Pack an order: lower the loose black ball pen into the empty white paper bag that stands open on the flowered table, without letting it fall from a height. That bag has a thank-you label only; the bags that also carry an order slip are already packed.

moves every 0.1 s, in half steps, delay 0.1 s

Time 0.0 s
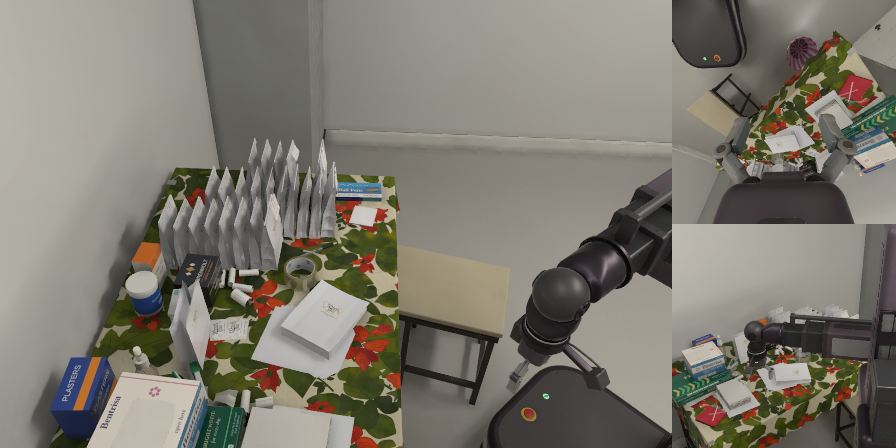C542 R581698374500600500426500433070e601649390

hold
R485500510498506499500
R459500526492516500500
R433500545487526501500
R414498561483534501500
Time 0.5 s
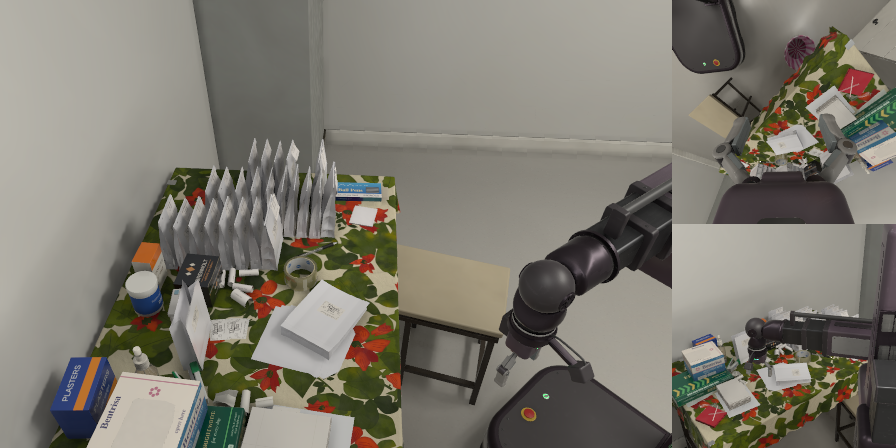C542 R576698378500600496420498439070e598649393

R407496569483538501500
R410496576483538501500
R415496580482538503500
R418494585482538503500
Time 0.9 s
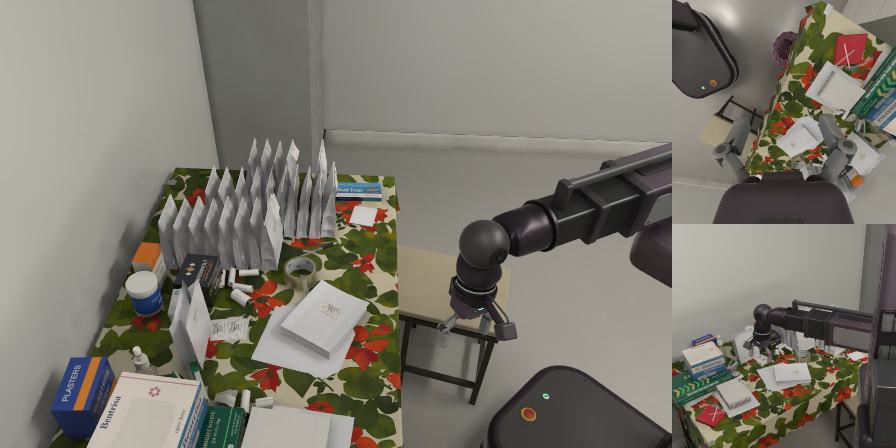C542 R556698394497598483407491464070e582649410

R421494588484538504500
R424492591484536504500
R429492594484536504500
R433492597484536504500
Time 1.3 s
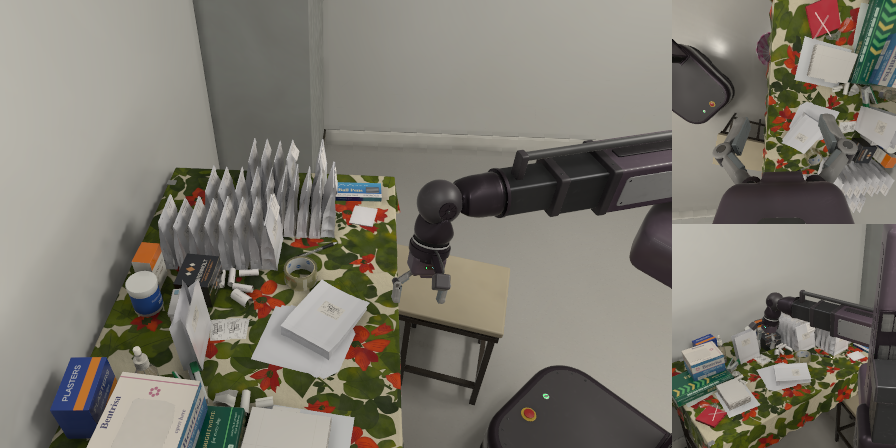C542 R539696413488595472401486493070e570649430

R438492599486534504500
R442490602486534504500
R446490603486534506500
R451490607486534506500
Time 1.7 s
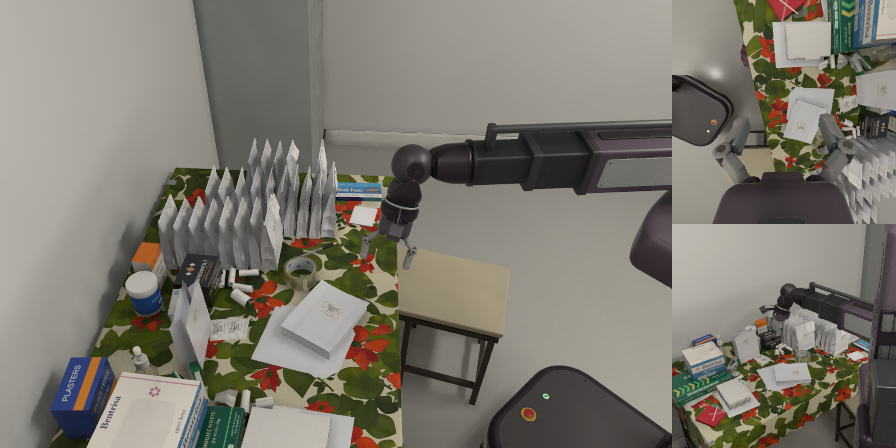C542 R525694435478591466404484521070e562649451

R455490608486534504500
R458490609486532504500
R464488610488532507500
R467488613488532507500
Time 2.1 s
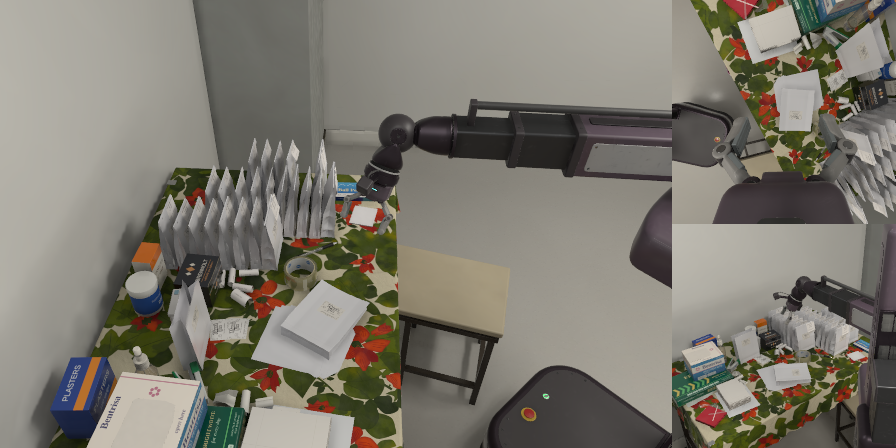C542 R516692459466587463412485546070e558649472

R473488615488532507500
R475488616488532507500
R481488615488530507500
R485488616488530507500
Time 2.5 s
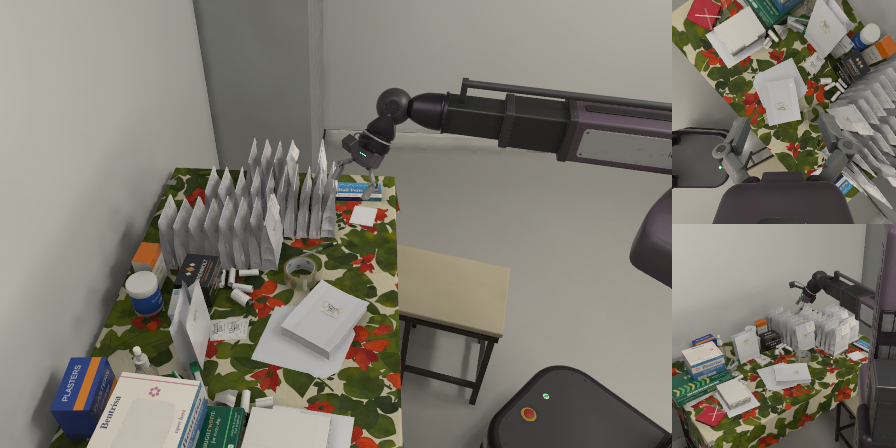C542 R510689484453581465427486567070e558649493

R490488616488530507500
R494488617488530507500
R497488618490528507500
R502486617490528507500
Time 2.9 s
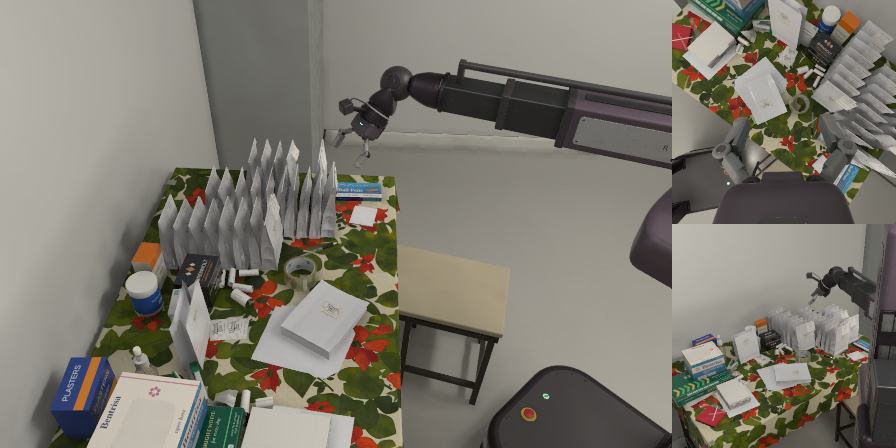C542 R508686510442575469444490582070e560649513

R508486617490530507500
R513486616490530507500
R514486616490528507500
R519486616490526507500
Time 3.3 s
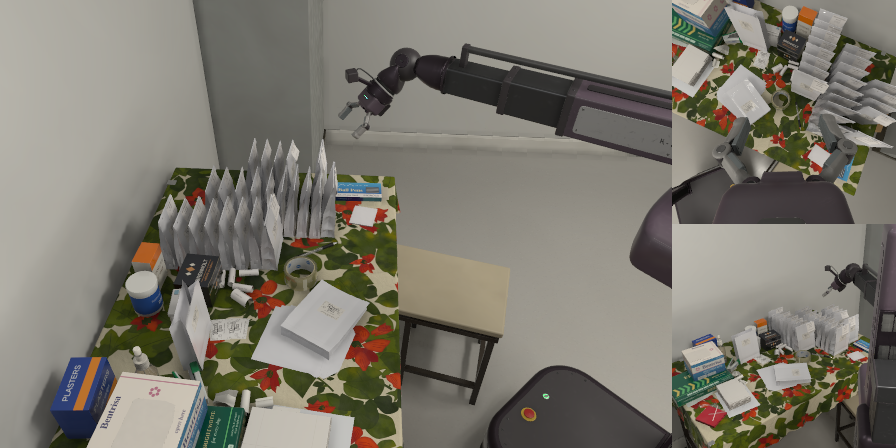C542 R510683535432569477463495593070e565649532

R519488601491524508500
R518490576494518507500
R510494545497512503500
R503498518
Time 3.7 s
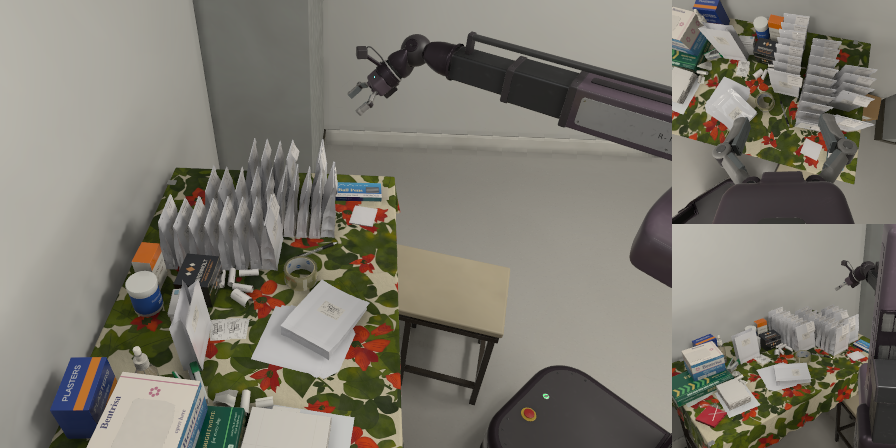C542 R514681555425564483478500598070e571649548

hold
R501500498500500500500
R501500498500500500485
R495492496498498506500
R486478492496498515470
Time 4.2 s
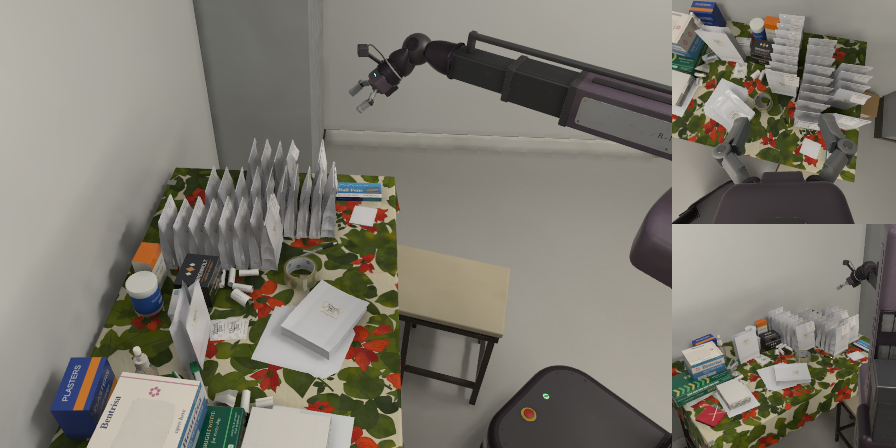C542 R515681556425564484480500598070e572649549

R481464488495498526500
R477452485493498533469
R477444487491500537500
R479440492493502540500
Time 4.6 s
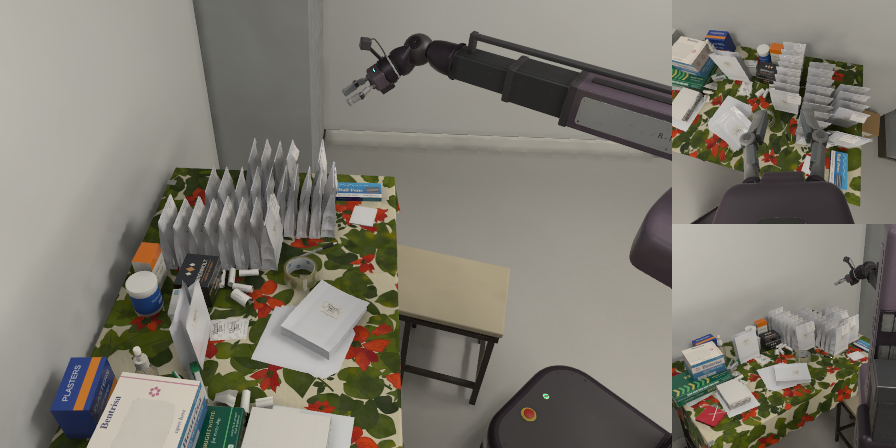C542 R511674554416550481478500598030e573649549

R485444496494504534500
R490456499495504526500
R496472501495502517500
R498488501498502508500
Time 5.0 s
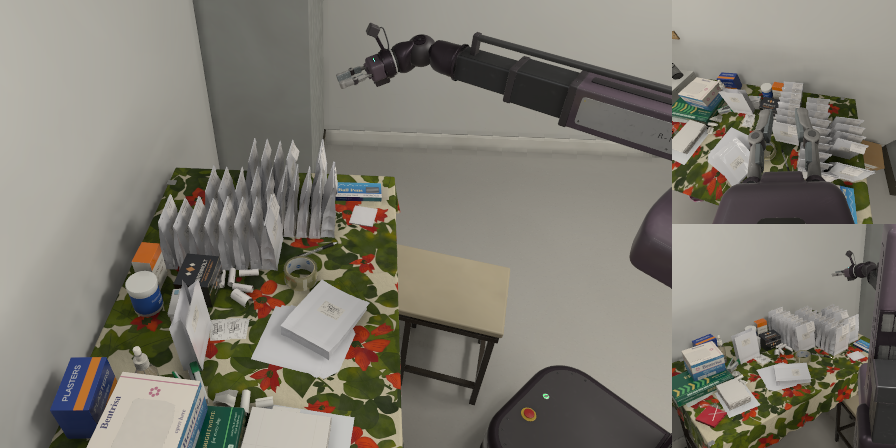C542 R507663553406528481480500598024e574649547

R500496500
hold
hold
R500502500
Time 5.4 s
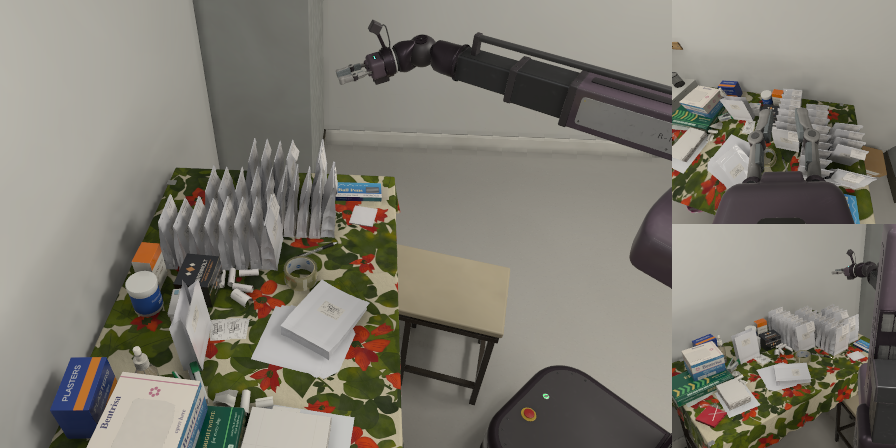C542 R507661553405524482481500598024e574649547

R500506500e500506500
R500514500e500514500
R500522500e500522500
R500528500e500528500
R500532500e500532500
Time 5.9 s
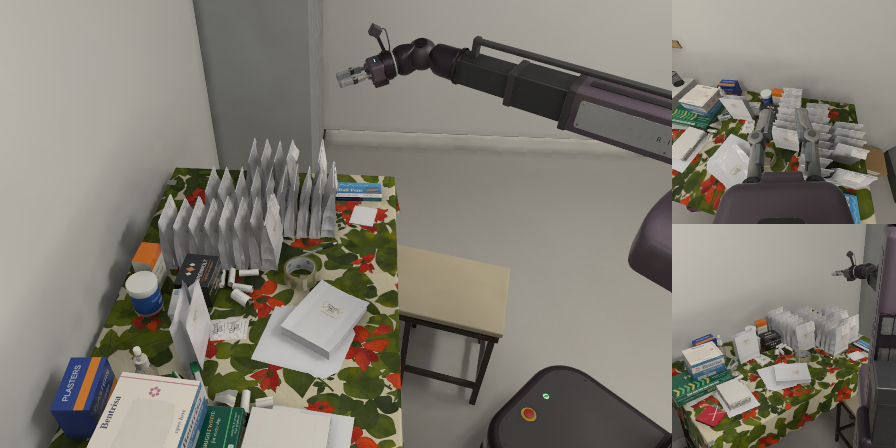C542 R507664553405524482481500598024e574652547

R500538500e499538502
R500546500e498542501
R500552500e498544501
R500556500e498544501
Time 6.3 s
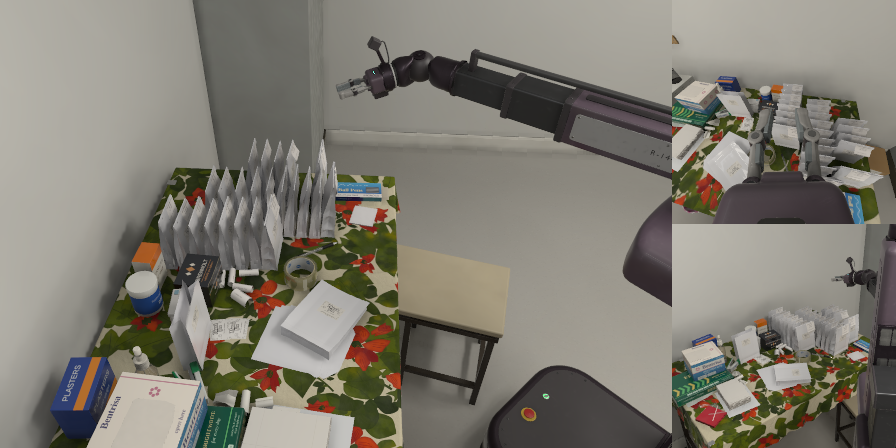C542 R507672553405524482481500598024e574660547

R500556500e498544501
R500554500e498544501
R500550500e499544502
R500550500e499544502
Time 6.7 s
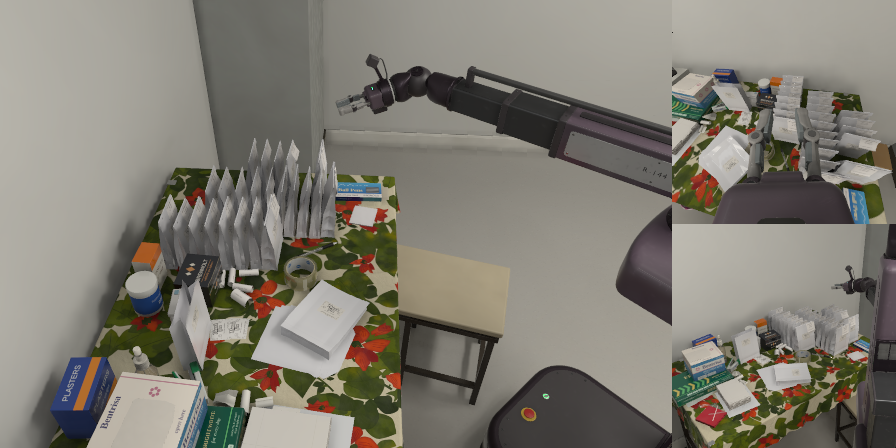C542 R507683553405526482481500598024e574670547

R500550500e499544502
R499548502e499544502
R500548500e499544502
R500550500e500544500
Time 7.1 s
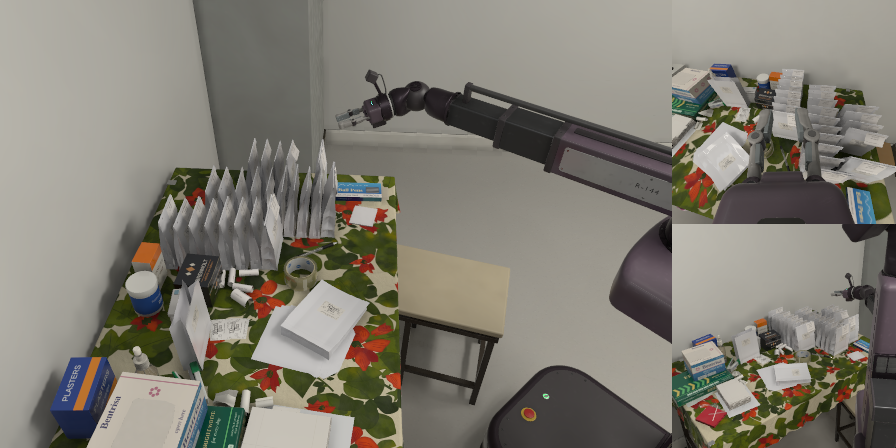C542 R507693553405526482481500598024e574680547

R500550500e498544499
R500550500e498544501
R500552500e500544500
R500552500e498544501
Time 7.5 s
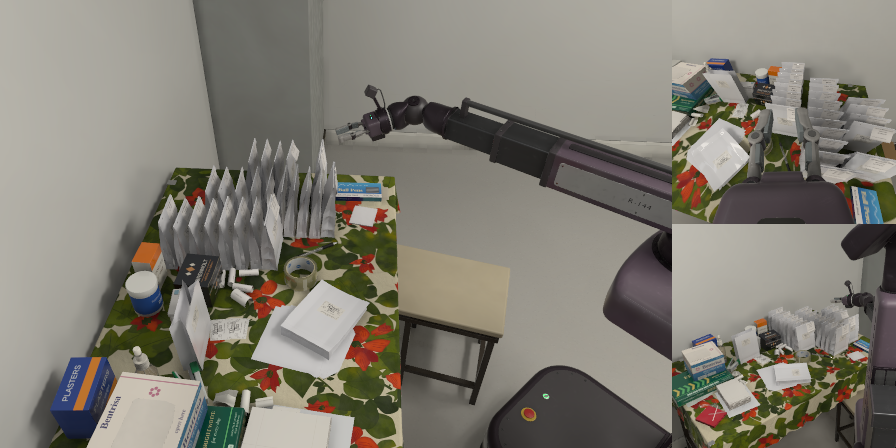C542 R507703553405526482481500598024e574690547

R500552500e498544501
R500548500e500544500
R500548500e500544500
R500550500e499544502
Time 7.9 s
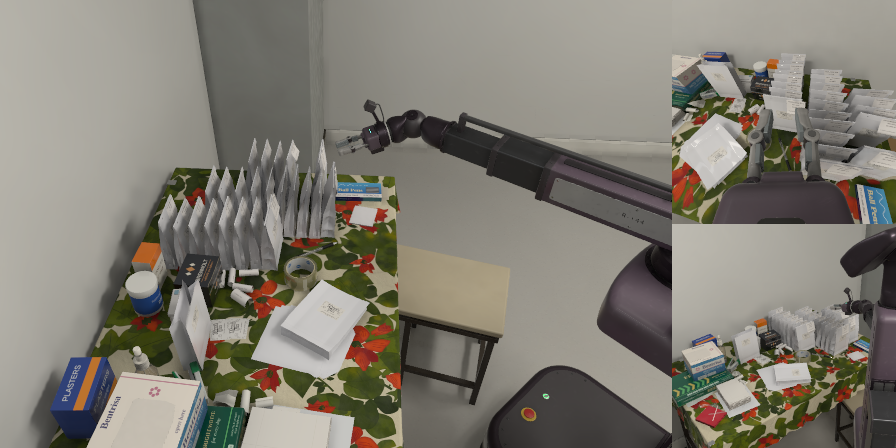C542 R507713553405526482481500598024e574700547

R500552500e499544502
R500550500e499544502
R500550500e499544502
R500550500e499544502
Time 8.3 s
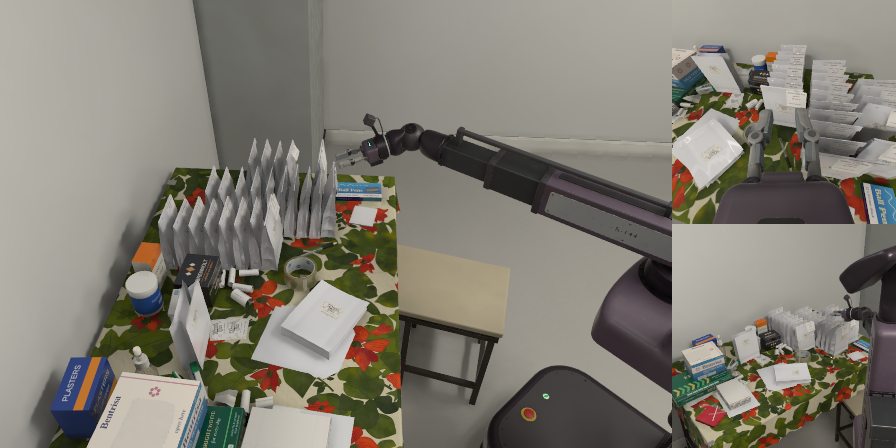C542 R507723553405526482481500598024e574710547

R500552500e498544501
R500550500e499544502
R500550500e499544502
R500550500e499544502
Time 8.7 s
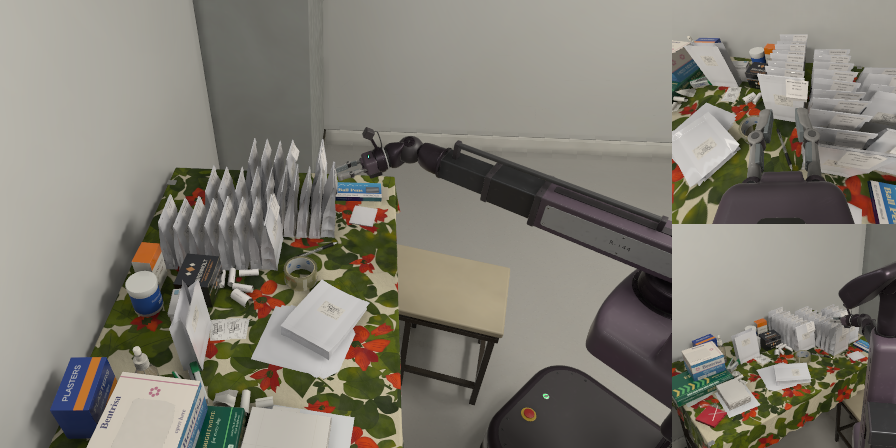C542 R507733553405526482481500598024e574720547

R500550500e499544502
R500552500e498544501
R500550500e499544502
R500548500e499544502
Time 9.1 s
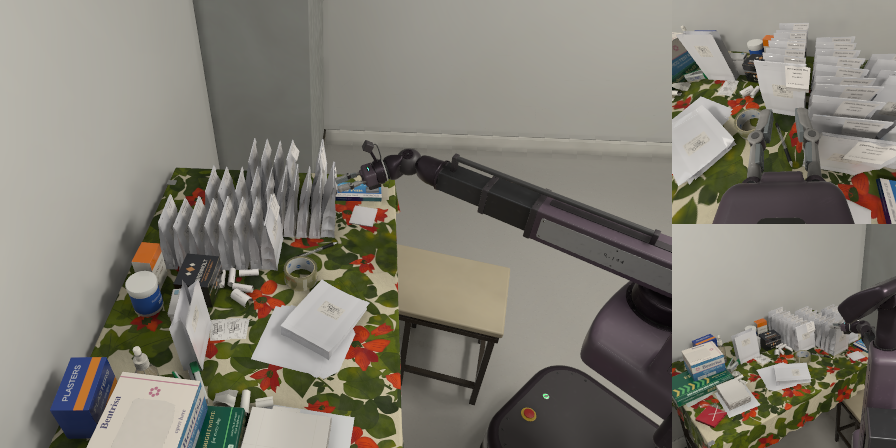C542 R507743553405526482481500598024e574730547

R500550500e499544502
R499548502e499544502
R500544500e499544502
R500536500e500542500
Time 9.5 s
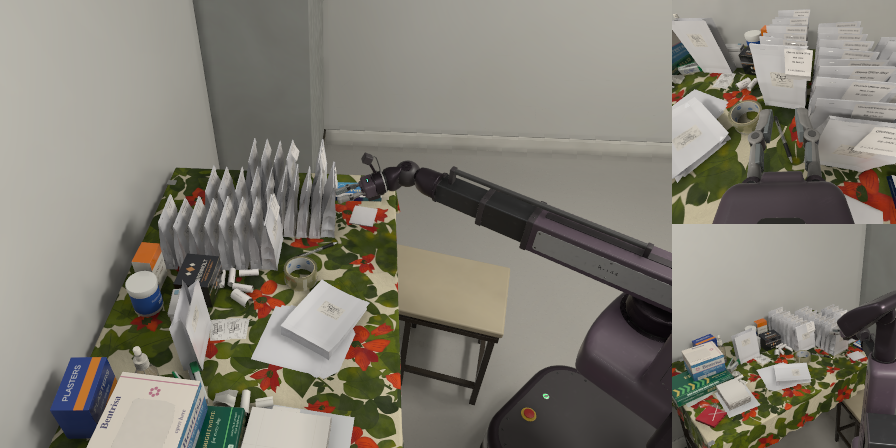C542 R507753553405526482481500598024e574740547

R500528500e500532500
R500520500e499522502
R500512500e500512500
R500506500
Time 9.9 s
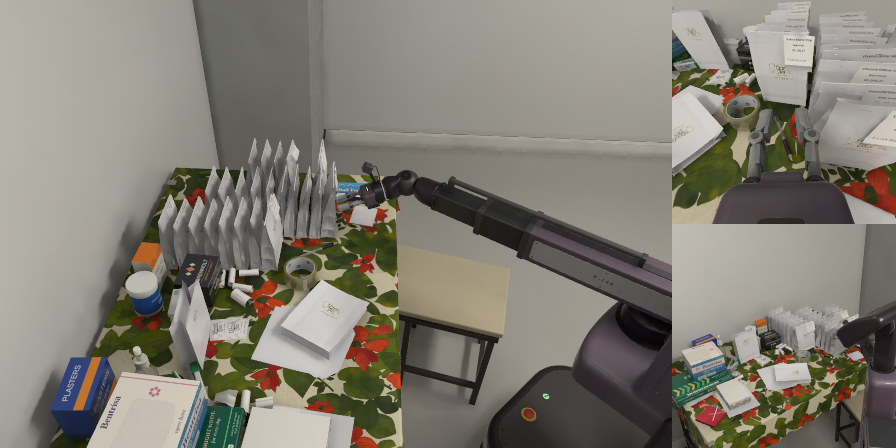C542 R507760553405524482481500598024e574748547

hold
hold
hold
R500506500e500506500
R500518500e500518500
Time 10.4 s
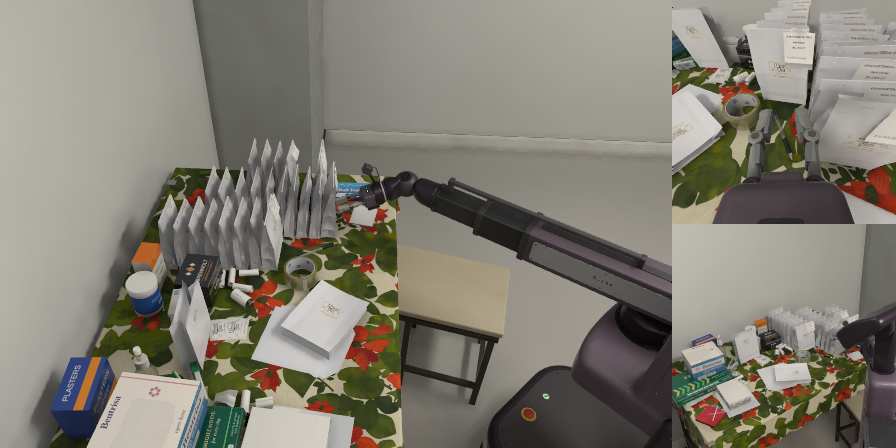C542 R507760553405525482481500598024e574748547

R500532500e500532500
R500544500e498540499
R500556500e498544501
R500558500e498544501
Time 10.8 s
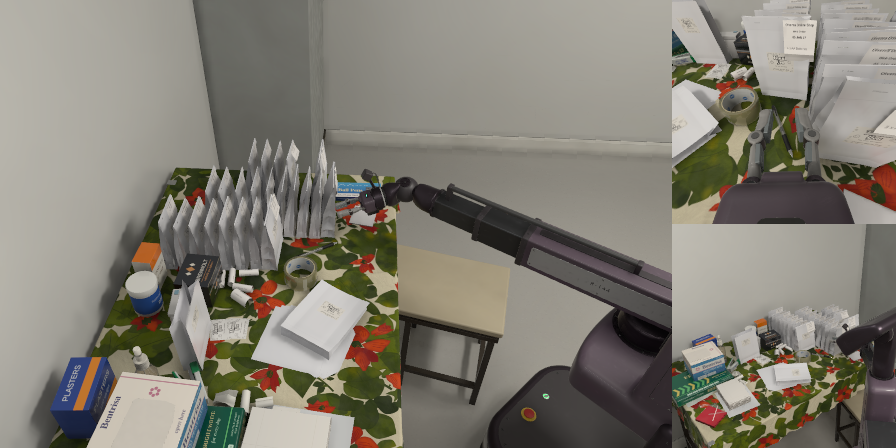C542 R507766553405524482481500598024e574754547

R500554500e498544501
R500550500e500544500
R500550500e498544501
R500550500e499544502
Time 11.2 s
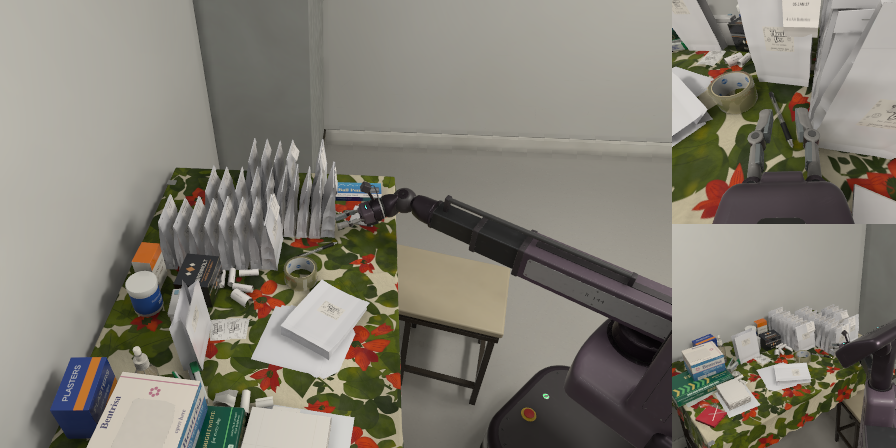C542 R507777553405526482481500598024e574765547

R500550500e499544502
R500544500e500544500
R500530500e502538501
R500514500
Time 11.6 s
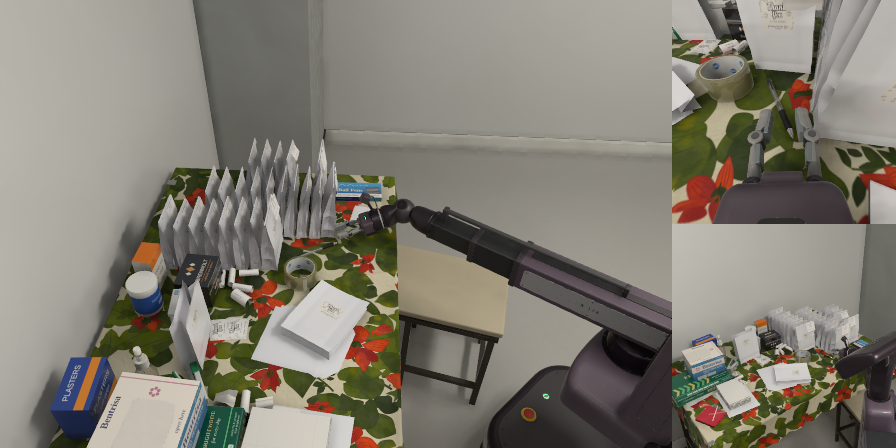C542 R507787553405525482481500598024e574775547

hold
hold
R494506500501500496500
R487514501502500492500
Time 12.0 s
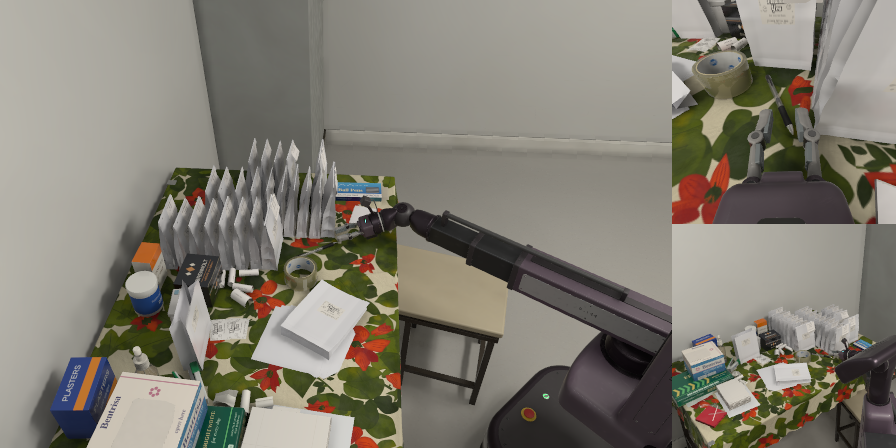C542 R507789553405524482481500598024e574777547

R483522501501500488500
R483526501502500484500
R485528500502500484500
R488526499502500484500
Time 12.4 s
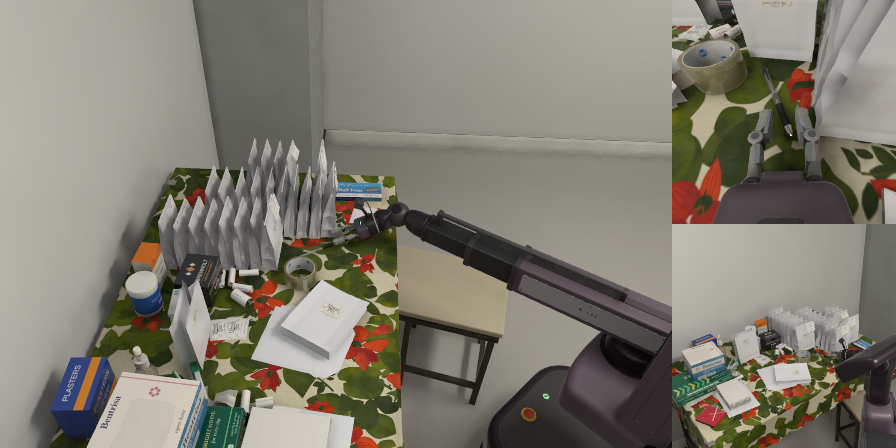C542 R504793553407533482481500598024e570777547

R492522500504500487500
R496516499503500490500
hold
hold
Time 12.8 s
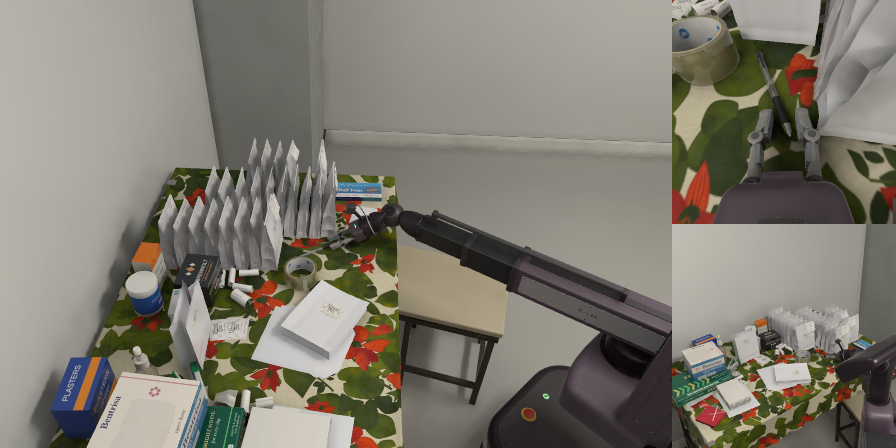C542 R502797553411542483481500598024e567777547

hold
R500500500500500500476
hold
hold
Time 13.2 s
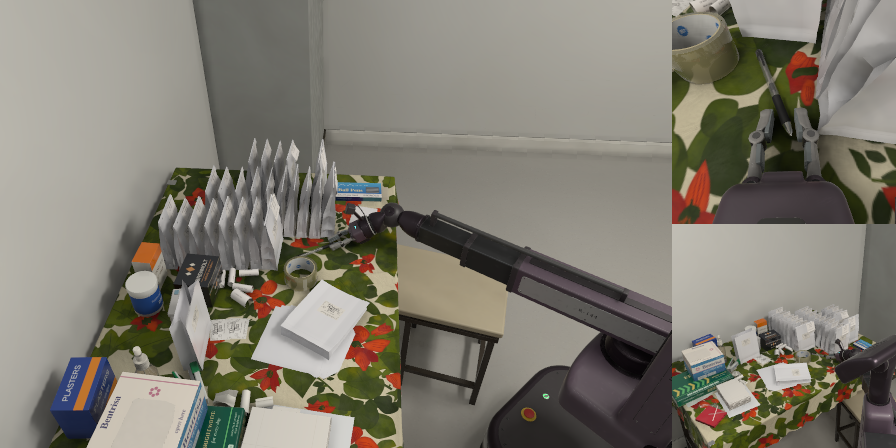C542 R502798553411543483481500598018e567777547

hold
hold
hold
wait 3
R500494500
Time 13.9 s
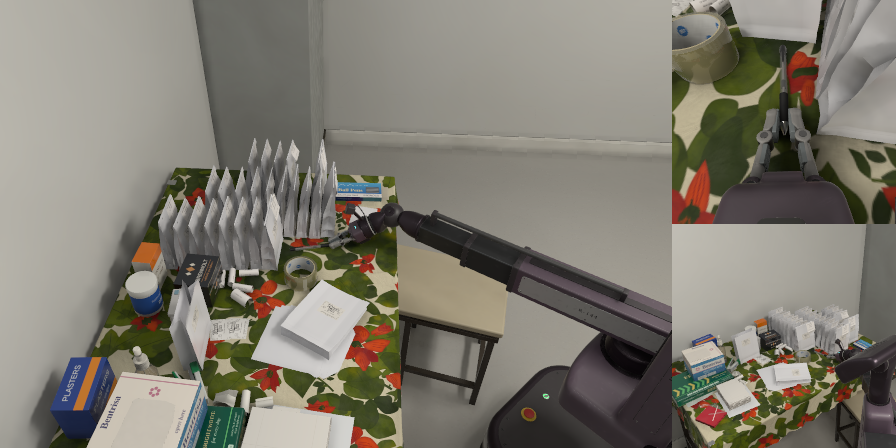C542 R502798553411543483481500598009e567777547

R500486500e500488500
R500480500e500480500
R500474500e500474500
R500466500e500466500
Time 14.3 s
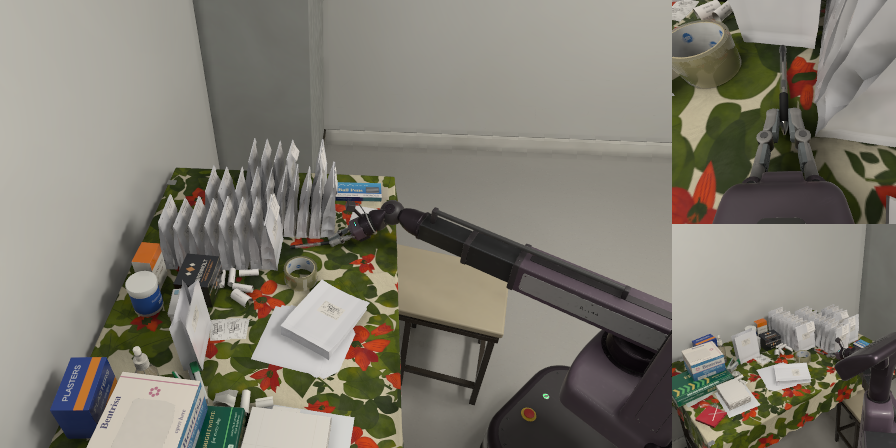C542 R502795553411543483481500598009e567774547

R500460500e500460500
R500454500e500458500
R500448500e502456501
R500442500e502456501
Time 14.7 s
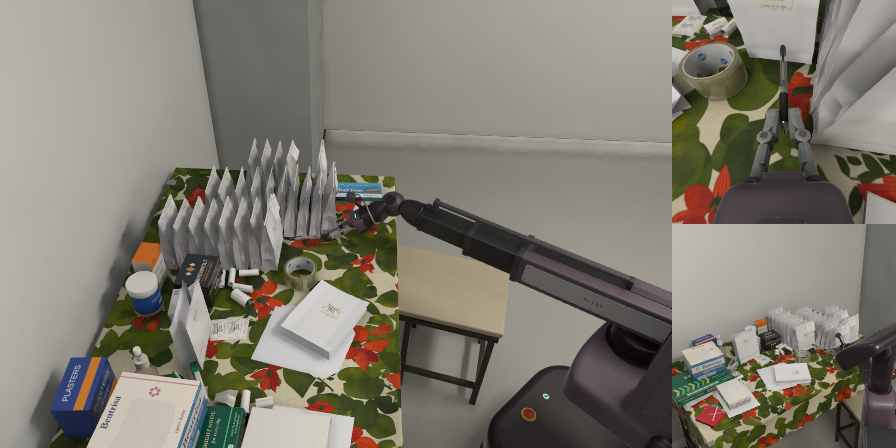C542 R502786552411542483481500598009e567766547

R500446500e502456501
R500450500e500456500
R500450500e500456500
R500448500e500456500
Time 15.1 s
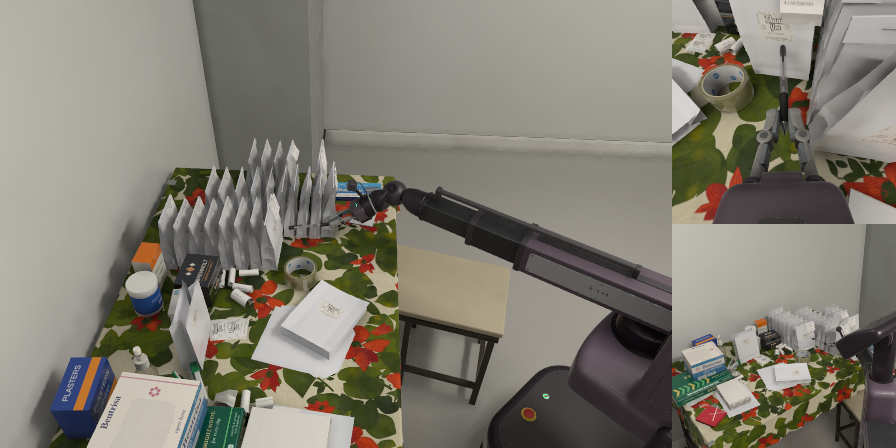C542 R502775552411541483481500598009e567756547

R500448500e500456500
R500450500e500456500
R500450500e500456500
R500450500e500456500
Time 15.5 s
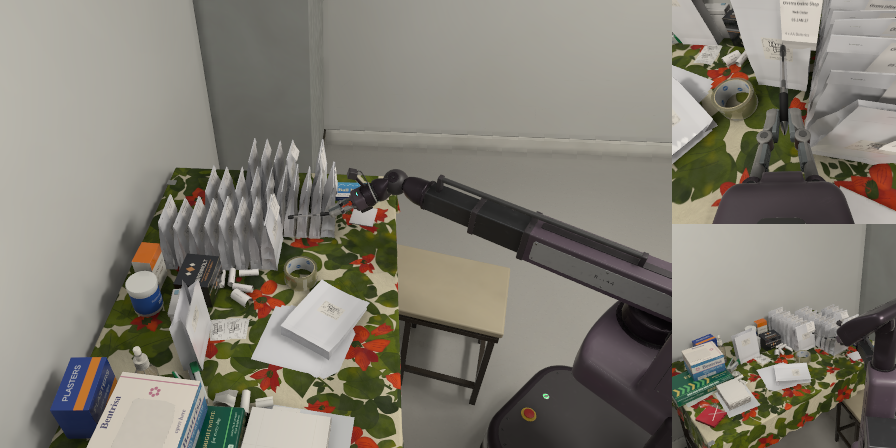C542 R502765552411541483481500598009e567746547

R500450500e500456500
R500448500e500456500
R500448500e500456500
R500448500e500456500
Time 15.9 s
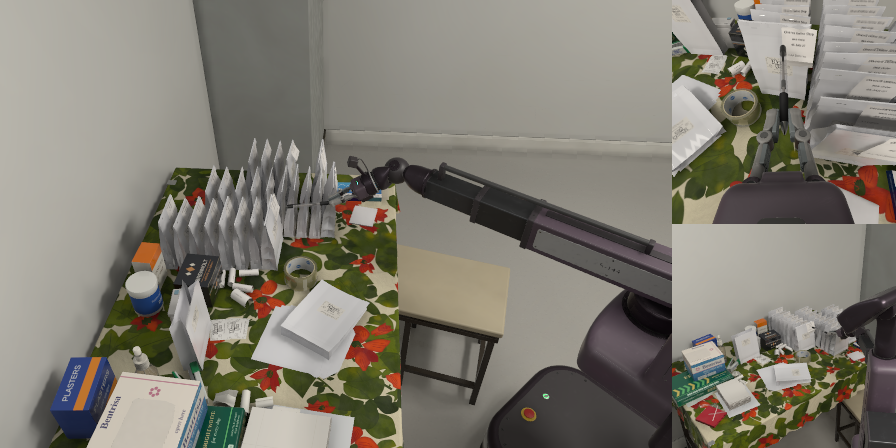C542 R502755552410541483481500598009e567736547

R500448500e500456500
R500450500e500456500
R500450500e500456500
R500448500e500456500
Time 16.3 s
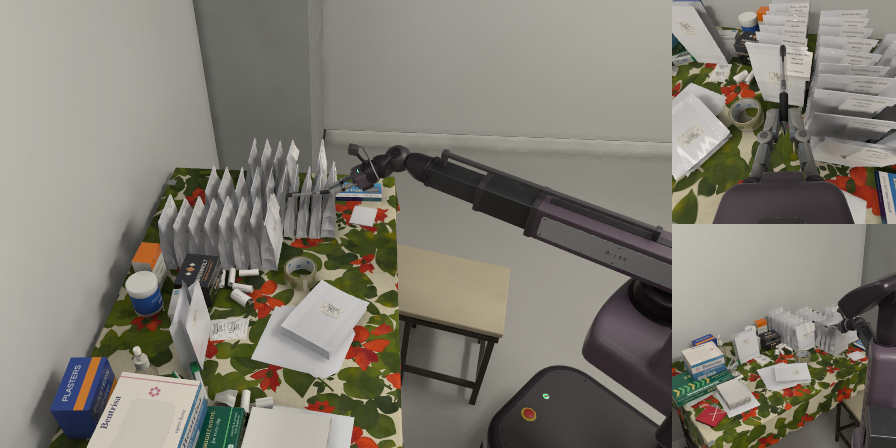C542 R502745552410541483481500598009e567726547

R500448500e500456500
R499448502e500456500
R499448502e500456500
R500450500e500456500
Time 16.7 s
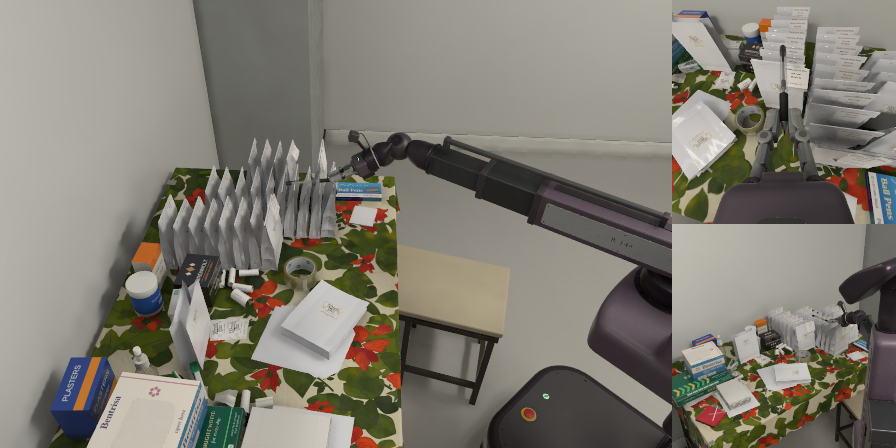C542 R502735553410541483481500598009e567716547

R500448500e501456498
R500448500e501456498
R500448500e501456498
R500448500e501456498
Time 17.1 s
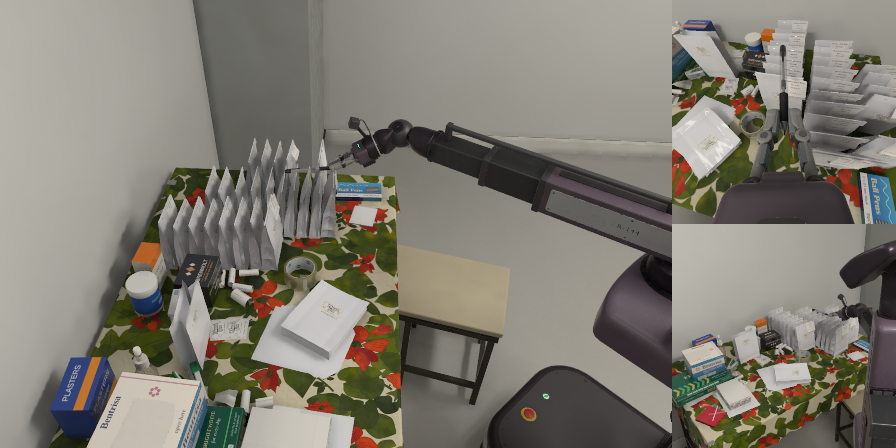C542 R502725553410541483481500598009e567706547

R500450500e501456498
R500450500e500456500
R500450500e501456498
R500448500e501456498
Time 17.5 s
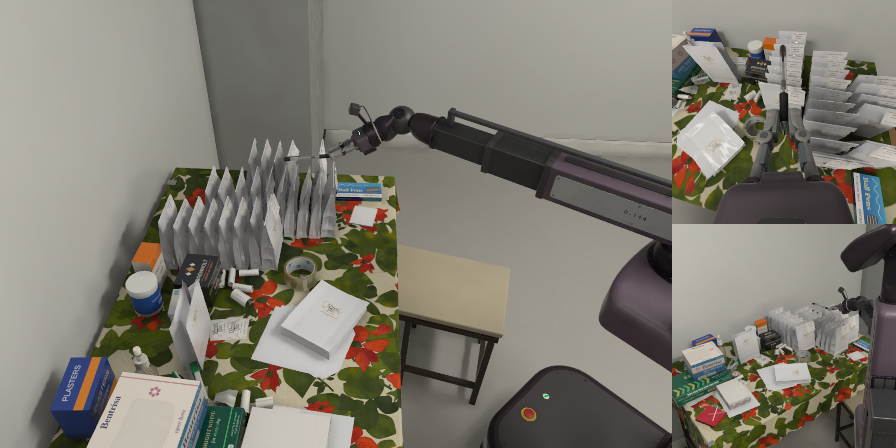C542 R502715553410541483481500598009e567696547

R500448500e501456498
R500452500e500456500
R500458500e498456499
R500464500e498458499
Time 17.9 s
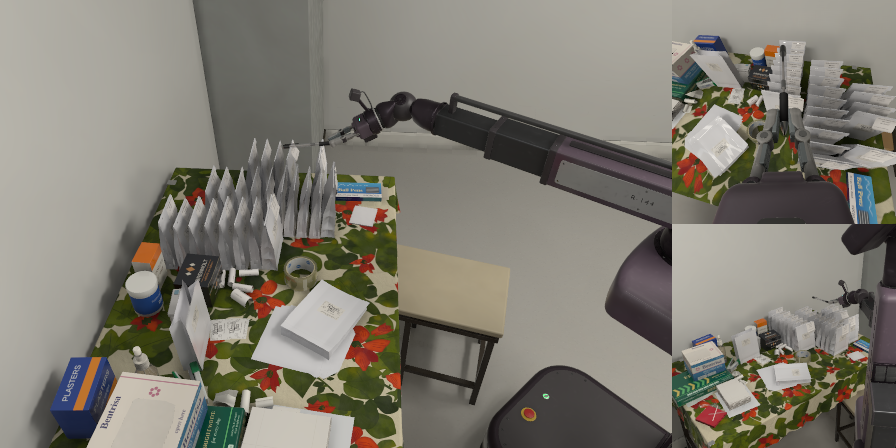C542 R502705553411542483481500598009e567686547

R500472500e498470499
R500482500e500482500
R500490500e500490500
hold
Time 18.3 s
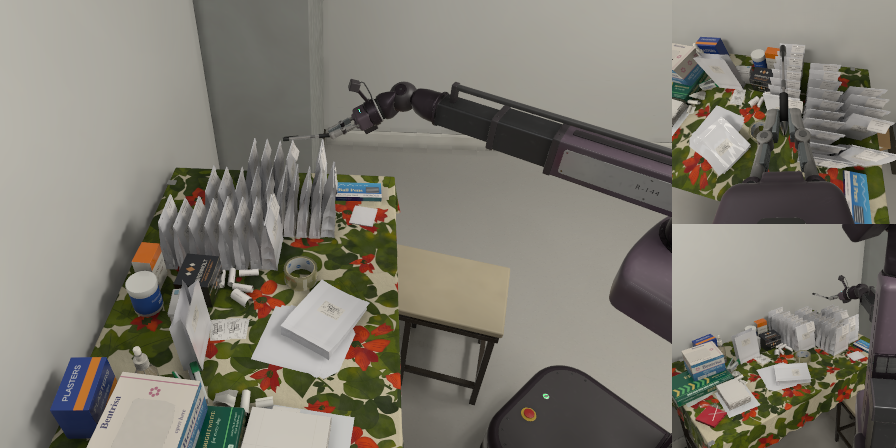C542 R502700553411543483481500598009e567679547

R500498500
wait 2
R486504484515492498500
R468512466530482498500
R454518449544474498500
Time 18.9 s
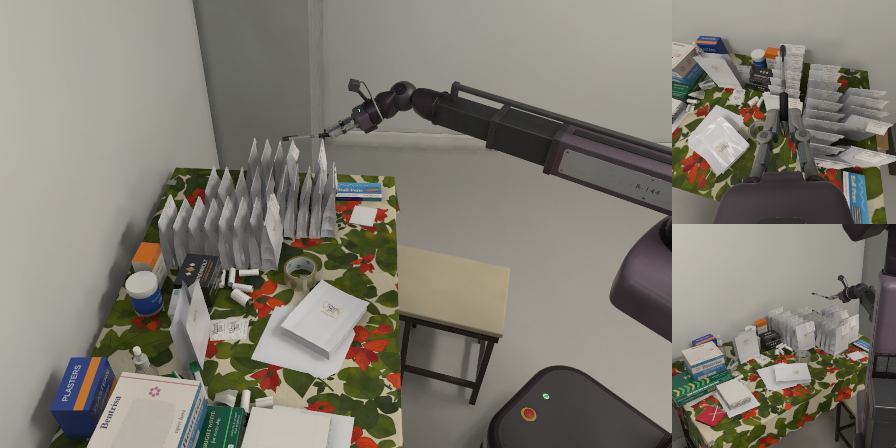C542 R501700551412544483479496598009e565679546

R448522441553468496500
R448520435557464498500
R448520433557462498500
R450518434554462499500
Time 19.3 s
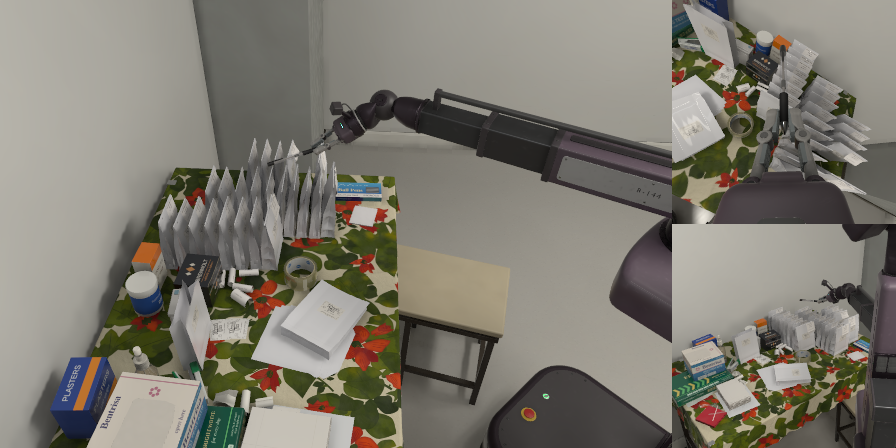C542 R490704539417552481458462582009e554679537

R452518434554460499500
R453518432554460499500
R455516431552460498500
R455514431552458500500
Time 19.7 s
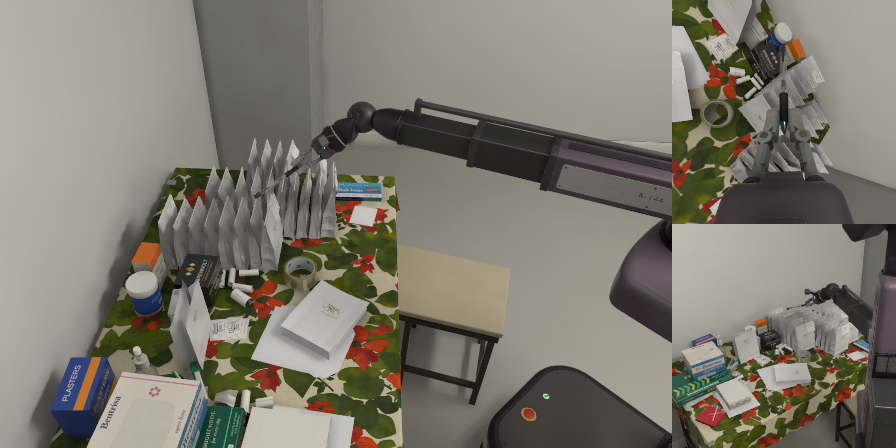C542 R479708524423560481438435545009e541679524

R457514432552458500500
R458514430551458502500
R460514428549458502500
R463512427549456502500
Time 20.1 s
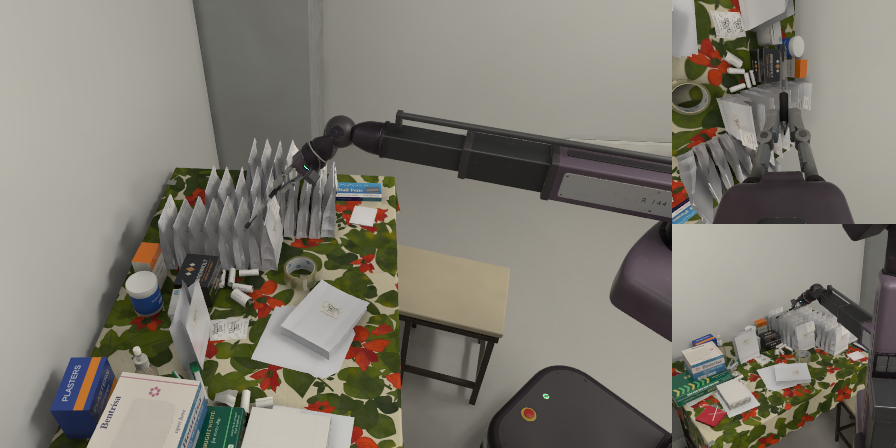C542 R470711509428568483432427496009e529678510

R463510427549456502500
R463508427549456502500
R463508425549456502500
R466508424549456502500
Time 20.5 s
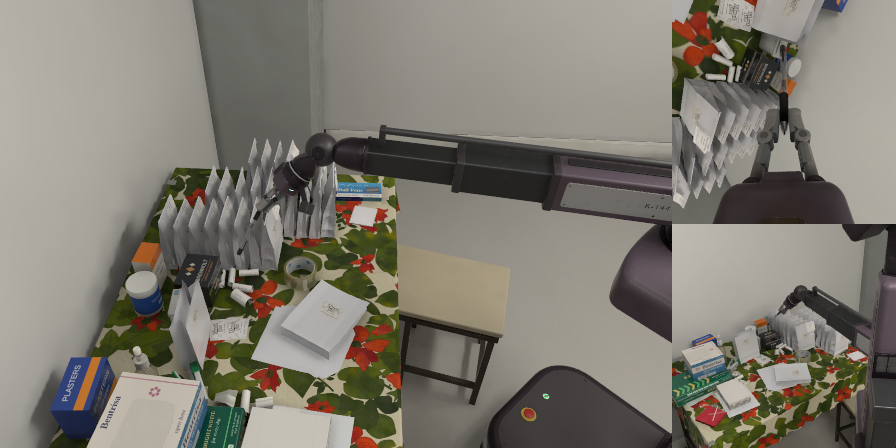C542 R462714493432572486443436448009e520679495

R468506424548456501500
R468506422548454501500
R469504420548454501500
R471504421548454501500
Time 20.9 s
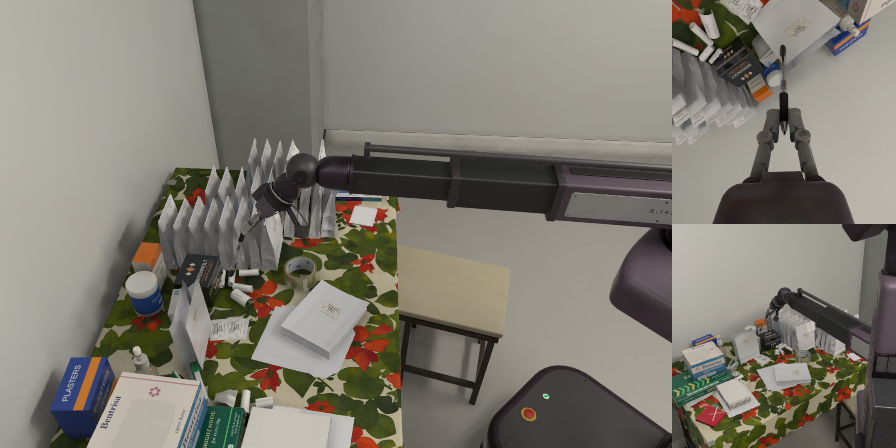C542 R454716476435576491467462413009e511679478

R474502424546456501500
R479500436537464500500
R485500452527474501500
R492500477515486500500
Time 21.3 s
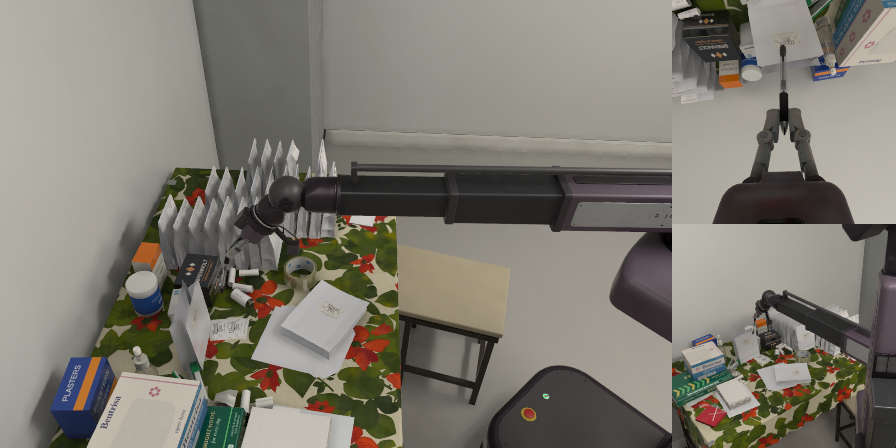C542 R448716460437577497497493400009e505679462

hold
hold
hold
R484498499498502499500
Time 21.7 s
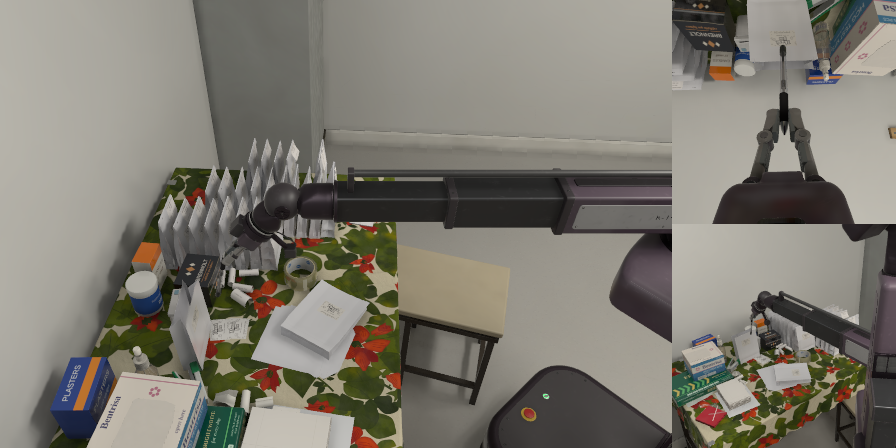C542 R447717457437577498504500400009e504679459

R465500498
R449502498501504498500
R440504497501506496500
R437504496499504496500
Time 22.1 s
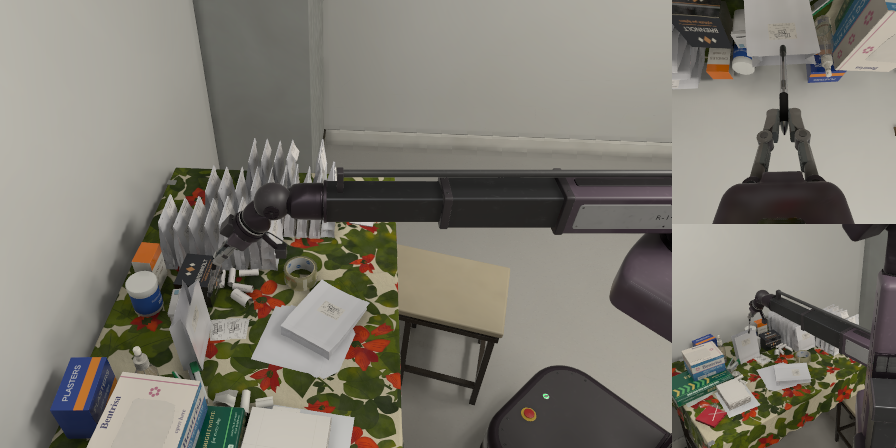C542 R441717456437578498502500400009e497679458

R436506498500502494500
R440512499501502488500
R446516499501500484500
R458518501500500479500
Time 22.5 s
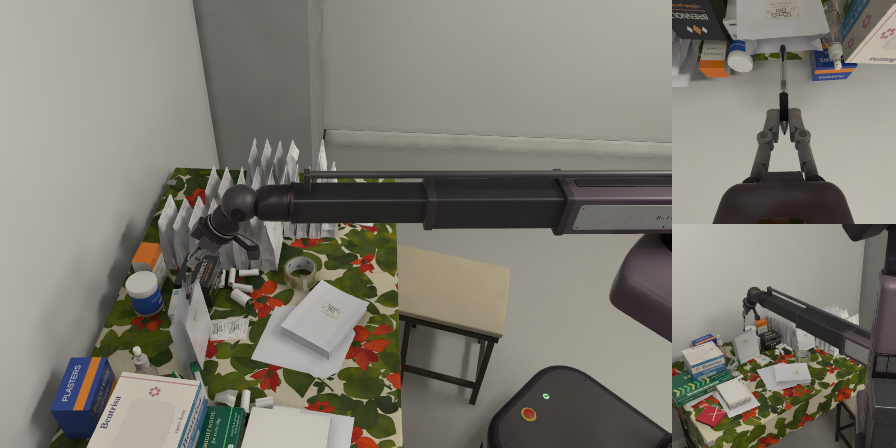C542 R427718456442581500500500400009e481679457

R470518502500500479500
R481514501499500481500
R488510499500500485500
hold
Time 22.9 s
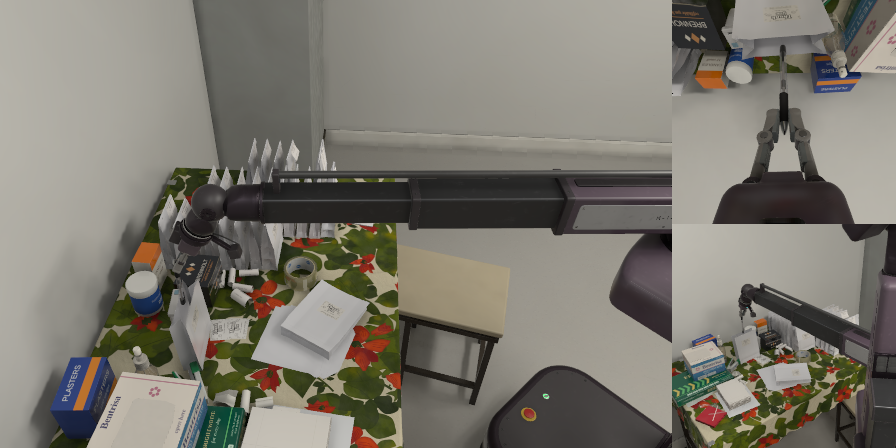C542 R420722456454589500500500400009e468679457

hold
hold
hold
R499500502
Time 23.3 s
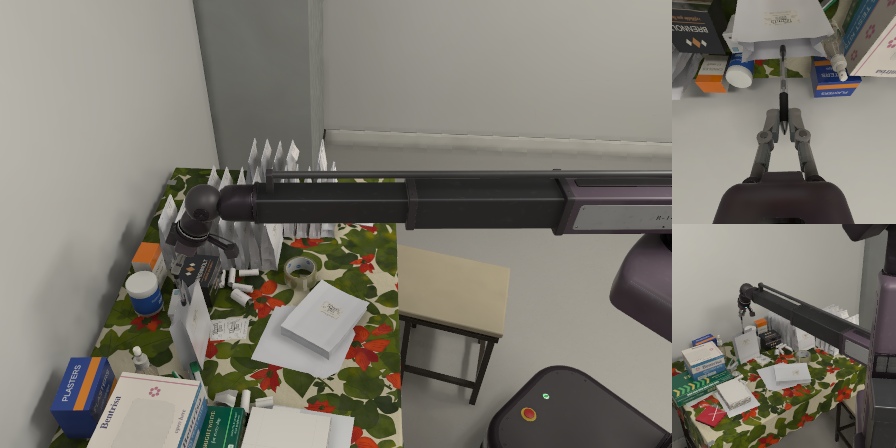C542 R419723456457590500500500400009e466679457

R499508502e498508501
R500520500e498520499
R500536500e498534499
R500548500e496542501
R500558500e494546500
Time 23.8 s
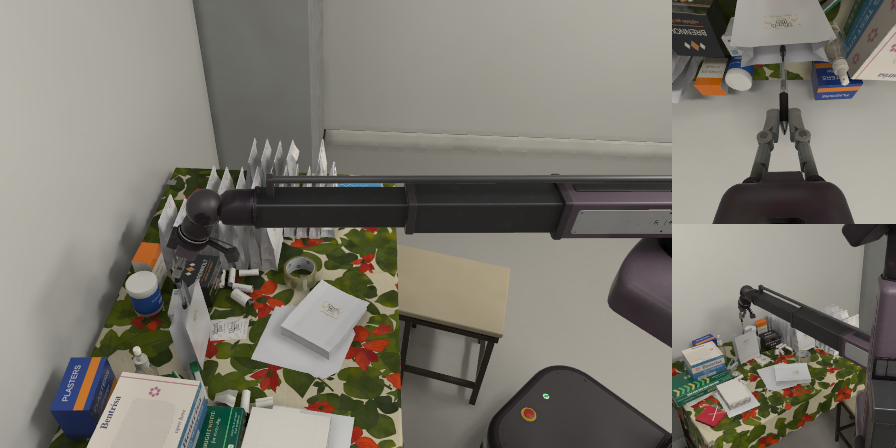C542 R419727456457590500500500400009e466683457

R500556500e494544500
R500554500e496544501
R500556500e498544501
R500554500e498544499
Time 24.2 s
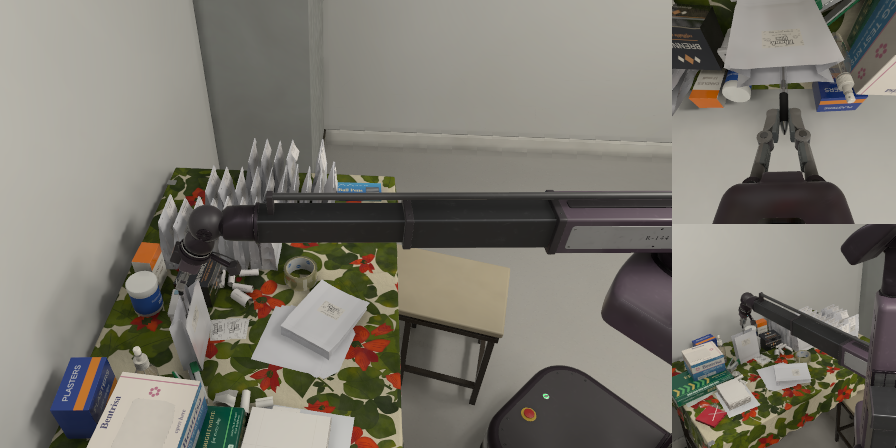C542 R419737456458591500500500400009e465693457

R500554500e498544499
R500552500e500544500
R500544500e502544501
R500532500e504534501
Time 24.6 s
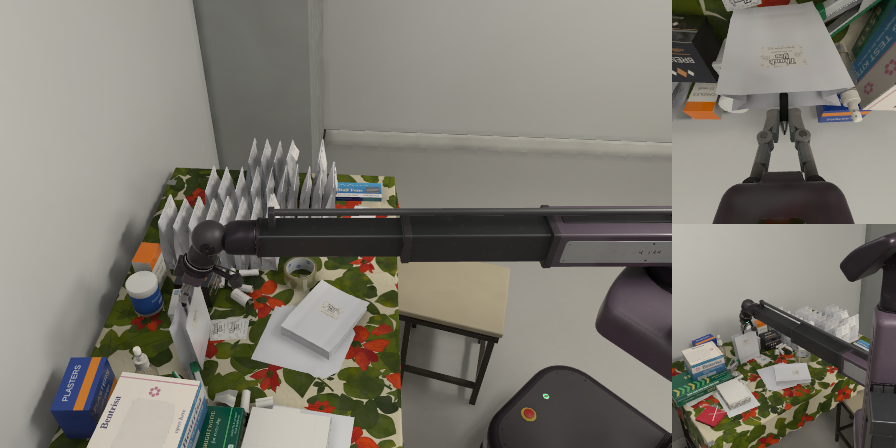C542 R419747456458591500500500400009e465703457

hold
hold
hold
hold
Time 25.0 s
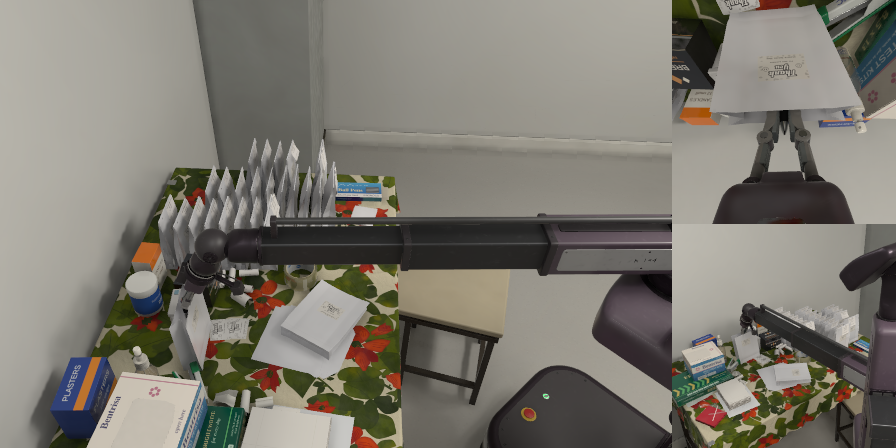C542 R419752456457590500500500400009e466707457

R499502502501500496500
R498504501500500492500
R496506501499498489500
R494508500499498487500
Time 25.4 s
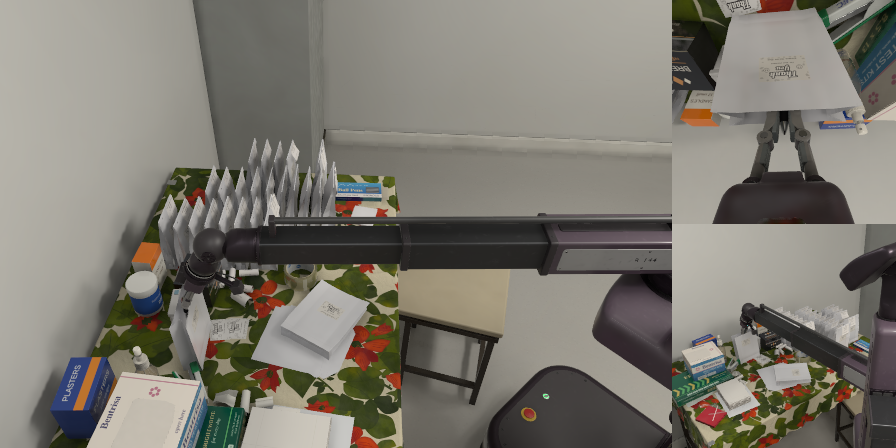C542 R419752456459591500500500400009e464707457

R492508500500500485500
R492508500502500486500
R490508499502500486500
R489506501499500487500
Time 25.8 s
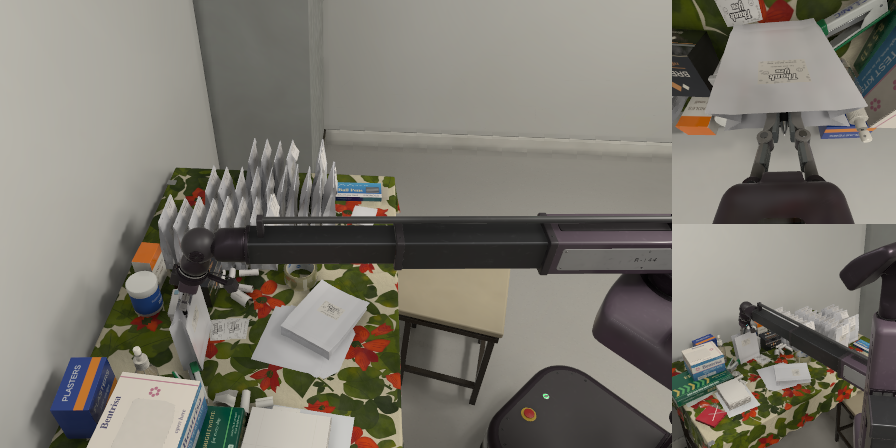C542 R418754456469595500501500400009e458707457

R489504501499500489500
R492504500500500492500
R494502498
R498500499
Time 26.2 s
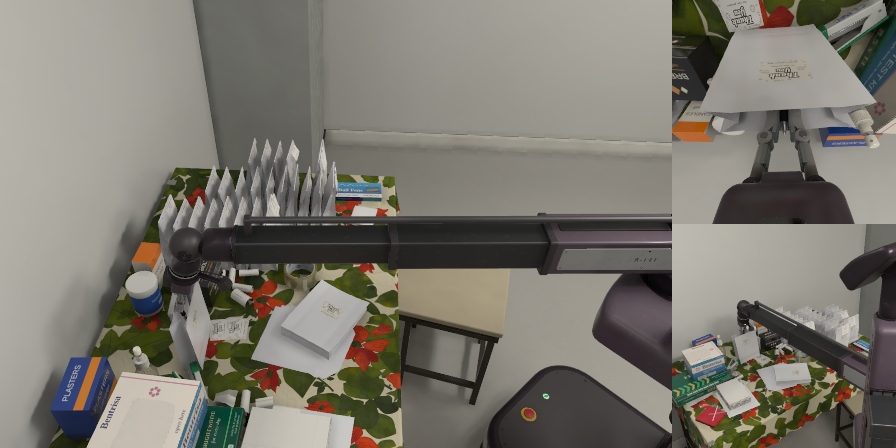C542 R415755456477597500501500400009e452707457

hold
hold
hold
R500502500
R500510500e499512502
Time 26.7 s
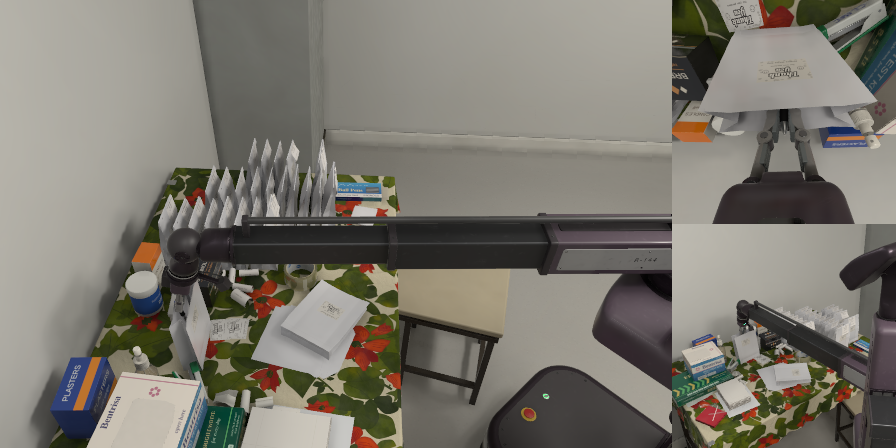C542 R415755456477597500501500400009e452707457

R500526500e499526502
R500540500e498538501
R500546500e499544502
R500540500e499540502
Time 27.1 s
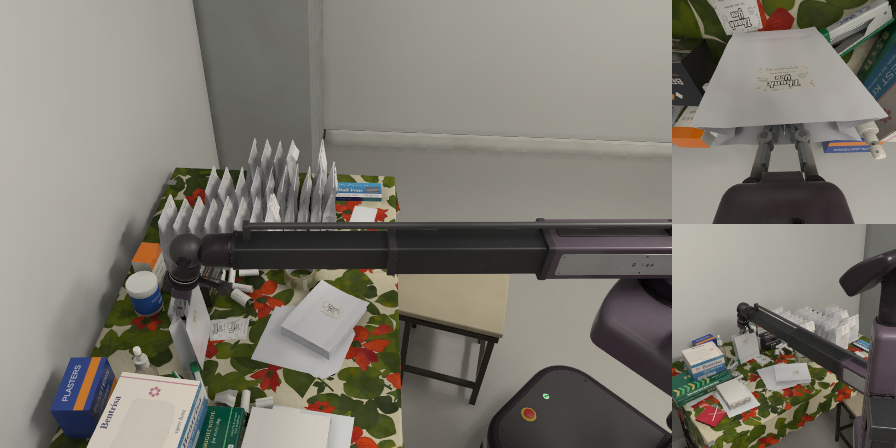C542 R415760456477597500501500400009e452712457

R500524500e499524502
hold
hold
hold
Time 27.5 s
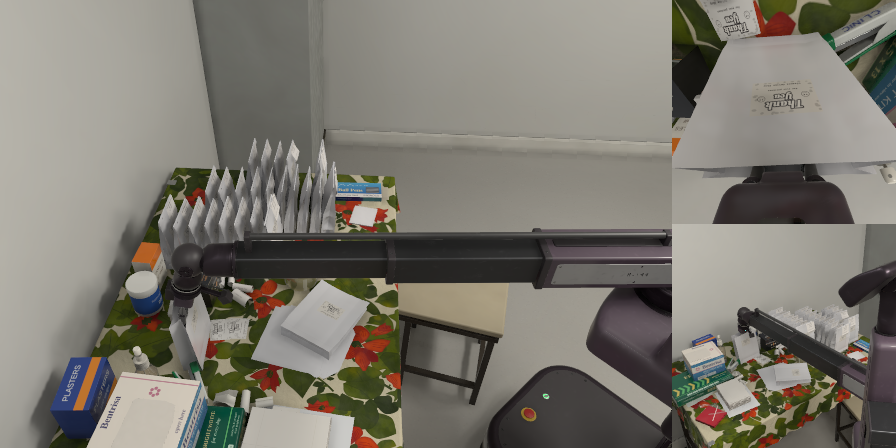C542 R415766456477597500501500400009e452718457

hold
R500500500500500500519
hold
hold
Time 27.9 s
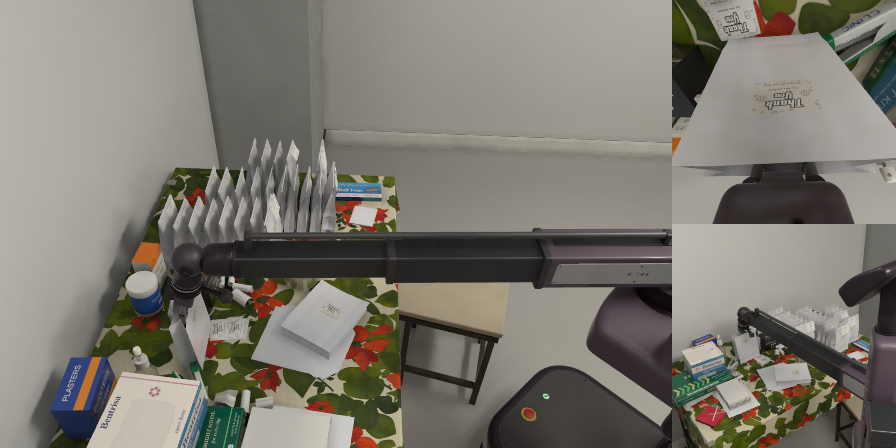C542 R415765456477597500501500400011e452718457

hold
hold
hold
R500496500
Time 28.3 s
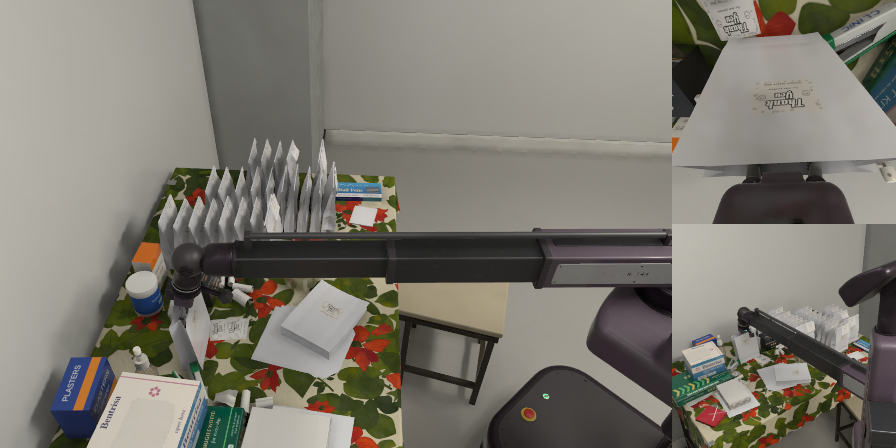C542 R415765456477597500501500400028e452718457

R500488500e499488502
R500474500e499474502
R500460500e500462500
R500448500e502456501
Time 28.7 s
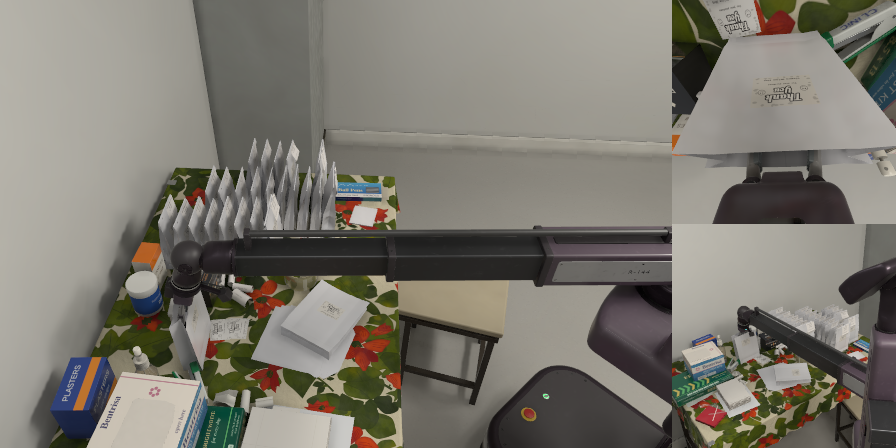C542 R415763456477597500501500400028e452715457

R500440500e504454501
R500444500e504456501
R500444500e502456501
R500444500e500456500
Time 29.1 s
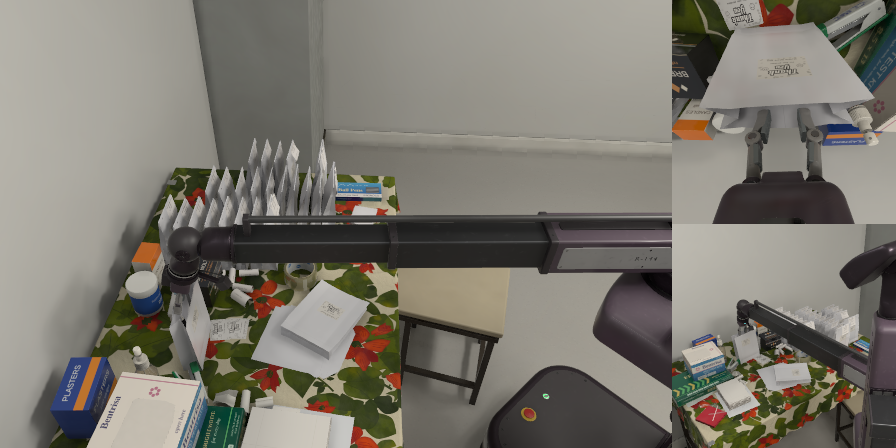C542 R415753456476597500501500400028e452705457

R500442500e502456501
R500442500e501456502
R499444502e499456502
R499444502e499456502
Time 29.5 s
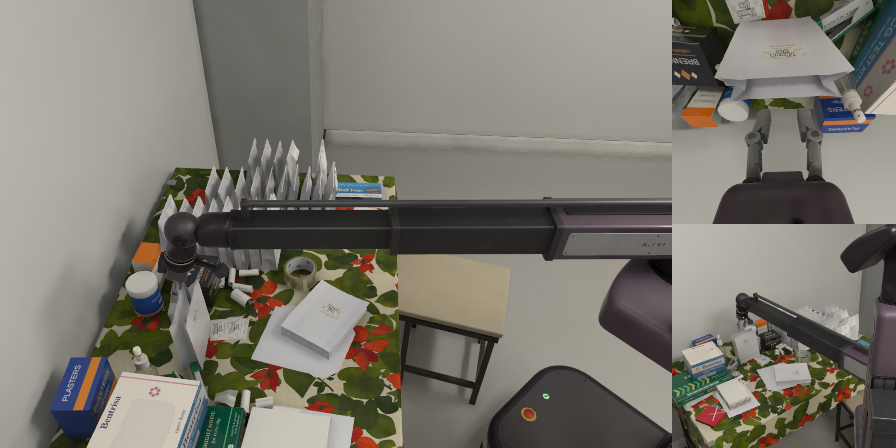C542 R415743456476597500501500400028e452695457

R500446500e500456500
R500452500e498456499
R500464500e496464501
R500482500e498482501
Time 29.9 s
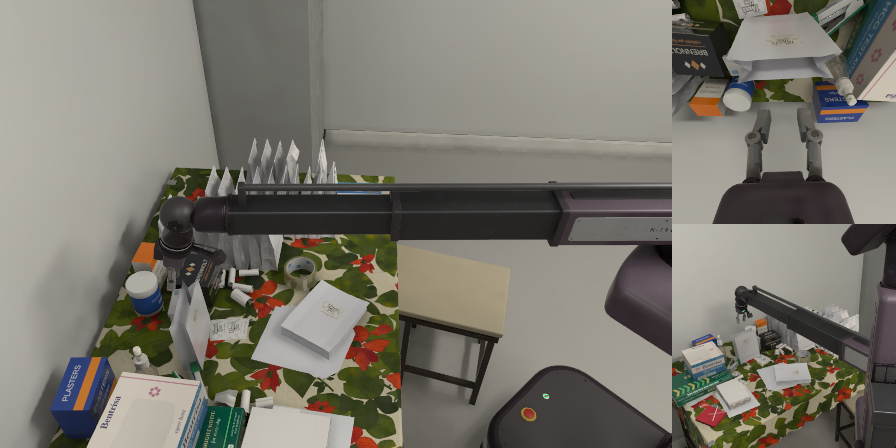C542 R415733456477597500501500400028e452685457

hold
hold
hold
hold
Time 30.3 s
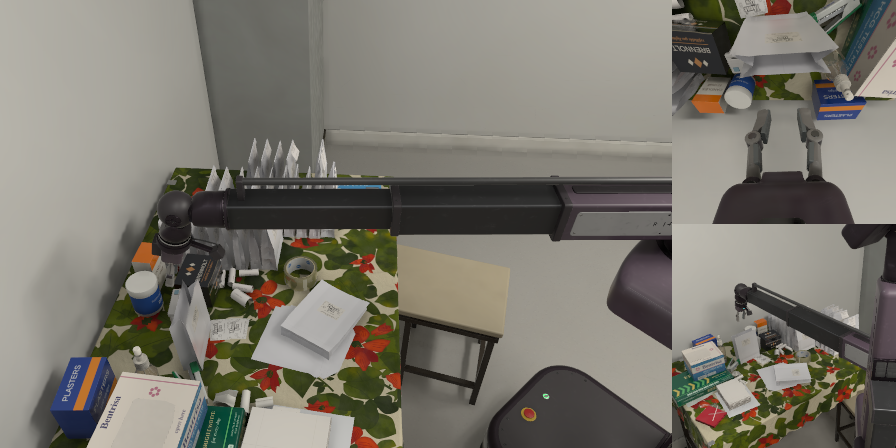C542 R415730456477597500501500400028e452683457

hold
hold
hold
hold
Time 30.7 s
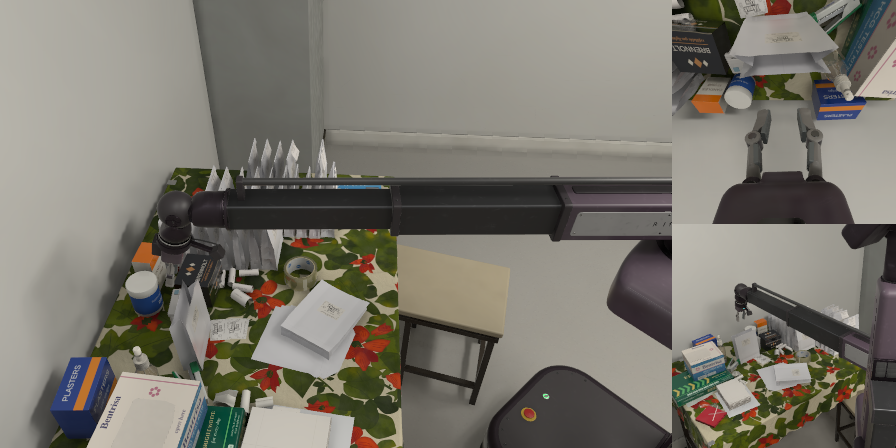C542 R415730456477597500501500400028e452683457

hold
hold
hold
hold
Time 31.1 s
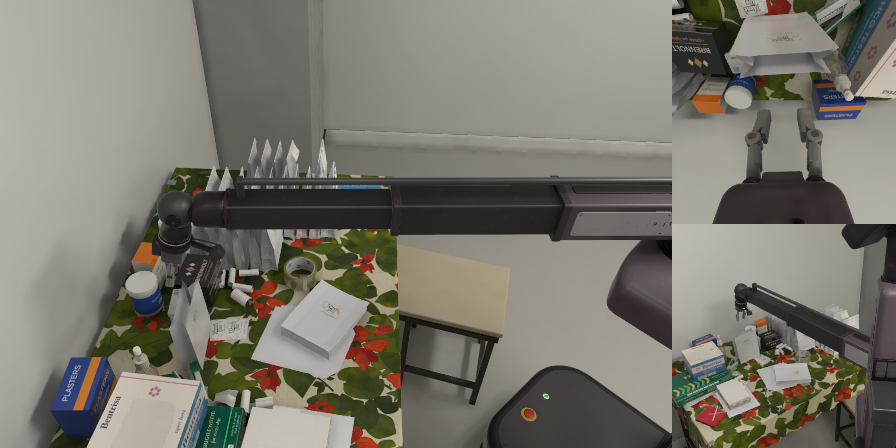C542 R415730456477597500501500400028e452683457

hold
hold
hold
hold
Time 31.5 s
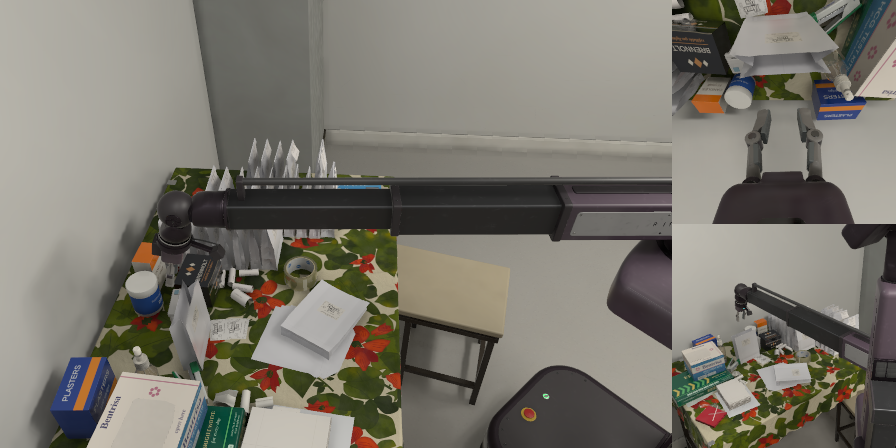C542 R415730456477597500501500400028e452683457

done
